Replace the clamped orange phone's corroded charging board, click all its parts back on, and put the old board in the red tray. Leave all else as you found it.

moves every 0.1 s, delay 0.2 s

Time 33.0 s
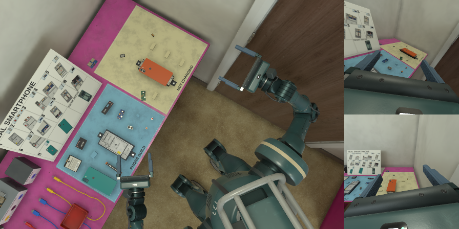C583 R546741327413507548546479586110e639797289 L461781245493507599600498507110e463782115

hold
R500498500 L500498500
R500492500e500492500 L500492500e500492500
R500484500e500483500 L500484500e500483500
R500477500e500477502 L500477500e499478500
R500475500e500475504 L500475500e498477500
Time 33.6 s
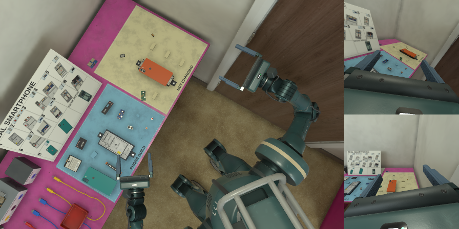C583 R546737327413507548546479586110e639793290 L461777245493507599600499507110e462778115

R500477500e500478502 L500477500e499478500
R500479500e500480500 L500479500e500479500
R500480500e500480499 L500480500e500480500
R500480500e500480500 L500480500e500480500
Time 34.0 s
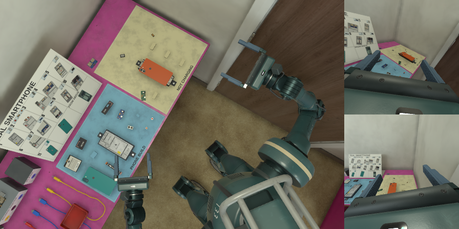C583 R546728327413507548546479586110e639785291 L461768245493507599600498507110e462771115

R500481500e500481499 L500481500e500481500
R500483500e500482498 L500482500e501482500
R500488500e500487494 L500488500e503485500
L500495500e502493500
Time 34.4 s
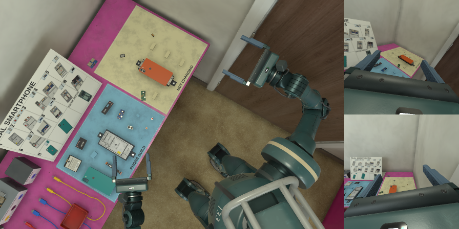C583 R546719327413507548546479586110e639774290 L461758245493507599600498507110e462760115

R500499500
hold
hold
hold
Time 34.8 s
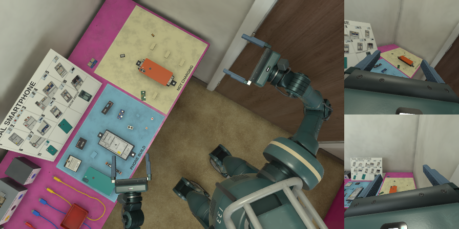C583 R546717327413507548546479586110e639773289 L461757245493507599600498507110e463758115

hold
B504504504
B510511510
B517518516
B523524521
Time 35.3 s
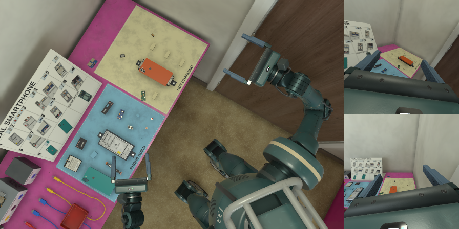C583 R544717327412506548546479586110e635773290 L460757244492507599600499508110e461758113

B527529526
B530532530
B532534531
B532535531
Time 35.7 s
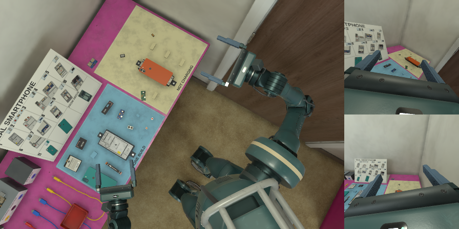C583 R519717324409507542539479589110e611773294 L441757235485507599599499515110e451758104

B530533530
B528530528
B524526524
B519521519
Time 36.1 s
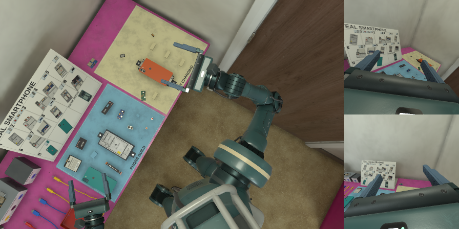C583 R486717317406507533531479593110e582773295 L417757221476507597597498524110e440758092

B513514513
B507507506
hold
hold
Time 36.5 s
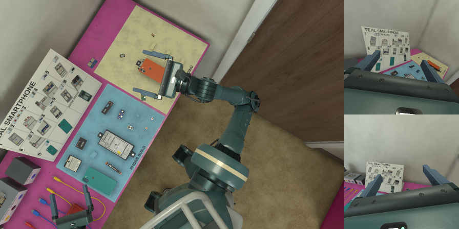C583 R470717312404507528526478594110e569773295 L405757213471507596596498529110e435758087

hold
hold
hold
hold
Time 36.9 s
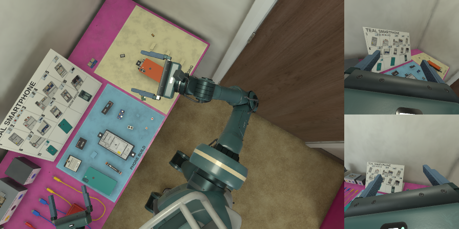C583 R469717312404507528526479594110e568773295 L405757213471507595596498529110e435758086

R499499498497499502500
R498499495493497504500e500503498
R497497491489494507500e500504496
R496495488484492509500e499508495
R497494486479490512500e499508492
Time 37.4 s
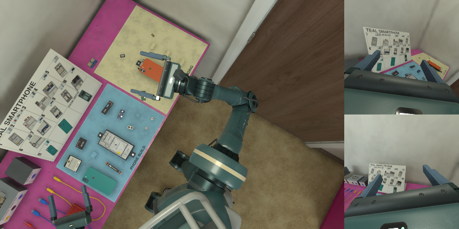C583 R469717311404505526525484596110e568773295 L405757213471507595596498529110e435758086

R498491486474488515500e499510490
R500487486469486517500e498512489
R503483487465485519500e497513488
R507479491461483521500e497514486
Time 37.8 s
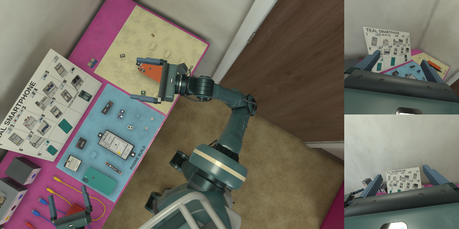C583 R467713304401491509507524597110e568778290 L405757213471507595596498529110e435758086

R513477498456481523500e497515484
R518476507452480524500e497515482
R523477517448479526500e496516481
R528482528445478528500e495516479
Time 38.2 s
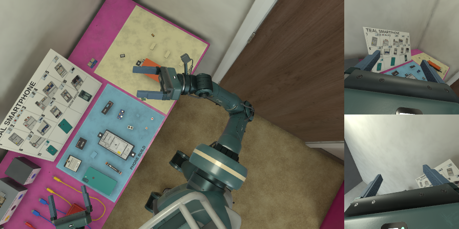C583 R472704302408461498468572562110e566784284 L405757213471507595596498529110e435758086

R532490540443478530500e495517477
R535501549441478532500
R535516557440477534500
R533533562439478536500
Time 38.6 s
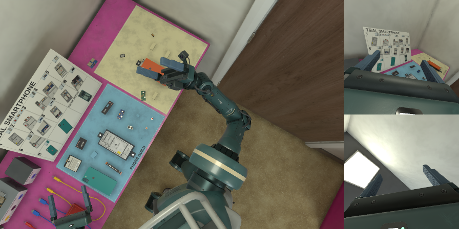C583 R482698313427433514432572490110e565790277 L405757213471507595596498529110e435758086

R530550562439479537500
R526566557440481538500
R520578549440484539500
R512587540441487540500e492508478
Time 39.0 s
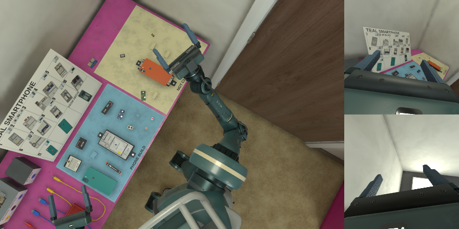C583 R498715342455439565432477430110e562797262 L405757213471507595596498529110e435758086

R504591529442490541500e490507483
R497591519443493541500e486507488
R488586509445495540500e483506493
R480578499448497538500e481505498
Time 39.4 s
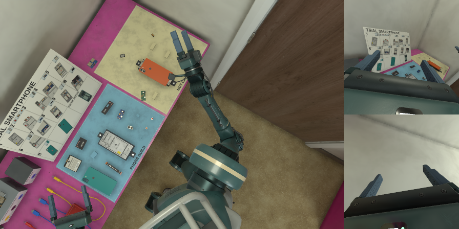C583 R502754358464488592483403480110e558800254 L405757213471507595596498529110e435758086

R474567490451498535500e481505501
R471556483454499531500e481504502
R470545478458499527500e482502503
R471536475462499522500e485501502
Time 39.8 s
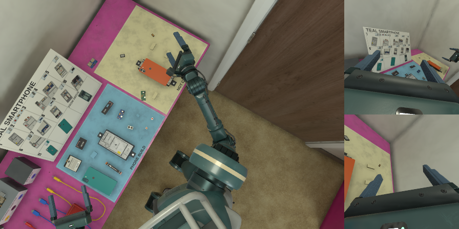C583 R493786356453535581535423553110e549802254 L405757213471507595596498529110e435758086

R474527475467498518500e487501503
R477519477473498514500e489501502
R482514480478498511500e491501502
R487509484483499508500e493500502
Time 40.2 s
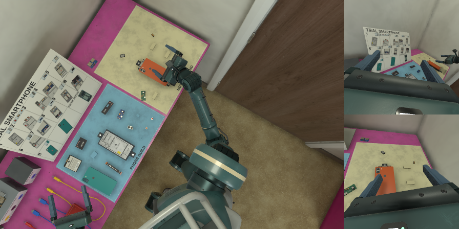C583 R481800345437555554550476583110e543803254 L405757213471507595596498529110e435758086

R492505490489499504500
R496502495495499502500
R499500499
hold
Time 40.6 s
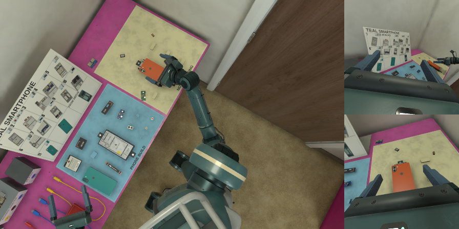C583 R476804340430559541550499586110e541803254 L405757213471507595596498529110e435758086

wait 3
R500500500
hold
hold
R500510499500500500470
R501519498
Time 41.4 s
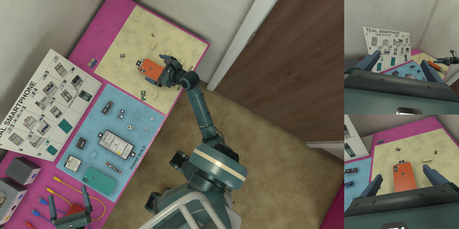C583 R475804339430559540550500587110e541803255 L405757213471507595596498529110e435758086

R501521498
R501518499
R500515499
R500513500
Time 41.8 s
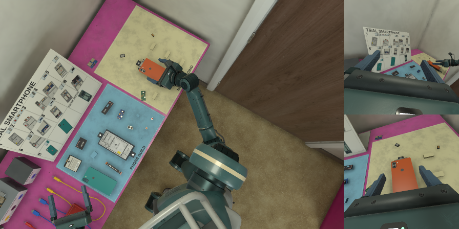C583 R476812339430559540550500587081e542804251 L405757213471507595596498529110e435758086

R500509500
R500504500
hold
hold
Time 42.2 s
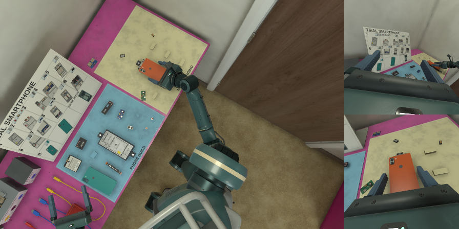C583 R476816339430559540550500587080e542804249 L405757213471507595596498529110e435758086

R500500500500500500480
hold
hold
hold
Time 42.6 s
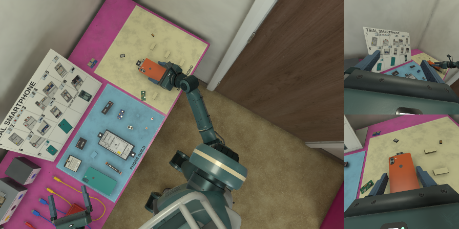C583 R476816339430559540550500587071e542804249 L405757213471507595596498529110e435758086

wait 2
R500495500
R500489500
R501479501
R503469506
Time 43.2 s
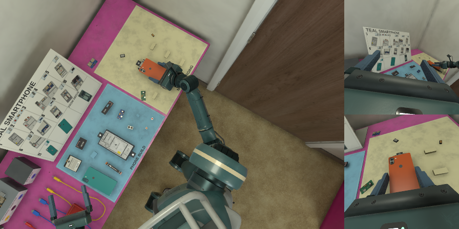C583 R476816339430560540550500587070e541804250 L405757213471508595596498529110e435758086

R512484522500502500500e504496523
R520495541500504500500
R525499548500504500500
R526499549500504500500
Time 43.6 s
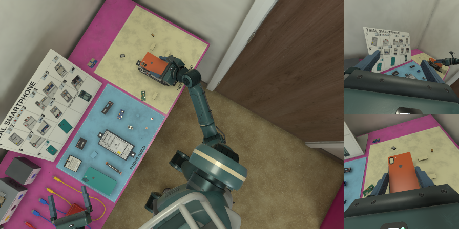C583 R480807348431559542552500585070e542802259 L405757213471507595596498529110e435758086

R526500549500505500500
R526501548500505500500
R523508543500504499500
R519515535501503499500
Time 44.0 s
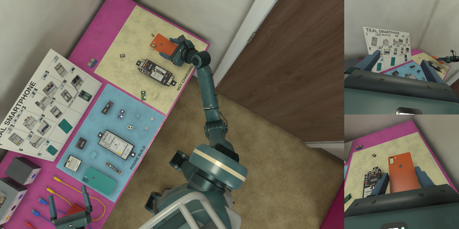C583 R491807369433558546557501582070e543797274 L405757213471507595596498529110e435758086

R511523520501502500500
R504527507
R500524500
R500516499500501500510e502501498
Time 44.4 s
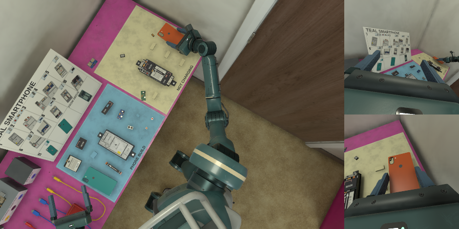C583 R496815379435558548559500580070e543794280 L405757213471507595596498529110e435758086

R500508500
R501503500500500499500
hold
hold
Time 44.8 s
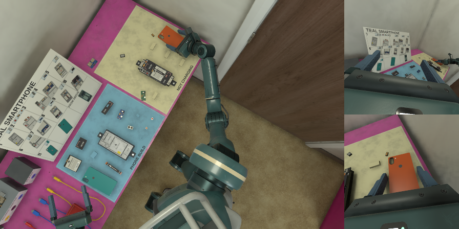C583 R496821379435559549560500580080e543794279 L405757213471507595596498529110e435758086

hold
R499490499
R498480497
R490477489500499501500
R481480478500497501475
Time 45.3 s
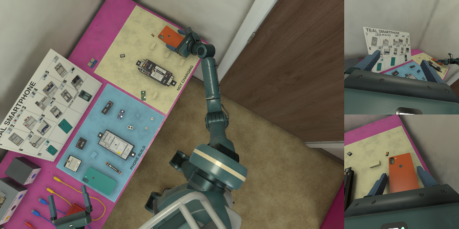C583 R496818379435559549560500580080e544794279 L405757213471507595596498529110e435758086

R474489469500497501500
R471497464500497501500
R470500463501496501500
R470500464501496501500
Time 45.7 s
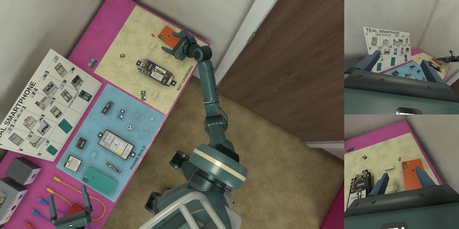C583 R488811369433558547557500582064e541798271 L405757213471507595596498529110e435758086

R471500466500496501500
R474500469500496501500
R479500474500497501500e497504484
R483501480500498501500
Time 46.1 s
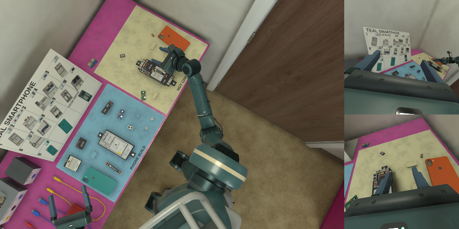C583 R475811353430557543553500585055e537802261 L405757213471507595596498529110e435758086

R490504487
R494507493500499500500
R498505498
hold
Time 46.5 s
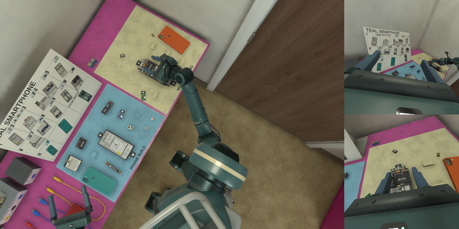C583 R469812345428556542551501586055e537803256 L405757213471507595596498529110e435758086

hold
hold
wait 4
R500504500
R500507500
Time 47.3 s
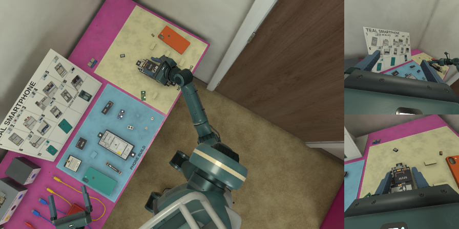C583 R469813345428556541550500587055e537803256 L405757213471507595596498529110e435758086

R500506499
R500503499
hold
hold
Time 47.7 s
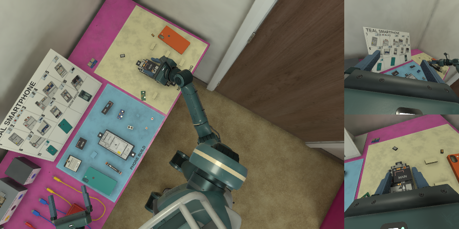C583 R469815345428556541550500587055e537803255 L405757213471507595596498529110e435758086

R500500500501500500485
hold
hold
hold
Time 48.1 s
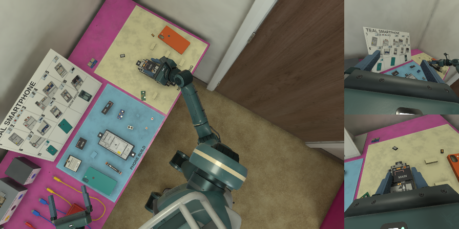C583 R469815345428556542550500587049e537803255 L405757213471507595596498529110e435758086

hold
R500500500499500500492
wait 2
R500493500
R500487502
R502486514
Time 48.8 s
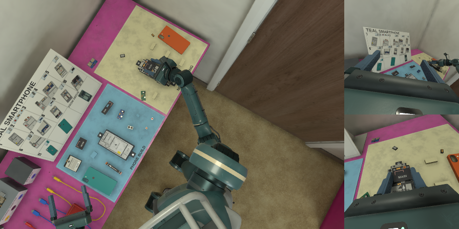C583 R469815345428556541550500587048e537803255 L405757213471507595596498529110e435758086

R504490529
R506494540
R507498545
R507504542501500500500
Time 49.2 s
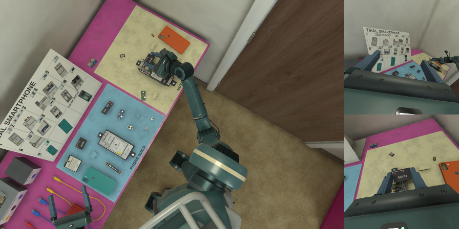C583 R470810356428556541550501587048e535800266 L405757213471507595596498529110e435758086

R506509535
R503516520
R501521507
R500519501
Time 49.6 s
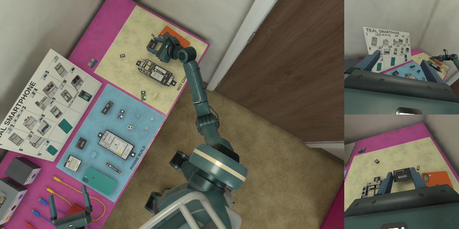C583 R472814370428556541550500587048e534795277 L405757213471507595596498529110e435758086

R501513500500500500510
R500507499500500500507
hold
R500500500
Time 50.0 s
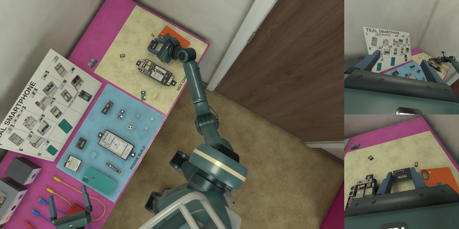C583 R472820371428556541550500587048e533796276 L405757213471507595596498529110e435758086

hold
hold
hold
hold
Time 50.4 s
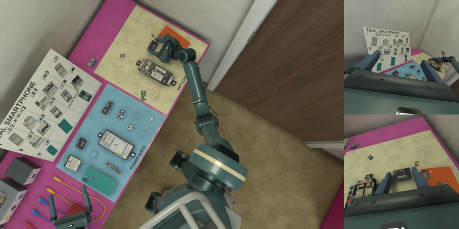C583 R472820371428556541550500587055e533796276 L405757213471507595596498529110e435758086

hold
R500488499e504500502
R499477494
R498479476
R497488459499500499465
R497495453
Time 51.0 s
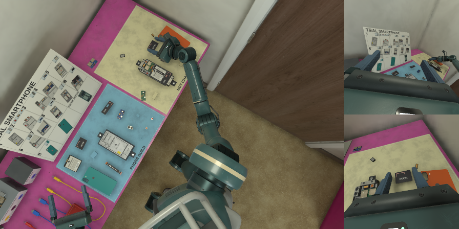C583 R472814370428556542550500587055e534796276 L405757213471507595596498529110e435758086

R497499455
R497503462
R498504472
R499508485
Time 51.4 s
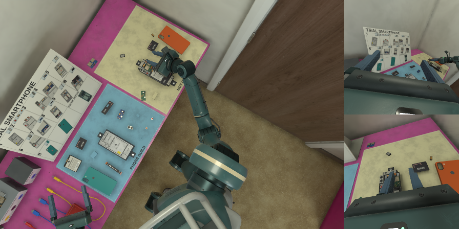C583 R471811349429557541550500586029e537803258 L405757213471507595596498529110e435758086

R499510495
R499509499
R500504501
hold
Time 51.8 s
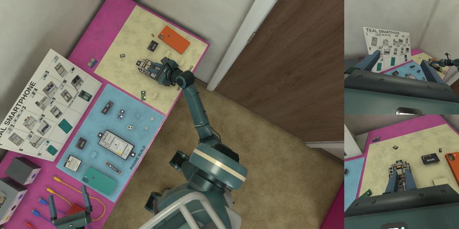C583 R471815343429557541550500587020e537804254 L405757213471507595596498529110e435758086

hold
R500500500499500499487
hold
R500500500500500500500
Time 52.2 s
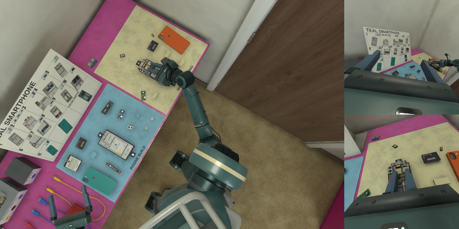C583 R471815344428556541550500587020e538804254 L405757213471507595596498529110e435758086

hold
hold
hold
hold
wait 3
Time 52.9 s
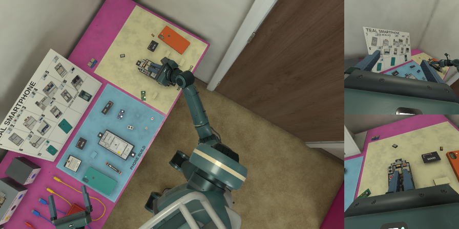C583 R471815344429557541550500587011e537803254 L405757213471507595596498529110e435758086

R501491502e504499505
R503483506
R510485522
R517495539
R520500546
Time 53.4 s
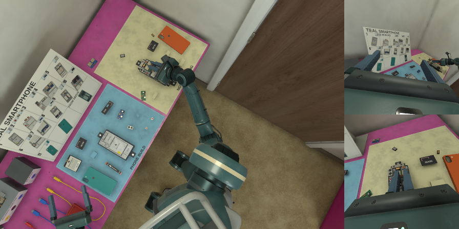C583 R472811346429557541550500587011e538803256 L405757213471507595596498529110e435758086

R519503542
R513512528
R506522514
R502522505
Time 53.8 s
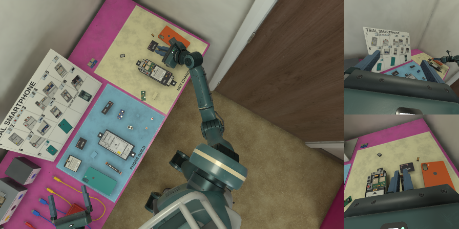C583 R480813365429557540550501587011e540798272 L405757213471507595596498529110e435758086

R501515501500500500510
R500508500500500500508
hold
hold
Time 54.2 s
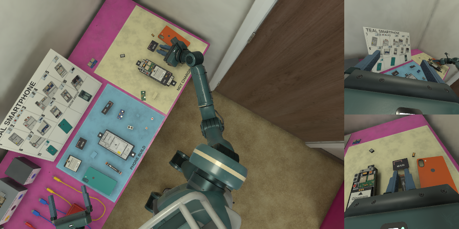C583 R481820366429557541550501587019e539798272 L405757213471507595596498529110e435758086

R500499499
hold
hold
hold
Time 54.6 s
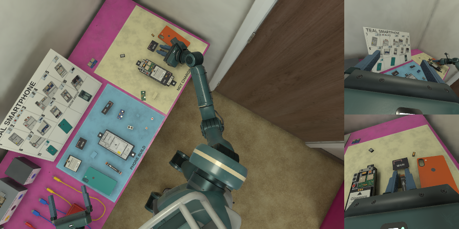C583 R480820366429557541550500587019e539798272 L405757213471507595596498529110e435758086

hold
R500490500
R501480497
R504478483500500499500
R507484467500500499540
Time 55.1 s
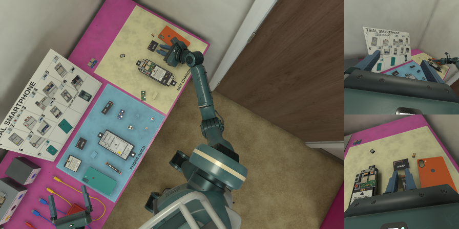C583 R481815366429557541550501587019e539798272 L405757213471507595596498529110e435758086

R509491457500500499540e516510466
R510497454499500499540
R509501456499499499540
R508501459499499499500
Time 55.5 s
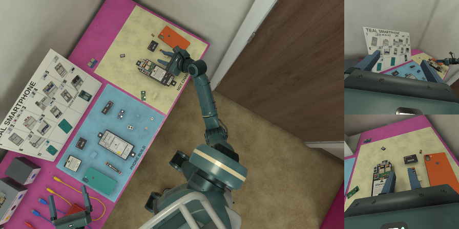C583 R484811351430558541550500586038e544801263 L405757213471507595596498529110e435758086

R507501465
R506501472
R504505483
R502508491
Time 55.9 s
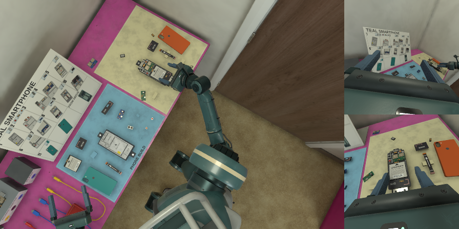C583 R488811333430559540550500587073e549803244 L405757213471507595596498529110e435758086

hold
hold
hold
hold
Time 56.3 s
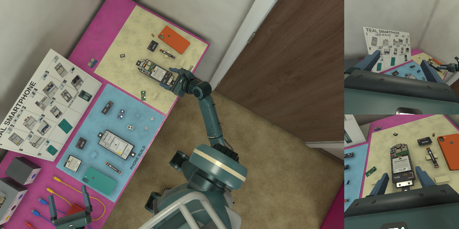C583 R489813331430560540550500587073e550803241 L405757213471507595596498529110e435758086

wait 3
R500504500
R500508500499501499500
R500507500
R500502500500500500500
hold
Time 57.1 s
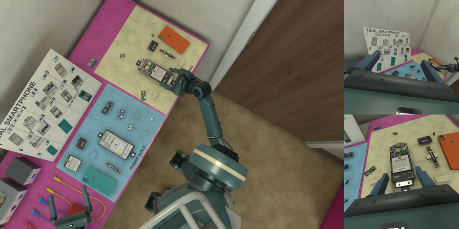C583 R489815331431560540550500587073e550803241 L405757213471507595596498529110e435758086

R500500500
R500500500500500500494
hold
R500500500
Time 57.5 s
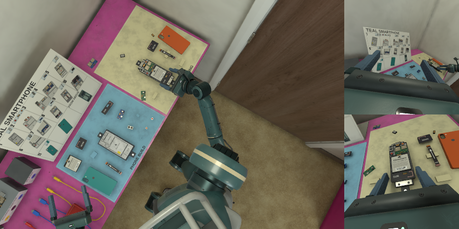C583 R489815331431560540550500587073e550803241 L405757213471507595596498529110e435758086

hold
R500501500
R500503500
R500505500
R500505500
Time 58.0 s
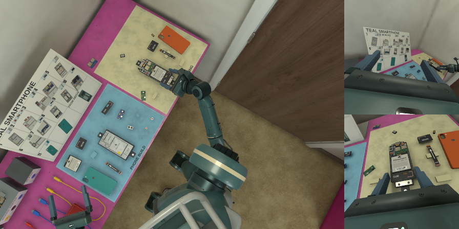C583 R489815331431560540550500587067e550803241 L405757213471507595596498529110e435758086

hold
hold
R500505500500500499489
hold
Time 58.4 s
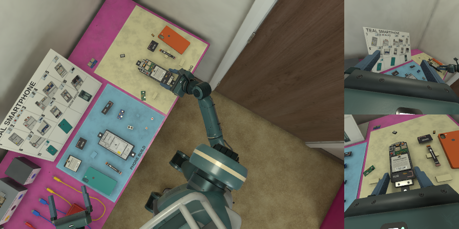C583 R489816331430559540550501587067e550803241 L405757212471507595596498529110e435758086

hold
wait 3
R500501500
R500496500
R500489500
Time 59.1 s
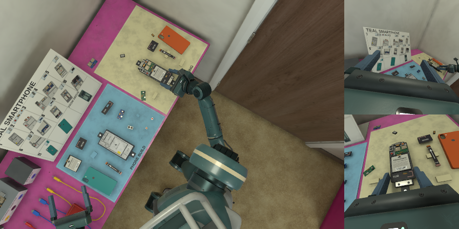C583 R489816331430559540550500587065e550803241 L405757213471507595596498529110e435758086

R501482502500500500500
R510484510
R520487522
R528493531
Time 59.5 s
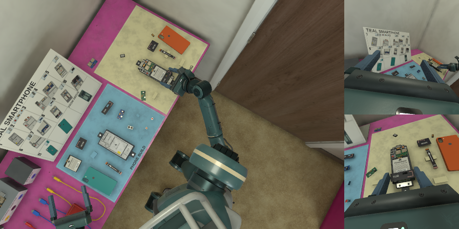C583 R490810333431560540550500587065e550803244 L405757212471507595596498529110e435758086

R532499534e517493528
R530506532
R525513527
R514519516
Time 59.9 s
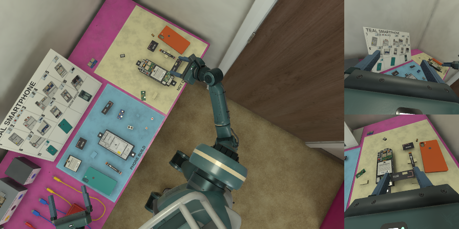C583 R501809345430560539550501587065e555801254 L405757213471507595596498529110e435758086

R505523506
R501521500
R500515500500500500510
R500508500500500500508
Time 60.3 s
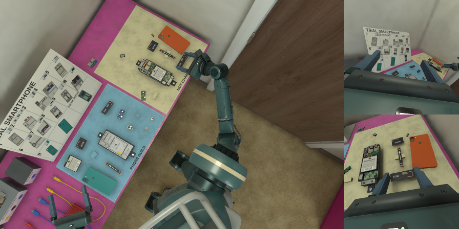C583 R507818351431560540550500587065e556800257 L405757213471507595596498529110e435758086

hold
hold
hold
hold
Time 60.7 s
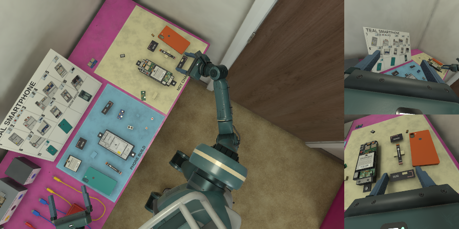C583 R507820351430560540550500587073e556801256 L405757213471507595596498529110e435758086

R500489499
R498479497
R493479493
R488486488500500500460
R486493486500500500460
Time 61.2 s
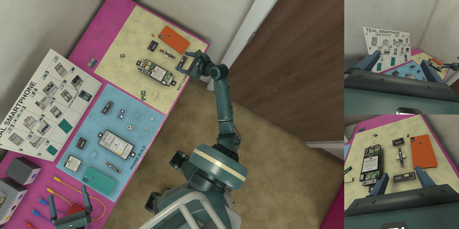C583 R505813350431560540550500587073e556800257 L405757213471507595596498529110e435758086

R486498486500500500460
R486500486500500500460
R486500486500500500462
R486500486
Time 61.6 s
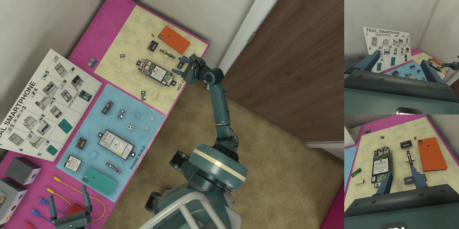C583 R499812343431560540550500586042e554802252 L405757213471507595596498529110e435758086

R487501486
R488503487
R490506490
R494509494
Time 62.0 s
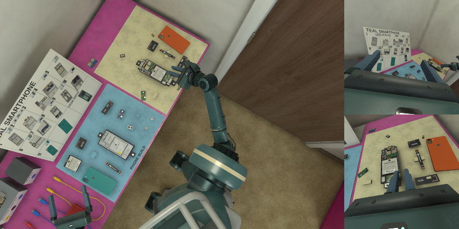C583 R494812337431560540550500586013e551803247 L405757213471507595596498529110e435758086

R498510498
R500508500
R500504500
R500502500
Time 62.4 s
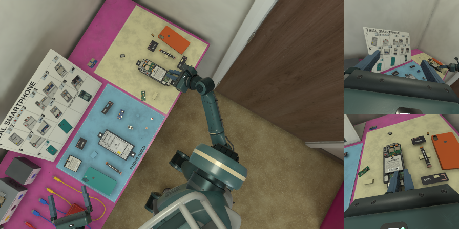C583 R492816336431560540550500586013e551803245 L405757213471507595596498529110e435758086

hold
R500502500499500500487
hold
hold
hold
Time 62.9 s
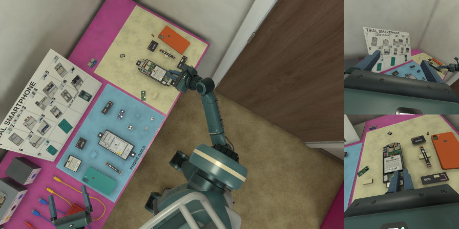C583 R492816336431560540550500586007e551803245 L405757213471507595596498529110e435758086

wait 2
R500496500
R499489499
R496479494500498500500
R490474485500496500500
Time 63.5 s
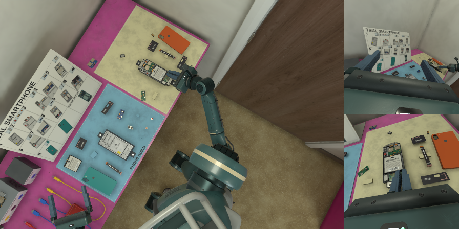C583 R492815336431560540550501586005e551803245 L405757213471507595596498529110e435758086

R480482472500494500500e501499493
R472494460500491500500
R469500453500489500500
R468501452500489500500
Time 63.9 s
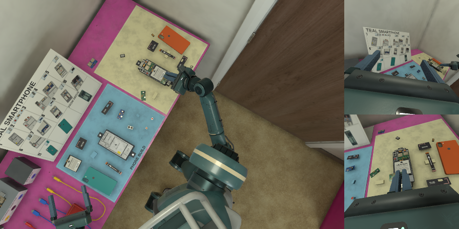C583 R486806327428560535544501590005e551803242 L405757213471507595596498529110e435758086

R468501453500489500500
R468500454500489500500e501499484
R469500454500490500500e509498491
R469500453499490500500e508498493
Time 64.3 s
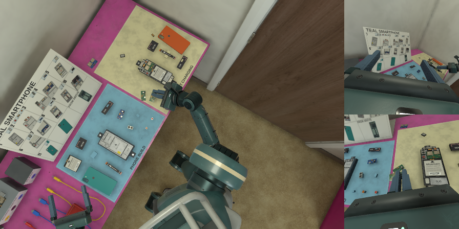C583 R472807306424560523529500596005e549803233 L405757213471507595596498529110e435758086

R469500453499489501500e503499493
R469500453500489501500e501499496
R469500453500489500500e498500498
R469500453500489500500e495501500
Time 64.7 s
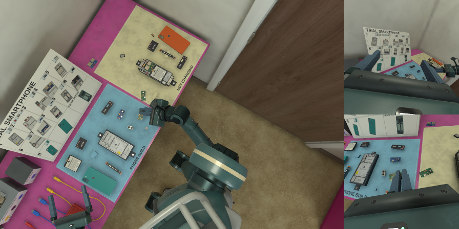C583 R459807285421560511514500599005e551802230 L405757213471507595596498529110e435758086

R469500453499489500500e491501499
R469500454499489500500e490502503
R470501453500489500500e491503511
R470501453500490500500e490504518
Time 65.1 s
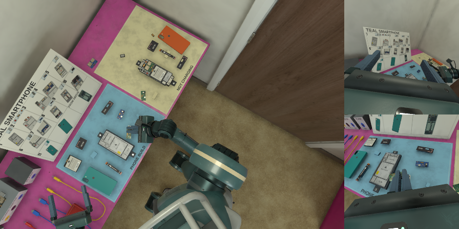C583 R445806265420560498497500600005e547803230 L405757213471507595596498529110e435758086

R470500454500490500500e486504525
R470500454500489500500e481503531
R470500453499489500500e475502526
R470500454499489500500e470500517
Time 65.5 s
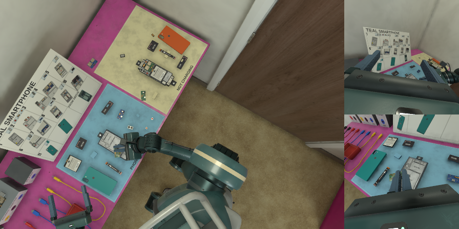C583 R433806247421560487484500599005e543804236 L405757213471507595596498529110e435758086

R470500454499489500500e467498512
R469500454499490500500e464496513
R469500454500490500500e461494511
R470500454500489500500e461493501
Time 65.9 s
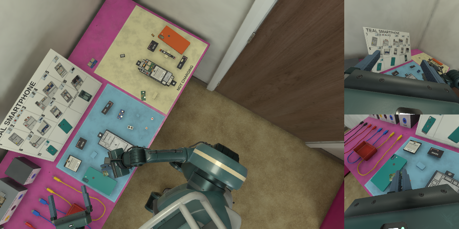C583 R419807223425561473466500594005e527804246 L405757213471507595596498529110e435758086

R470499453499489500500e460490497
R469498453499489501500e458486501
R469499454499490501500e456482502
R470500454499490500500e457480497
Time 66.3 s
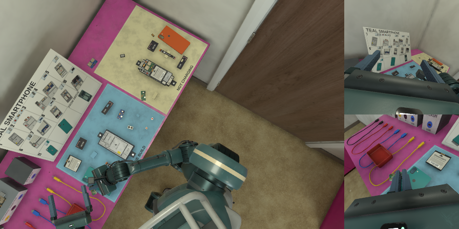C583 R406807203430561462452500588005e509799246 L405757213471507595596498529110e435758086

R470499455500490500500e459479487
R471499457500490500500e463478480
R476501463499491500500e471479479
R481504471499493500500e478482482
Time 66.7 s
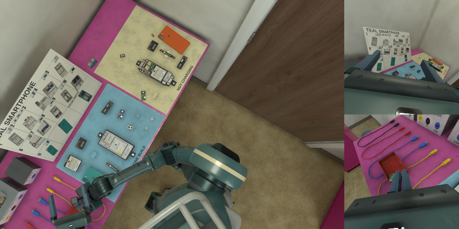C583 R395807185436561453441500580005e495793244 L405757213471507595596498529110e435758086

R488509483e488489488
R495511492499499500500
R499508498
hold
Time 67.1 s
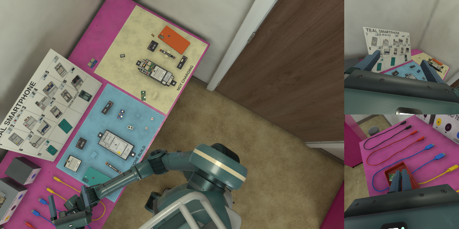C583 R386810172441561447433500574005e485785236 L405757213471507595596498529110e435758086

hold
hold
hold
R500508500
R500515500
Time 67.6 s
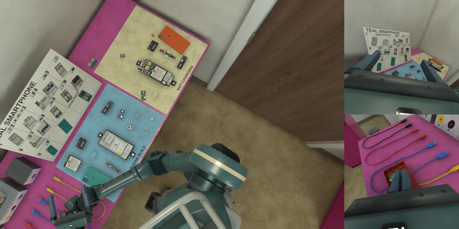C583 R386812172441560446433500574005e486785236 L405757213471507595596498529110e435758086

R500517500e500500501
R500515500e499499504
R500512501
R500509501500500500510
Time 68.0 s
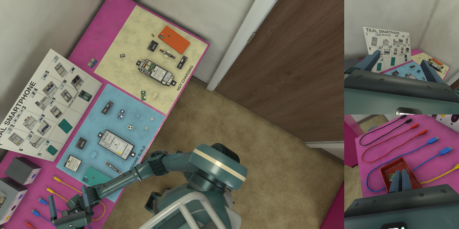C583 R386818172441560446433501574005e486785236 L405757213471507595596498529110e435758086

R500506501500500500508
hold
R501505500
R501505500501500499500
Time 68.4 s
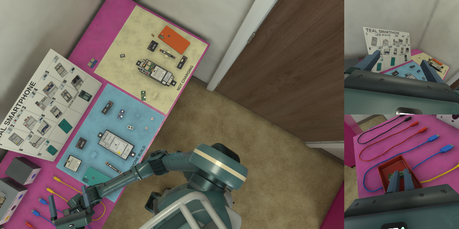C583 R386819172441559446433500574013e486785236 L405757213471507595596499529110e435758086

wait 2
R501493500
R501481502
R504469509500501500500
R511467519500502499500e506506518
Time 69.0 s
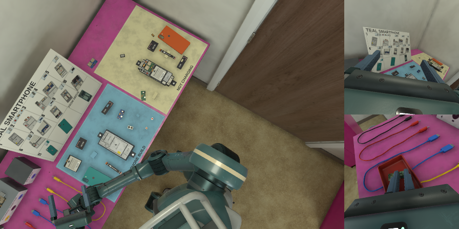C583 R386817172441560446432500574013e486785236 L405757213471507595596498529110e435758086

R519479531501504499500
R524492540501506499500e529520518
R527500544500506498500e536523511
R528501545500506499500e537521508
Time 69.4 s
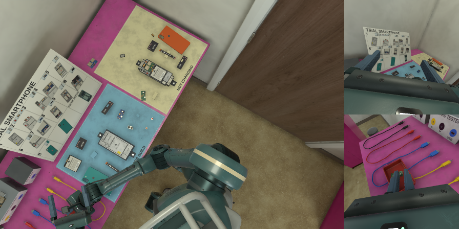C583 R391807180440561448435500576013e489788243 L405757213471507595596498529110e435758086

R527501545501506499500e537518504
R527501545501506499500e536516497
R527501545501506498500e534513496
R527501546501506498500e532511498
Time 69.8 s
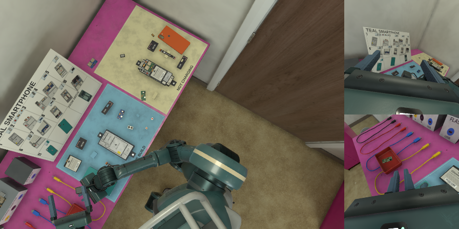C583 R404806202436562455443501582013e509799246 L405757213471507595596498529110e435758086

R527501546501506499500e531508499
R528501545501507499500e530507498
R528501545500507499500e527505497
R527501546500506498500e525503503
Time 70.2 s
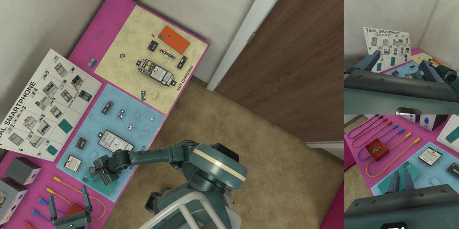C583 R416806222433564462451501587013e523803246 L405757213471507595596498529110e435758086

R527501546501506498500e524501511
R527501545501506499500e525500515
R527501545501506499500e525500516
R527500545501506498500e524498516
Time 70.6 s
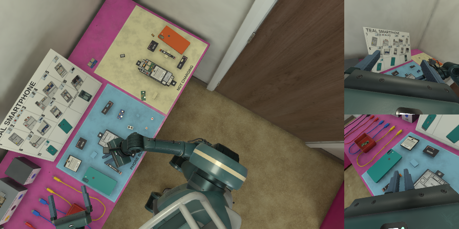C583 R427807242431566469460501592013e534804250 L405757213471507595596498529110e435758086

R527500545501507498500e524496515
R527500545500506499500e524496514
R527501545500506499500e523495514
R527500545501506499500
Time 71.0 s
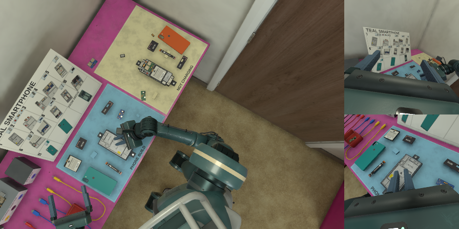C583 R439807262430567476469501595013e544802257 L405757213471507595596498529110e435758086

R527500544501506499500
R527500544501506498500
R527501545501507498500
R527501545501507499500
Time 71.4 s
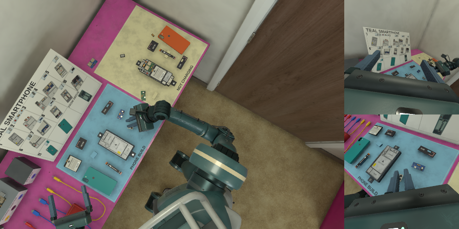C583 R451807281429568483478501597013e553800262 L405757213471507595596498529110e435758086

R527500545500506499500
R527500545500506499500
R525503542501506499500
R522506536501505498500
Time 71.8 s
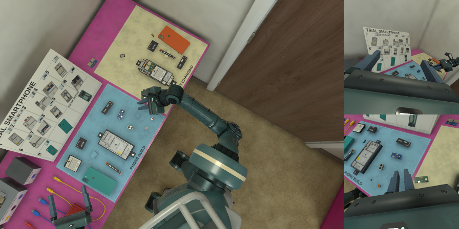C583 R463807301429570490487501599013e559796267 L405757213471507595596498529110e435758086

R514514524501504499500
R507522512
R502523504
R500517501
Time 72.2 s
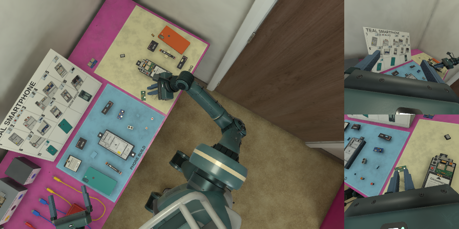C583 R471811315429571496494500600013e562795267 L405757213471507595596498529110e435758086

R500509499
hold
hold
hold
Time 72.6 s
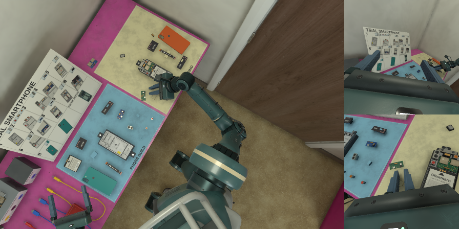C583 R471817315429571496494500600013e562796266 L405757213471507595596498529110e435758086

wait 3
R491501500
R483502500
R479502500
R480502499
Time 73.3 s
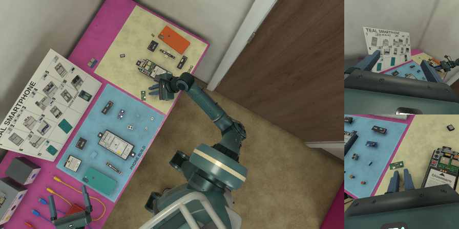C583 R469817315429571496494500600013e559796267 L405757213471507595596498529110e435758086

R486504499
R494507500
R498506500
R499503500
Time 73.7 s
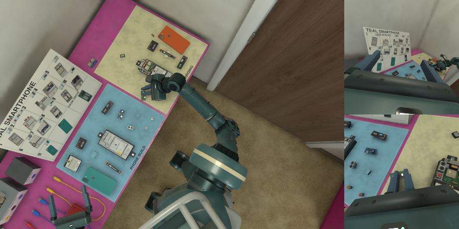C583 R462819315430571496494500600013e555797268 L405757213471507595596498529110e435758086

R500501500
hold
R501500500499500500487
hold
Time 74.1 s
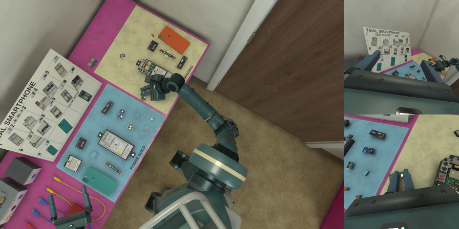C583 R461820315429571496494500600013e555797268 L405757213471507595596498529110e435758086

R500500500
hold
hold
hold
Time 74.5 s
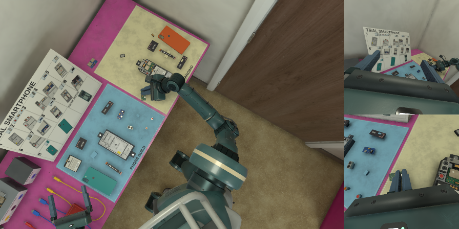C583 R462820315429571495494501600005e555797268 L405757213471507595596498529110e435758086

R500488500
R501476501500501500500e503496509
R509471507500506500500
R519473513500511500500
R526484518500514500500
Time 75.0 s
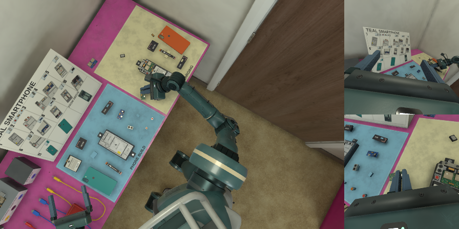C583 R463812316429571498498500600005e556796270 L405757213471507595596498529110e435758086

R530495522500516500500
R532500523500518500500
R533500523500518500500
R532500522500518500500
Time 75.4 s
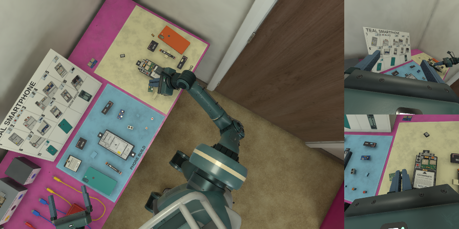C583 R476808325431571515521501598005e561796265 L405757213471507595596498529110e435758086

R530501521500517500500
R525505518500514500500
R520509514500511500500
R512512508501507499500
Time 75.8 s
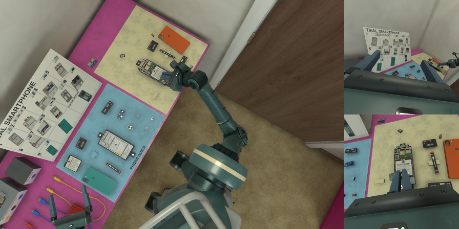C583 R489809334436571531545501590005e564797260 L405757213471507595596498529110e435758086

R505513503
R501509501500500500500
R500504500
hold
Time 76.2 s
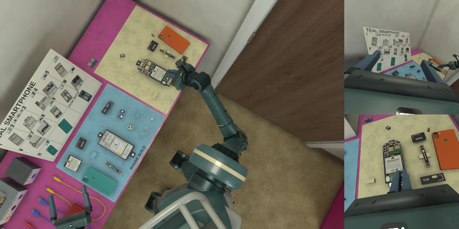C583 R492813336439571535550500587005e564798257 L405757213471507595596498529110e435758086

hold
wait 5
R499503500e503499500
R499506500
R500506500
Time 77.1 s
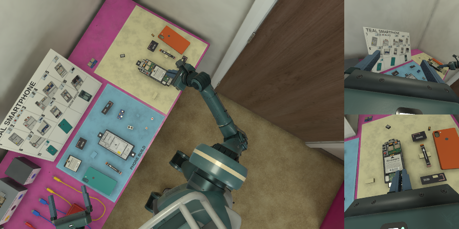C583 R492814336438571535550501587005e564798257 L405757213471507595596498529110e435758086

R501504500
R502502500
R503502501
R502503501
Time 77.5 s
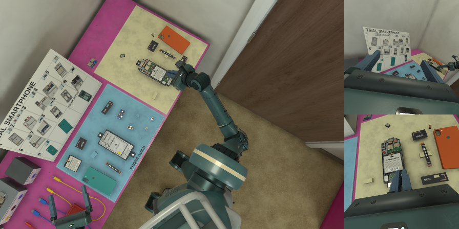C583 R492816336438570535550501587005e565798256 L405757213471507595596498529110e435758086

R500501500
hold
hold
R499501500500500500510
R499501500500500500508
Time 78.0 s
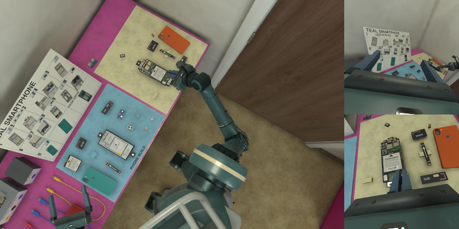C583 R492816336438571535550501587005e565798256 L405757213471507595596498529110e435758086

hold
hold
R501502502
hold
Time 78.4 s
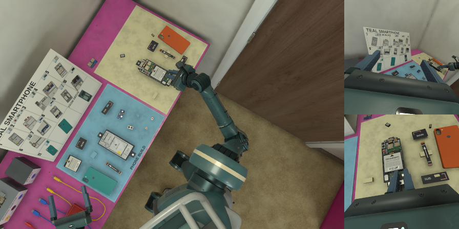C583 R492816336438570535550501587013e565798256 L405757212471507595596498529110e435758086

hold
R502494504500501500500
R506487507501501501500
R513487514502500503500
R520495521503500505540
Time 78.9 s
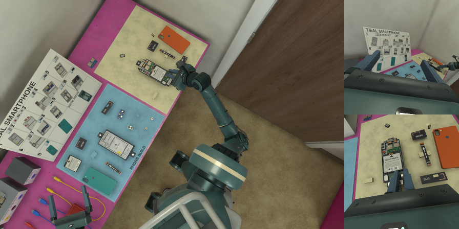C583 R493813337438570536550501586013e565797257 L405757213471507595596498529110e435758086

R524499525503500506540
R524500524503500505540
R519505520503500504540
R514510514503500503539
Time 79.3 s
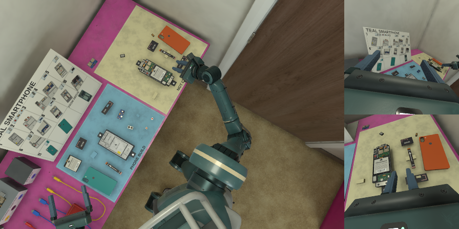C583 R503812347433563538550501587034e568796259 L405757213471507595596498529110e435758086

R508512508
R503511503500501501500
R500507501
R500502500500500500500
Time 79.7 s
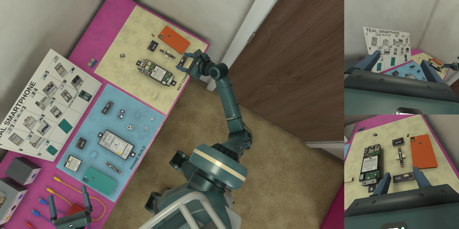C583 R507816351431560540550500587066e568795259 L405757213471507595596498529110e435758086

hold
hold
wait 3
R500504500
R500507500
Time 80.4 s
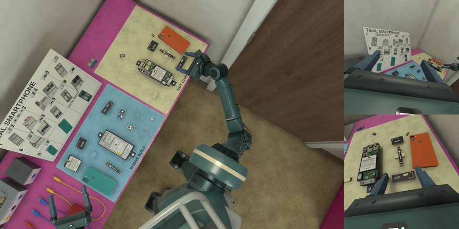C583 R507817351431560540550501586073e568796259 L405757213471507595596498529110e435758086

R500506500
R500503500
hold
hold
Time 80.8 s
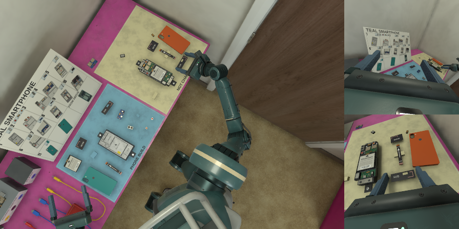C583 R507819351431560540550501586073e567796258 L405757213471507595596498529110e435758086

R500500500501500500483
hold
R500500500500500500500
hold
hold
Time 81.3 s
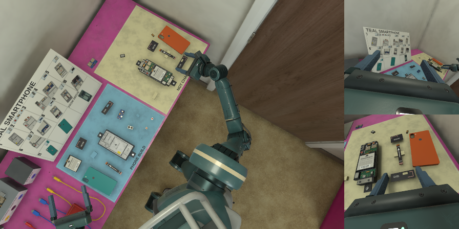C583 R507819351431560540550500587073e567796258 L405757213471507595596498529110e435758086

hold
hold
hold
hold
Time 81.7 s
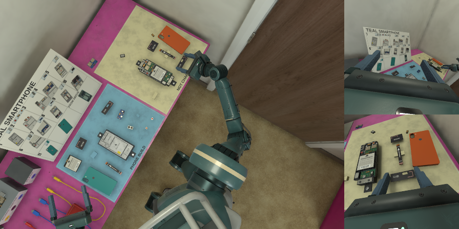C583 R507819351431560540550500587065e567796258 L405757213471507595596498529110e435758086

hold
R500489500
R497479497e507496503
R487480485
R476486473
R470493468
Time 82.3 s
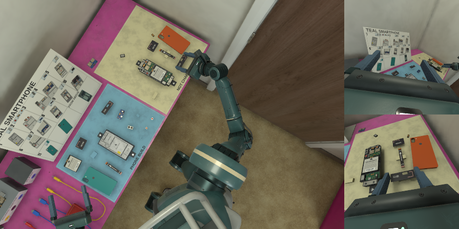C583 R504813349431560540550500586065e569795258 L405757213471507595596499529110e435758086

R470498469
R474500473
R479501478
R487505486
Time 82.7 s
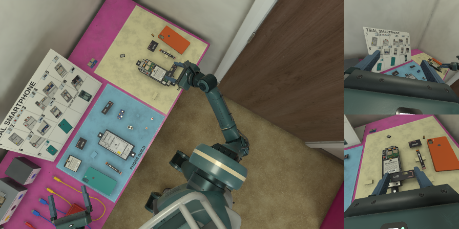C583 R492811335431560540550500586065e564799250 L405757213471507595596498529110e435758086

R494509493
R498507497
hold
hold
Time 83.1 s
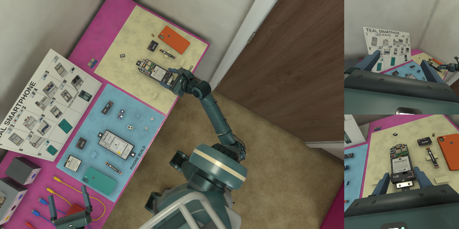C583 R488813331431560540550500587065e562800246 L405757213471507595596498529110e435758086

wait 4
R500503501
R501506501
R501507500
R500507500
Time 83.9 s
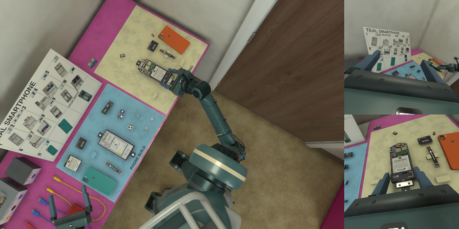C583 R489815331431560540550500587065e562800246 L405757213471507595596498529110e435758086

R500510499
R500513499
R500515499
R500518499
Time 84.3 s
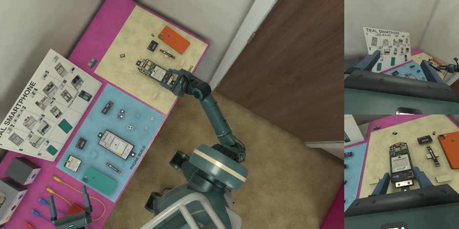C583 R489815331430558541550500586065e562800245 L405757212471507595596498529110e435758086

hold
hold
R500518499
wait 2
R500512499
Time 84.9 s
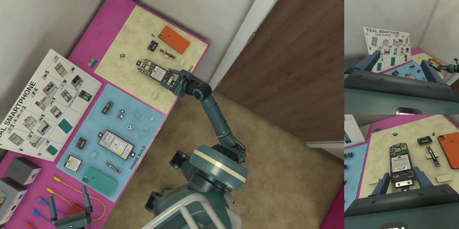C583 R489815331429557542550500586065e562800244 L405757212471507595596498529110e435758086

R500506500
R500502500497500497500
R499499500
R499498500
hold
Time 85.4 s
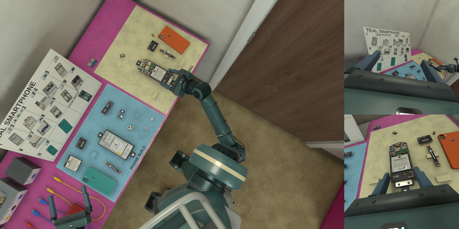C583 R489815331431560540550500586065e562800245 L405757213471507595596498529110e435758086

hold
R500499500e503498502
R500500500499500501510
R500500500499500501508
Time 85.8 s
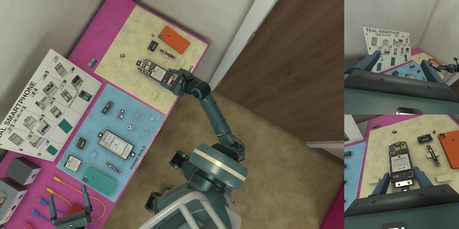C583 R489815331431560540550500586065e562800246 L405757213471507595596498529110e435758086

hold
R500501500500500500500
hold
hold
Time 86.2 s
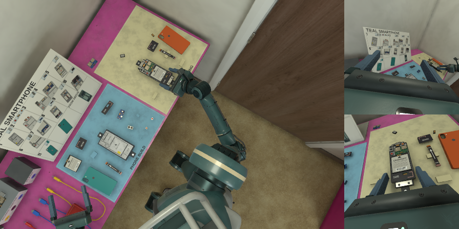C583 R489815331431560540550501586073e563800246 L405757213471507595596498529110e435758086

R500493505
R500487513
R501490529500500501500
R501497542501500501460
R501500547501500501460
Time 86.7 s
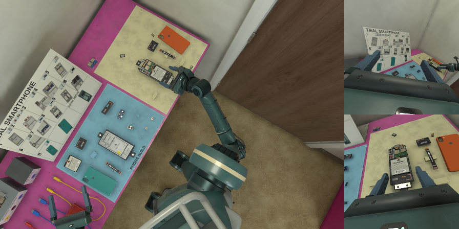C583 R488812335431560540550501586073e562799253 L405757213471507595596498529110e435758086

R502500545501500502460
R502502538501500502460
R501506529501500501464
R500510517
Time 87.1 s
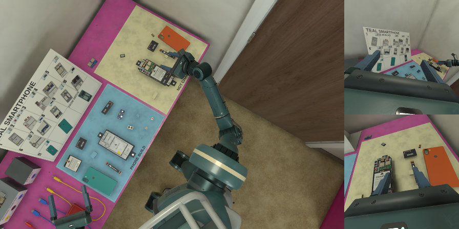C583 R489812355429558540550501587051e557797267 L405757213471507595596498529110e435758086

R500512507
R500508502
hold
hold
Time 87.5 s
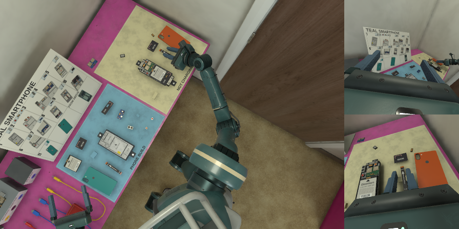C583 R489816361429557540550501587019e556796270 L405757213471507595596498529110e435758086

hold
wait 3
R493501504
R486502509
R483502511e490497513
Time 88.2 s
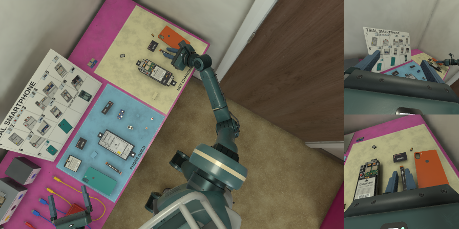C583 R489816362429557541550501587019e555796271 L405757213471507595596498529110e435758086

R484503510
R489505507
R495507503
R499506500
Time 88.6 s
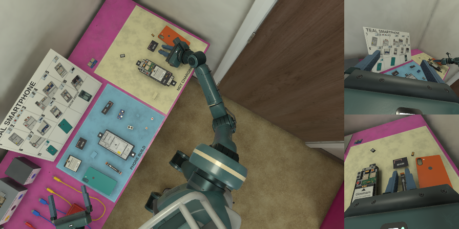C583 R481817366428557540550501587019e550795275 L405757213471507595596498529110e435758086

R500504500
hold
hold
R500500500500500500488
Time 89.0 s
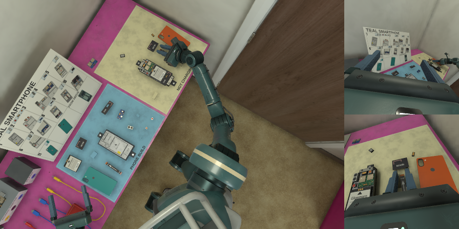C583 R481820366429557541550501587019e550795275 L405757213471507595596498529110e435758086

hold
hold
hold
hold
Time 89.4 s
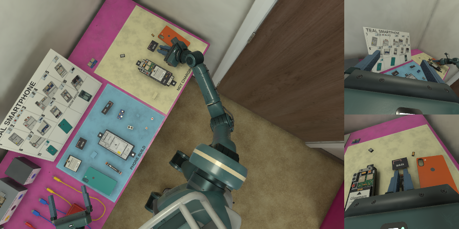C583 R481820366429557541550501587011e550795275 L405757213471507595596498529110e435758086

R500500500500500500496
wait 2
R500489499
R498480496
R492479484
R486485470
R484492463
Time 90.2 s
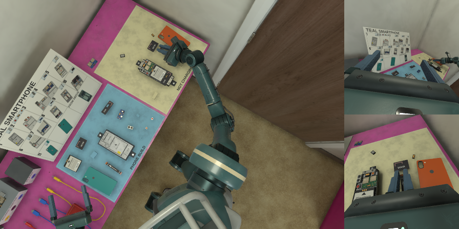C583 R480814365429557541550501587011e550796274 L405757213471507595596498529110e435758086

R484498463
R485501468
R488502475e500505483
R493506485
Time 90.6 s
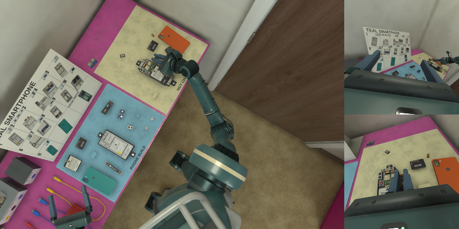C583 R474811349429557541550500587011e550800264 L405757213471507595596498529110e435758086

R497509493
R498507497
hold
hold
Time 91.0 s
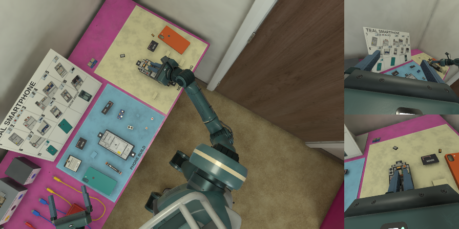C583 R471814344429557541550501587011e550801260 L405757213471507595596498529110e435758086

hold
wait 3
R501500501500498500500
R501500501500496500500
R501502500
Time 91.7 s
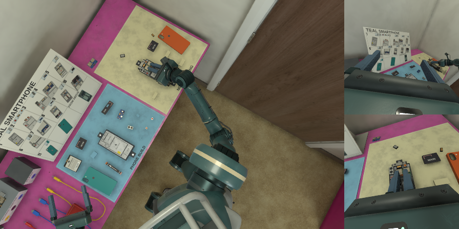C583 R471814344428557540549501587011e550801261 L405757213471507595596498529110e435758086

R501503499
R500503500
R500503500500500500510
R500502500500500500508
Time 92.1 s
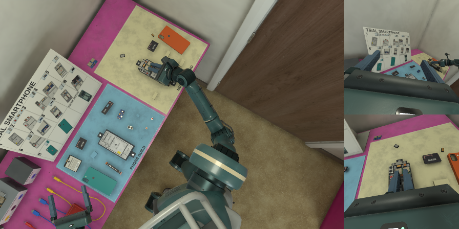C583 R471815344427557538547501588011e551800261 L405757213471507595596498529110e435758086

hold
hold
hold
hold
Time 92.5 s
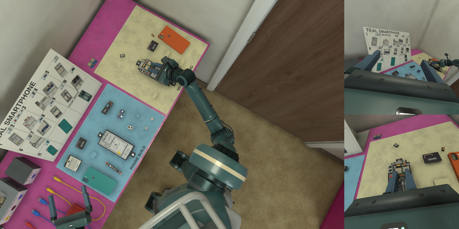C583 R471815344427557538547501588019e551800261 L405757213471507595596498529110e435758086

hold
hold
R501495499
R504492498
R510493495500502500500
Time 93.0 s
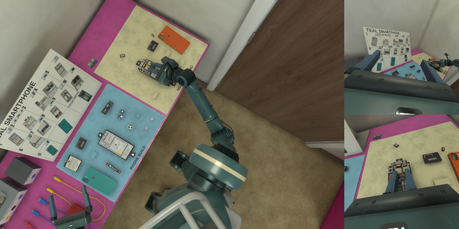C583 R471815343427557538547501588019e551800261 L405757213471507595596498529110e435758086

R516496491500504500488
R518500490
R517502491
R510504494
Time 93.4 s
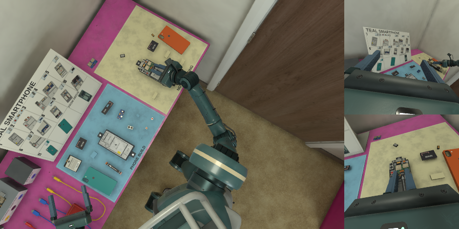C583 R477813340429557541550501587009e555801256 L405757213471507595596498529110e435758086

R503504498
R499505500
R499506500
R500506499
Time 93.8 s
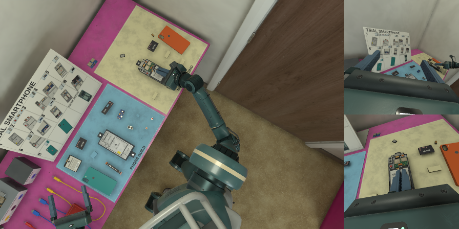C583 R480814339429557541550501587004e557801254 L405757213471507595596498529110e435758086

R501508499500500499500e504499499
hold
hold
hold
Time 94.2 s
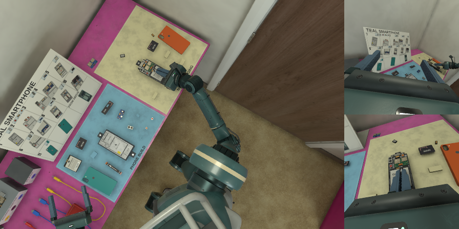C583 R480815339428556542550500587004e557800253 L405757212471507595596498529110e435758086

R500498501
R499491506
R496489522
R493494535500500500540
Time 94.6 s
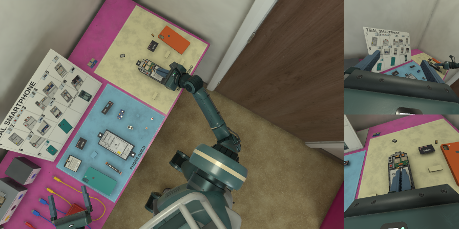C583 R479813340429557541550500587004e557800255 L405757213471507595596498529110e435758086

R491498543500500501540
R490499544500500501540
R492499541501500500540
R493500537501500500533
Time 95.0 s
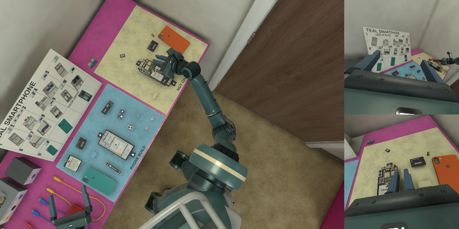C583 R476812354428556541550501587018e552799266 L405757213471507595596498529110e435758086

R494506529
R496511521
R498513511
R499511504
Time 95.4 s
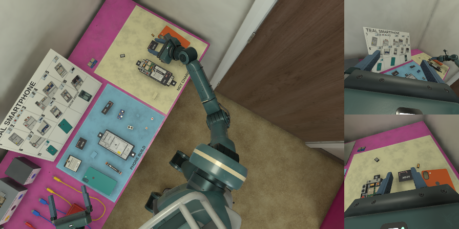C583 R473814370428556541549500587055e544793280 L405757213471507595596498529110e435758086

R500507500
hold
hold
R500500500
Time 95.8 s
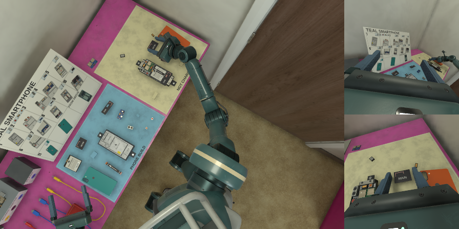C583 R473817371428556541550500587055e543793280 L405757213471507595596498529110e435758086

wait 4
R499504500
R499507500500500501500
R499506500
R500503500
hold
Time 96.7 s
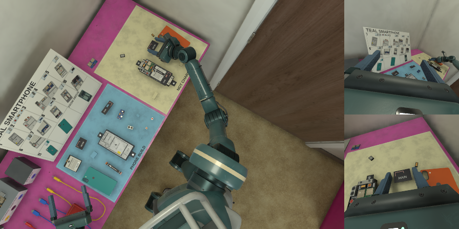C583 R472819371428556541550500587055e543794280 L405757213471507595596498529110e435758086

hold
R500500500500500500485
hold
hold
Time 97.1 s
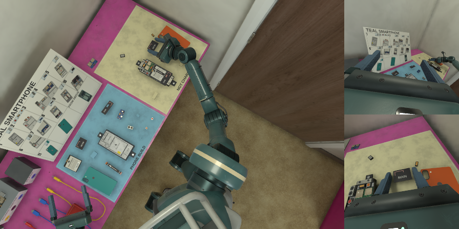C583 R472819371428555541550501587055e543794280 L405757213471507595596498529110e435758086

hold
hold
R500500500500500500492
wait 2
R500490499
R499480496
R497479482e510504492
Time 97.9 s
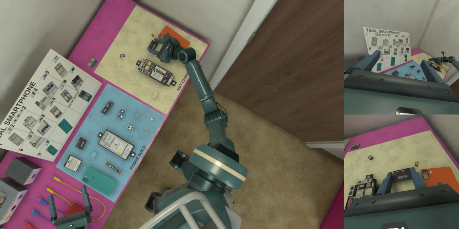C583 R472819371428555541550501587048e543794280 L405757213471507595596498529110e435758086

R495484466
R494491458
R494497459500500500500
R494501465
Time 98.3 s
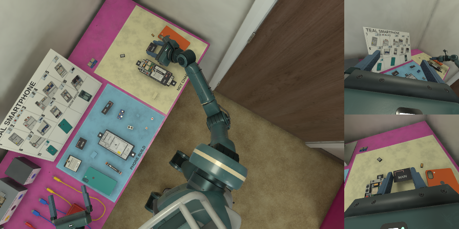C583 R471812363428556541550500587048e546796276 L405757213471507595596498529110e435758086

R495502472
R497505482
R498508491
R499506497
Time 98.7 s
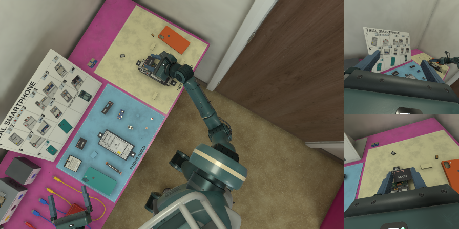C583 R469811347428556542550500587048e548801263 L405757213471507595596498529110e435758086

R500503499
hold
hold
hold
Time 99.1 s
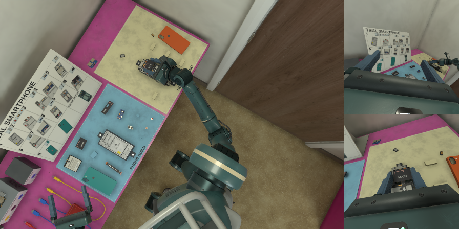C583 R469813345428556541550500587048e548801262 L405757213471507595596498529110e435758086

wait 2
R500502500
R501505500
R501507500
R500507500
R500508499
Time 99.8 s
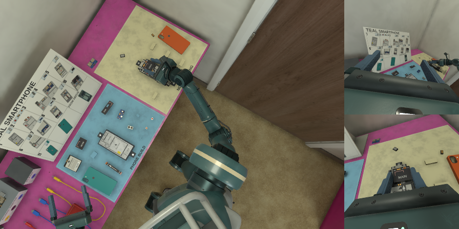C583 R469815345428556541550500587048e549801261 L405757213471507595596498529110e435758086

R500511499
R501512499
R501511499498500498500
hold
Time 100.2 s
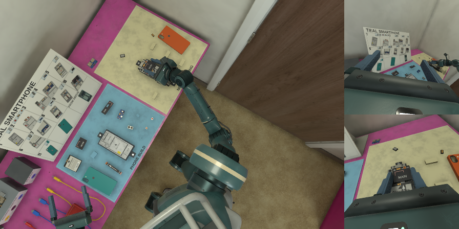C583 R469815345427553542550500587048e549801260 L405757212471507595596498529110e435758086

hold
R500505500e502499503
R500500500
R500499500
hold
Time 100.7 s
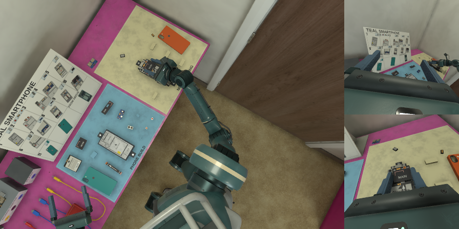C583 R469815345427555542550501587048e549801261 L405757212471507595596498529110e435758086

hold
hold
R500500500500500500510
R500500500500500500507
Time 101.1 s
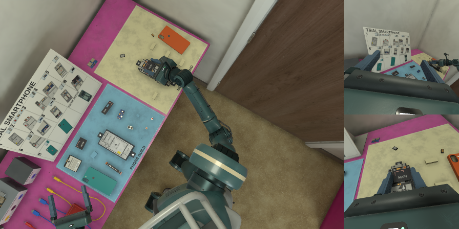C583 R469815345428556541550501587048e549801261 L405757213471507595596498529110e435758086

hold
hold
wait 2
R504493505500501500500
R510487512
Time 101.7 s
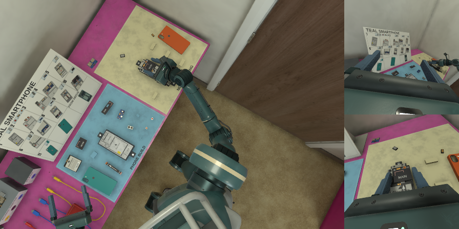C583 R469815345428556541550501587055e549801261 L405757213471507595596498529110e435758086

R520490524500502499500
R530497536499504499525
R534500541499504499500
R534500542500504499500e510487524
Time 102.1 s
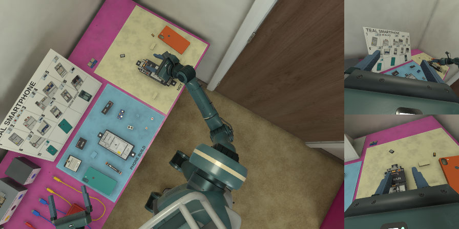C583 R473811351429556543552500586055e550799265 L405757213471507595596498529110e435758086

R534500541500504499500e509486524
R532501538499504499500e506487522
R526506531499504499500
R519512523500503499500
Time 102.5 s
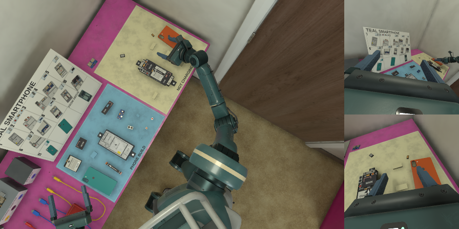C583 R490812371433558546557501582080e554793278 L405757213471507595596498529110e435758086

R511515512
R504514504
R500508501
R499503500
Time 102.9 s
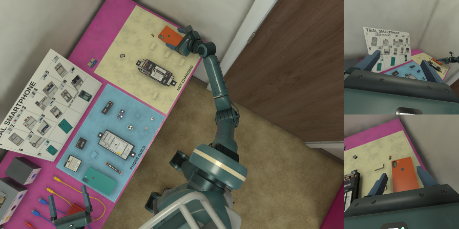C583 R497817379435559548560501580080e554791281 L405757213471507595596498529110e435758086

hold
hold
hold
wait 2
R500504500
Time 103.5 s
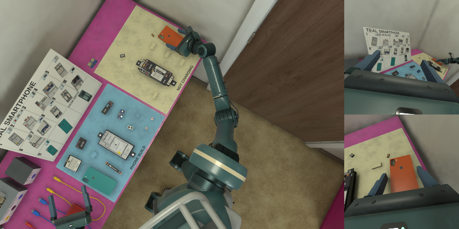C583 R497818379435559548560500580080e553791281 L405757213471507595596498529110e435758086

R500508500
R500507500
R500504500
hold
hold
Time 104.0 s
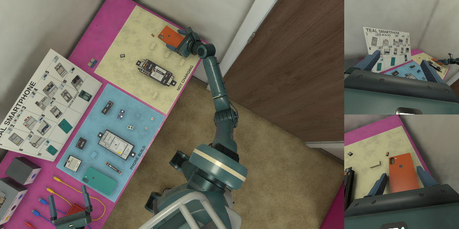C583 R497821379435559548560500580080e553792280 L405757213471507595596498529110e435758086

R500500500500501500480
hold
R500500500500500500500
hold
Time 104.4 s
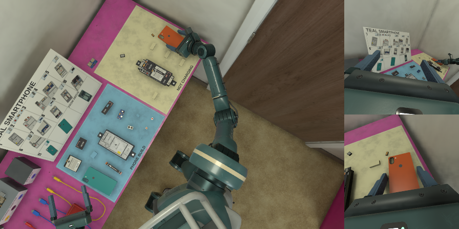C583 R497821379435559549560500580074e553792280 L405757213471507595596498529110e435758086

hold
hold
R500489500
R499479498
R493475486500499500500
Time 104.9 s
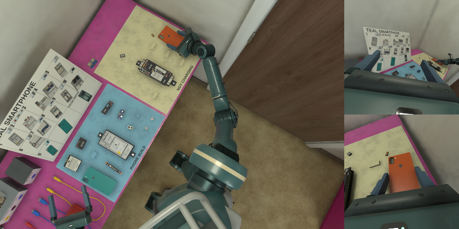C583 R497820379435559549560501580070e553792280 L405757213471507595596498529110e435758086

R486479473500497500500
R480488463500496500500
R477496458500496500500e505510477
R477500456500496500500
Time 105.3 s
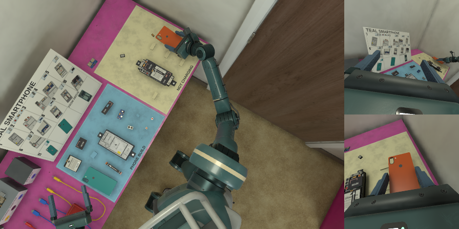C583 R493811371434559547558500581070e555794275 L405757213471507595596498529110e435758086

R477500457500496500500
R478500459499496500500
R480500462499496500500
R484501468500497500500
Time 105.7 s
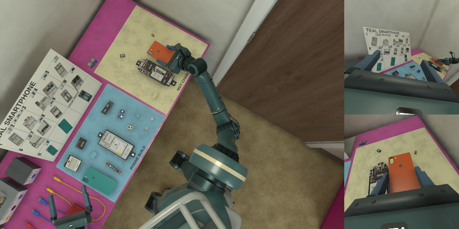C583 R483810352432559544554500584070e555798264 L405757213471507595596498529110e435758086

R487502475
R491506485500498500500
R495509493
R499506498
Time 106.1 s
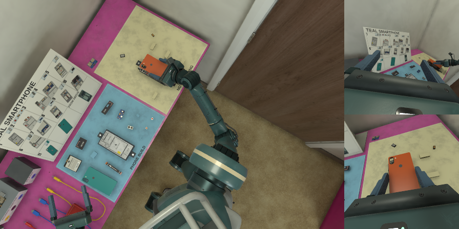C583 R476811340430559541551500586070e554801257 L405757213471507595596498529110e435758086

R500502499e503499500
Re503499501
R500500500
hold
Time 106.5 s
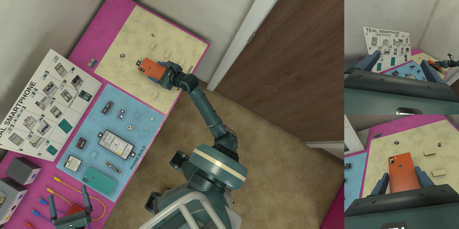C583 R476813338430559540550500587070e555800257 L405757213471507595596498529110e435758086

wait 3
R500503500
R500505500500501501500
R500506500
R500505500
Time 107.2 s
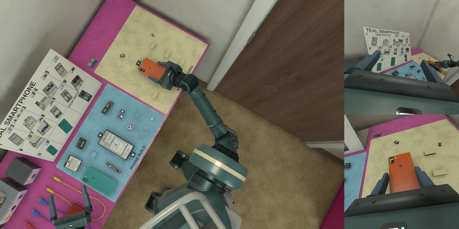C583 R476814339430559541550500586070e555801256 L405757213471507595596498529110e435758086

R500506500
R500507499
R500509499
R500512499
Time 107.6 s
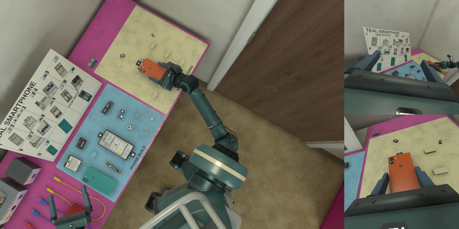C583 R476816339430558541551500586070e555801255 L405757213471507595596498529110e435758086

R500515498
R500518498
R500521498
R500524498
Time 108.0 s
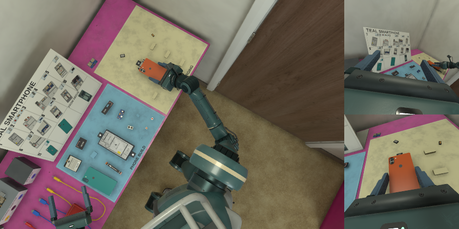C583 R476816339428556542551500586070e555801254 L405757212471507595596498529110e435758086

R500524497
hold
hold
R500516498
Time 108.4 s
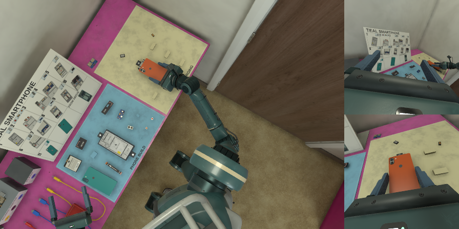C583 R476816339428554543551499586070e555801253 L405757212471507595596498529110e435758086

R500509499
R499503499
R499499500
hold
R499498500
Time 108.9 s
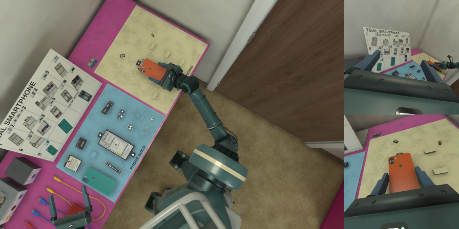C583 R476816339429557542551500586070e555801254 L405757213471507595596498529110e435758086

hold
hold
R499499500
R499500500500500500510
hold
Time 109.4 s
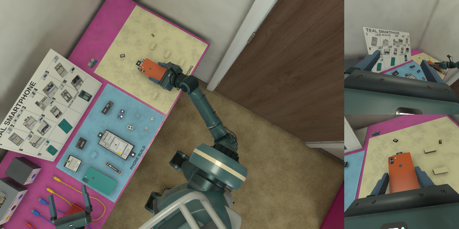C583 R476816339430558541551500586070e554801255 L405757213471507595596499529110e435758086

hold
hold
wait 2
R501489499500500500530e504498505
R504477497
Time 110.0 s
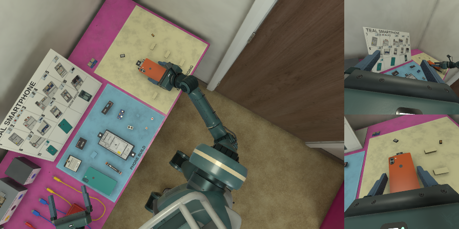C583 R476816339430558541551500586080e554801255 L405757213471507595596498529110e435758086

R515470491
R526468485
R531469481
R531473481
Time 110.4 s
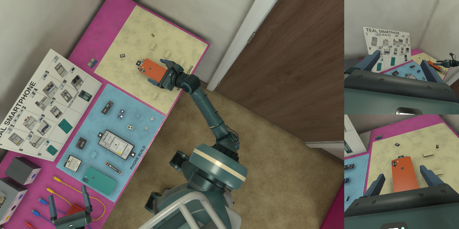C583 R478808337430558541551500586100e557800256 L405757213471507595596498529110e435758086

R527478483
R523482486
R517486490
R511491493
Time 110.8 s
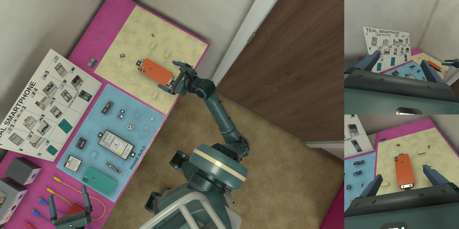C583 R492796329430558541551500586110e567798250 L405757213471507595596498529110e435758086

R506496496
R502499499e505497501
Re504498503
hold
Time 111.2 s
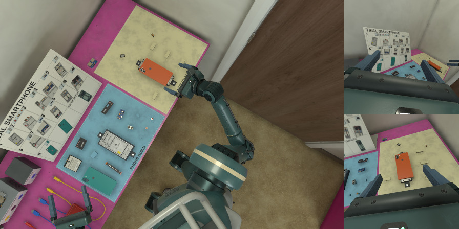C583 R497791326430558541551500586110e571796248 L405757213471507595596498529110e435758086

hold
hold
hold
hold
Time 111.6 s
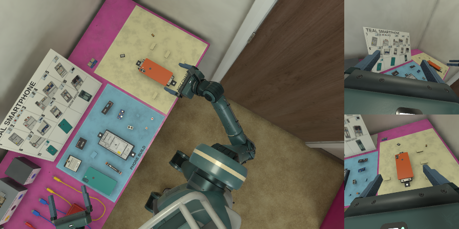C583 R497791326430558541551500586110e571796248 L405757213471507595596498529110e435758086

hold
hold
hold
hold
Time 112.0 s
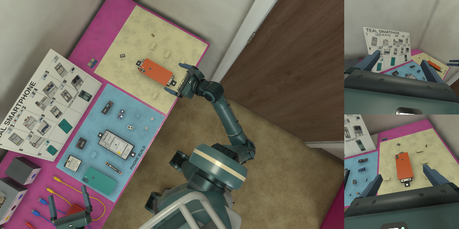C583 R497791326430558541551500586110e571796248 L405757213471507595596498529110e435758086

hold
hold
hold
hold
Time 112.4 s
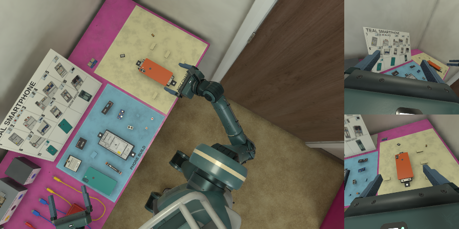C583 R497791326430558541551500586110e571796248 L405757213471507595596498529110e435758086

done
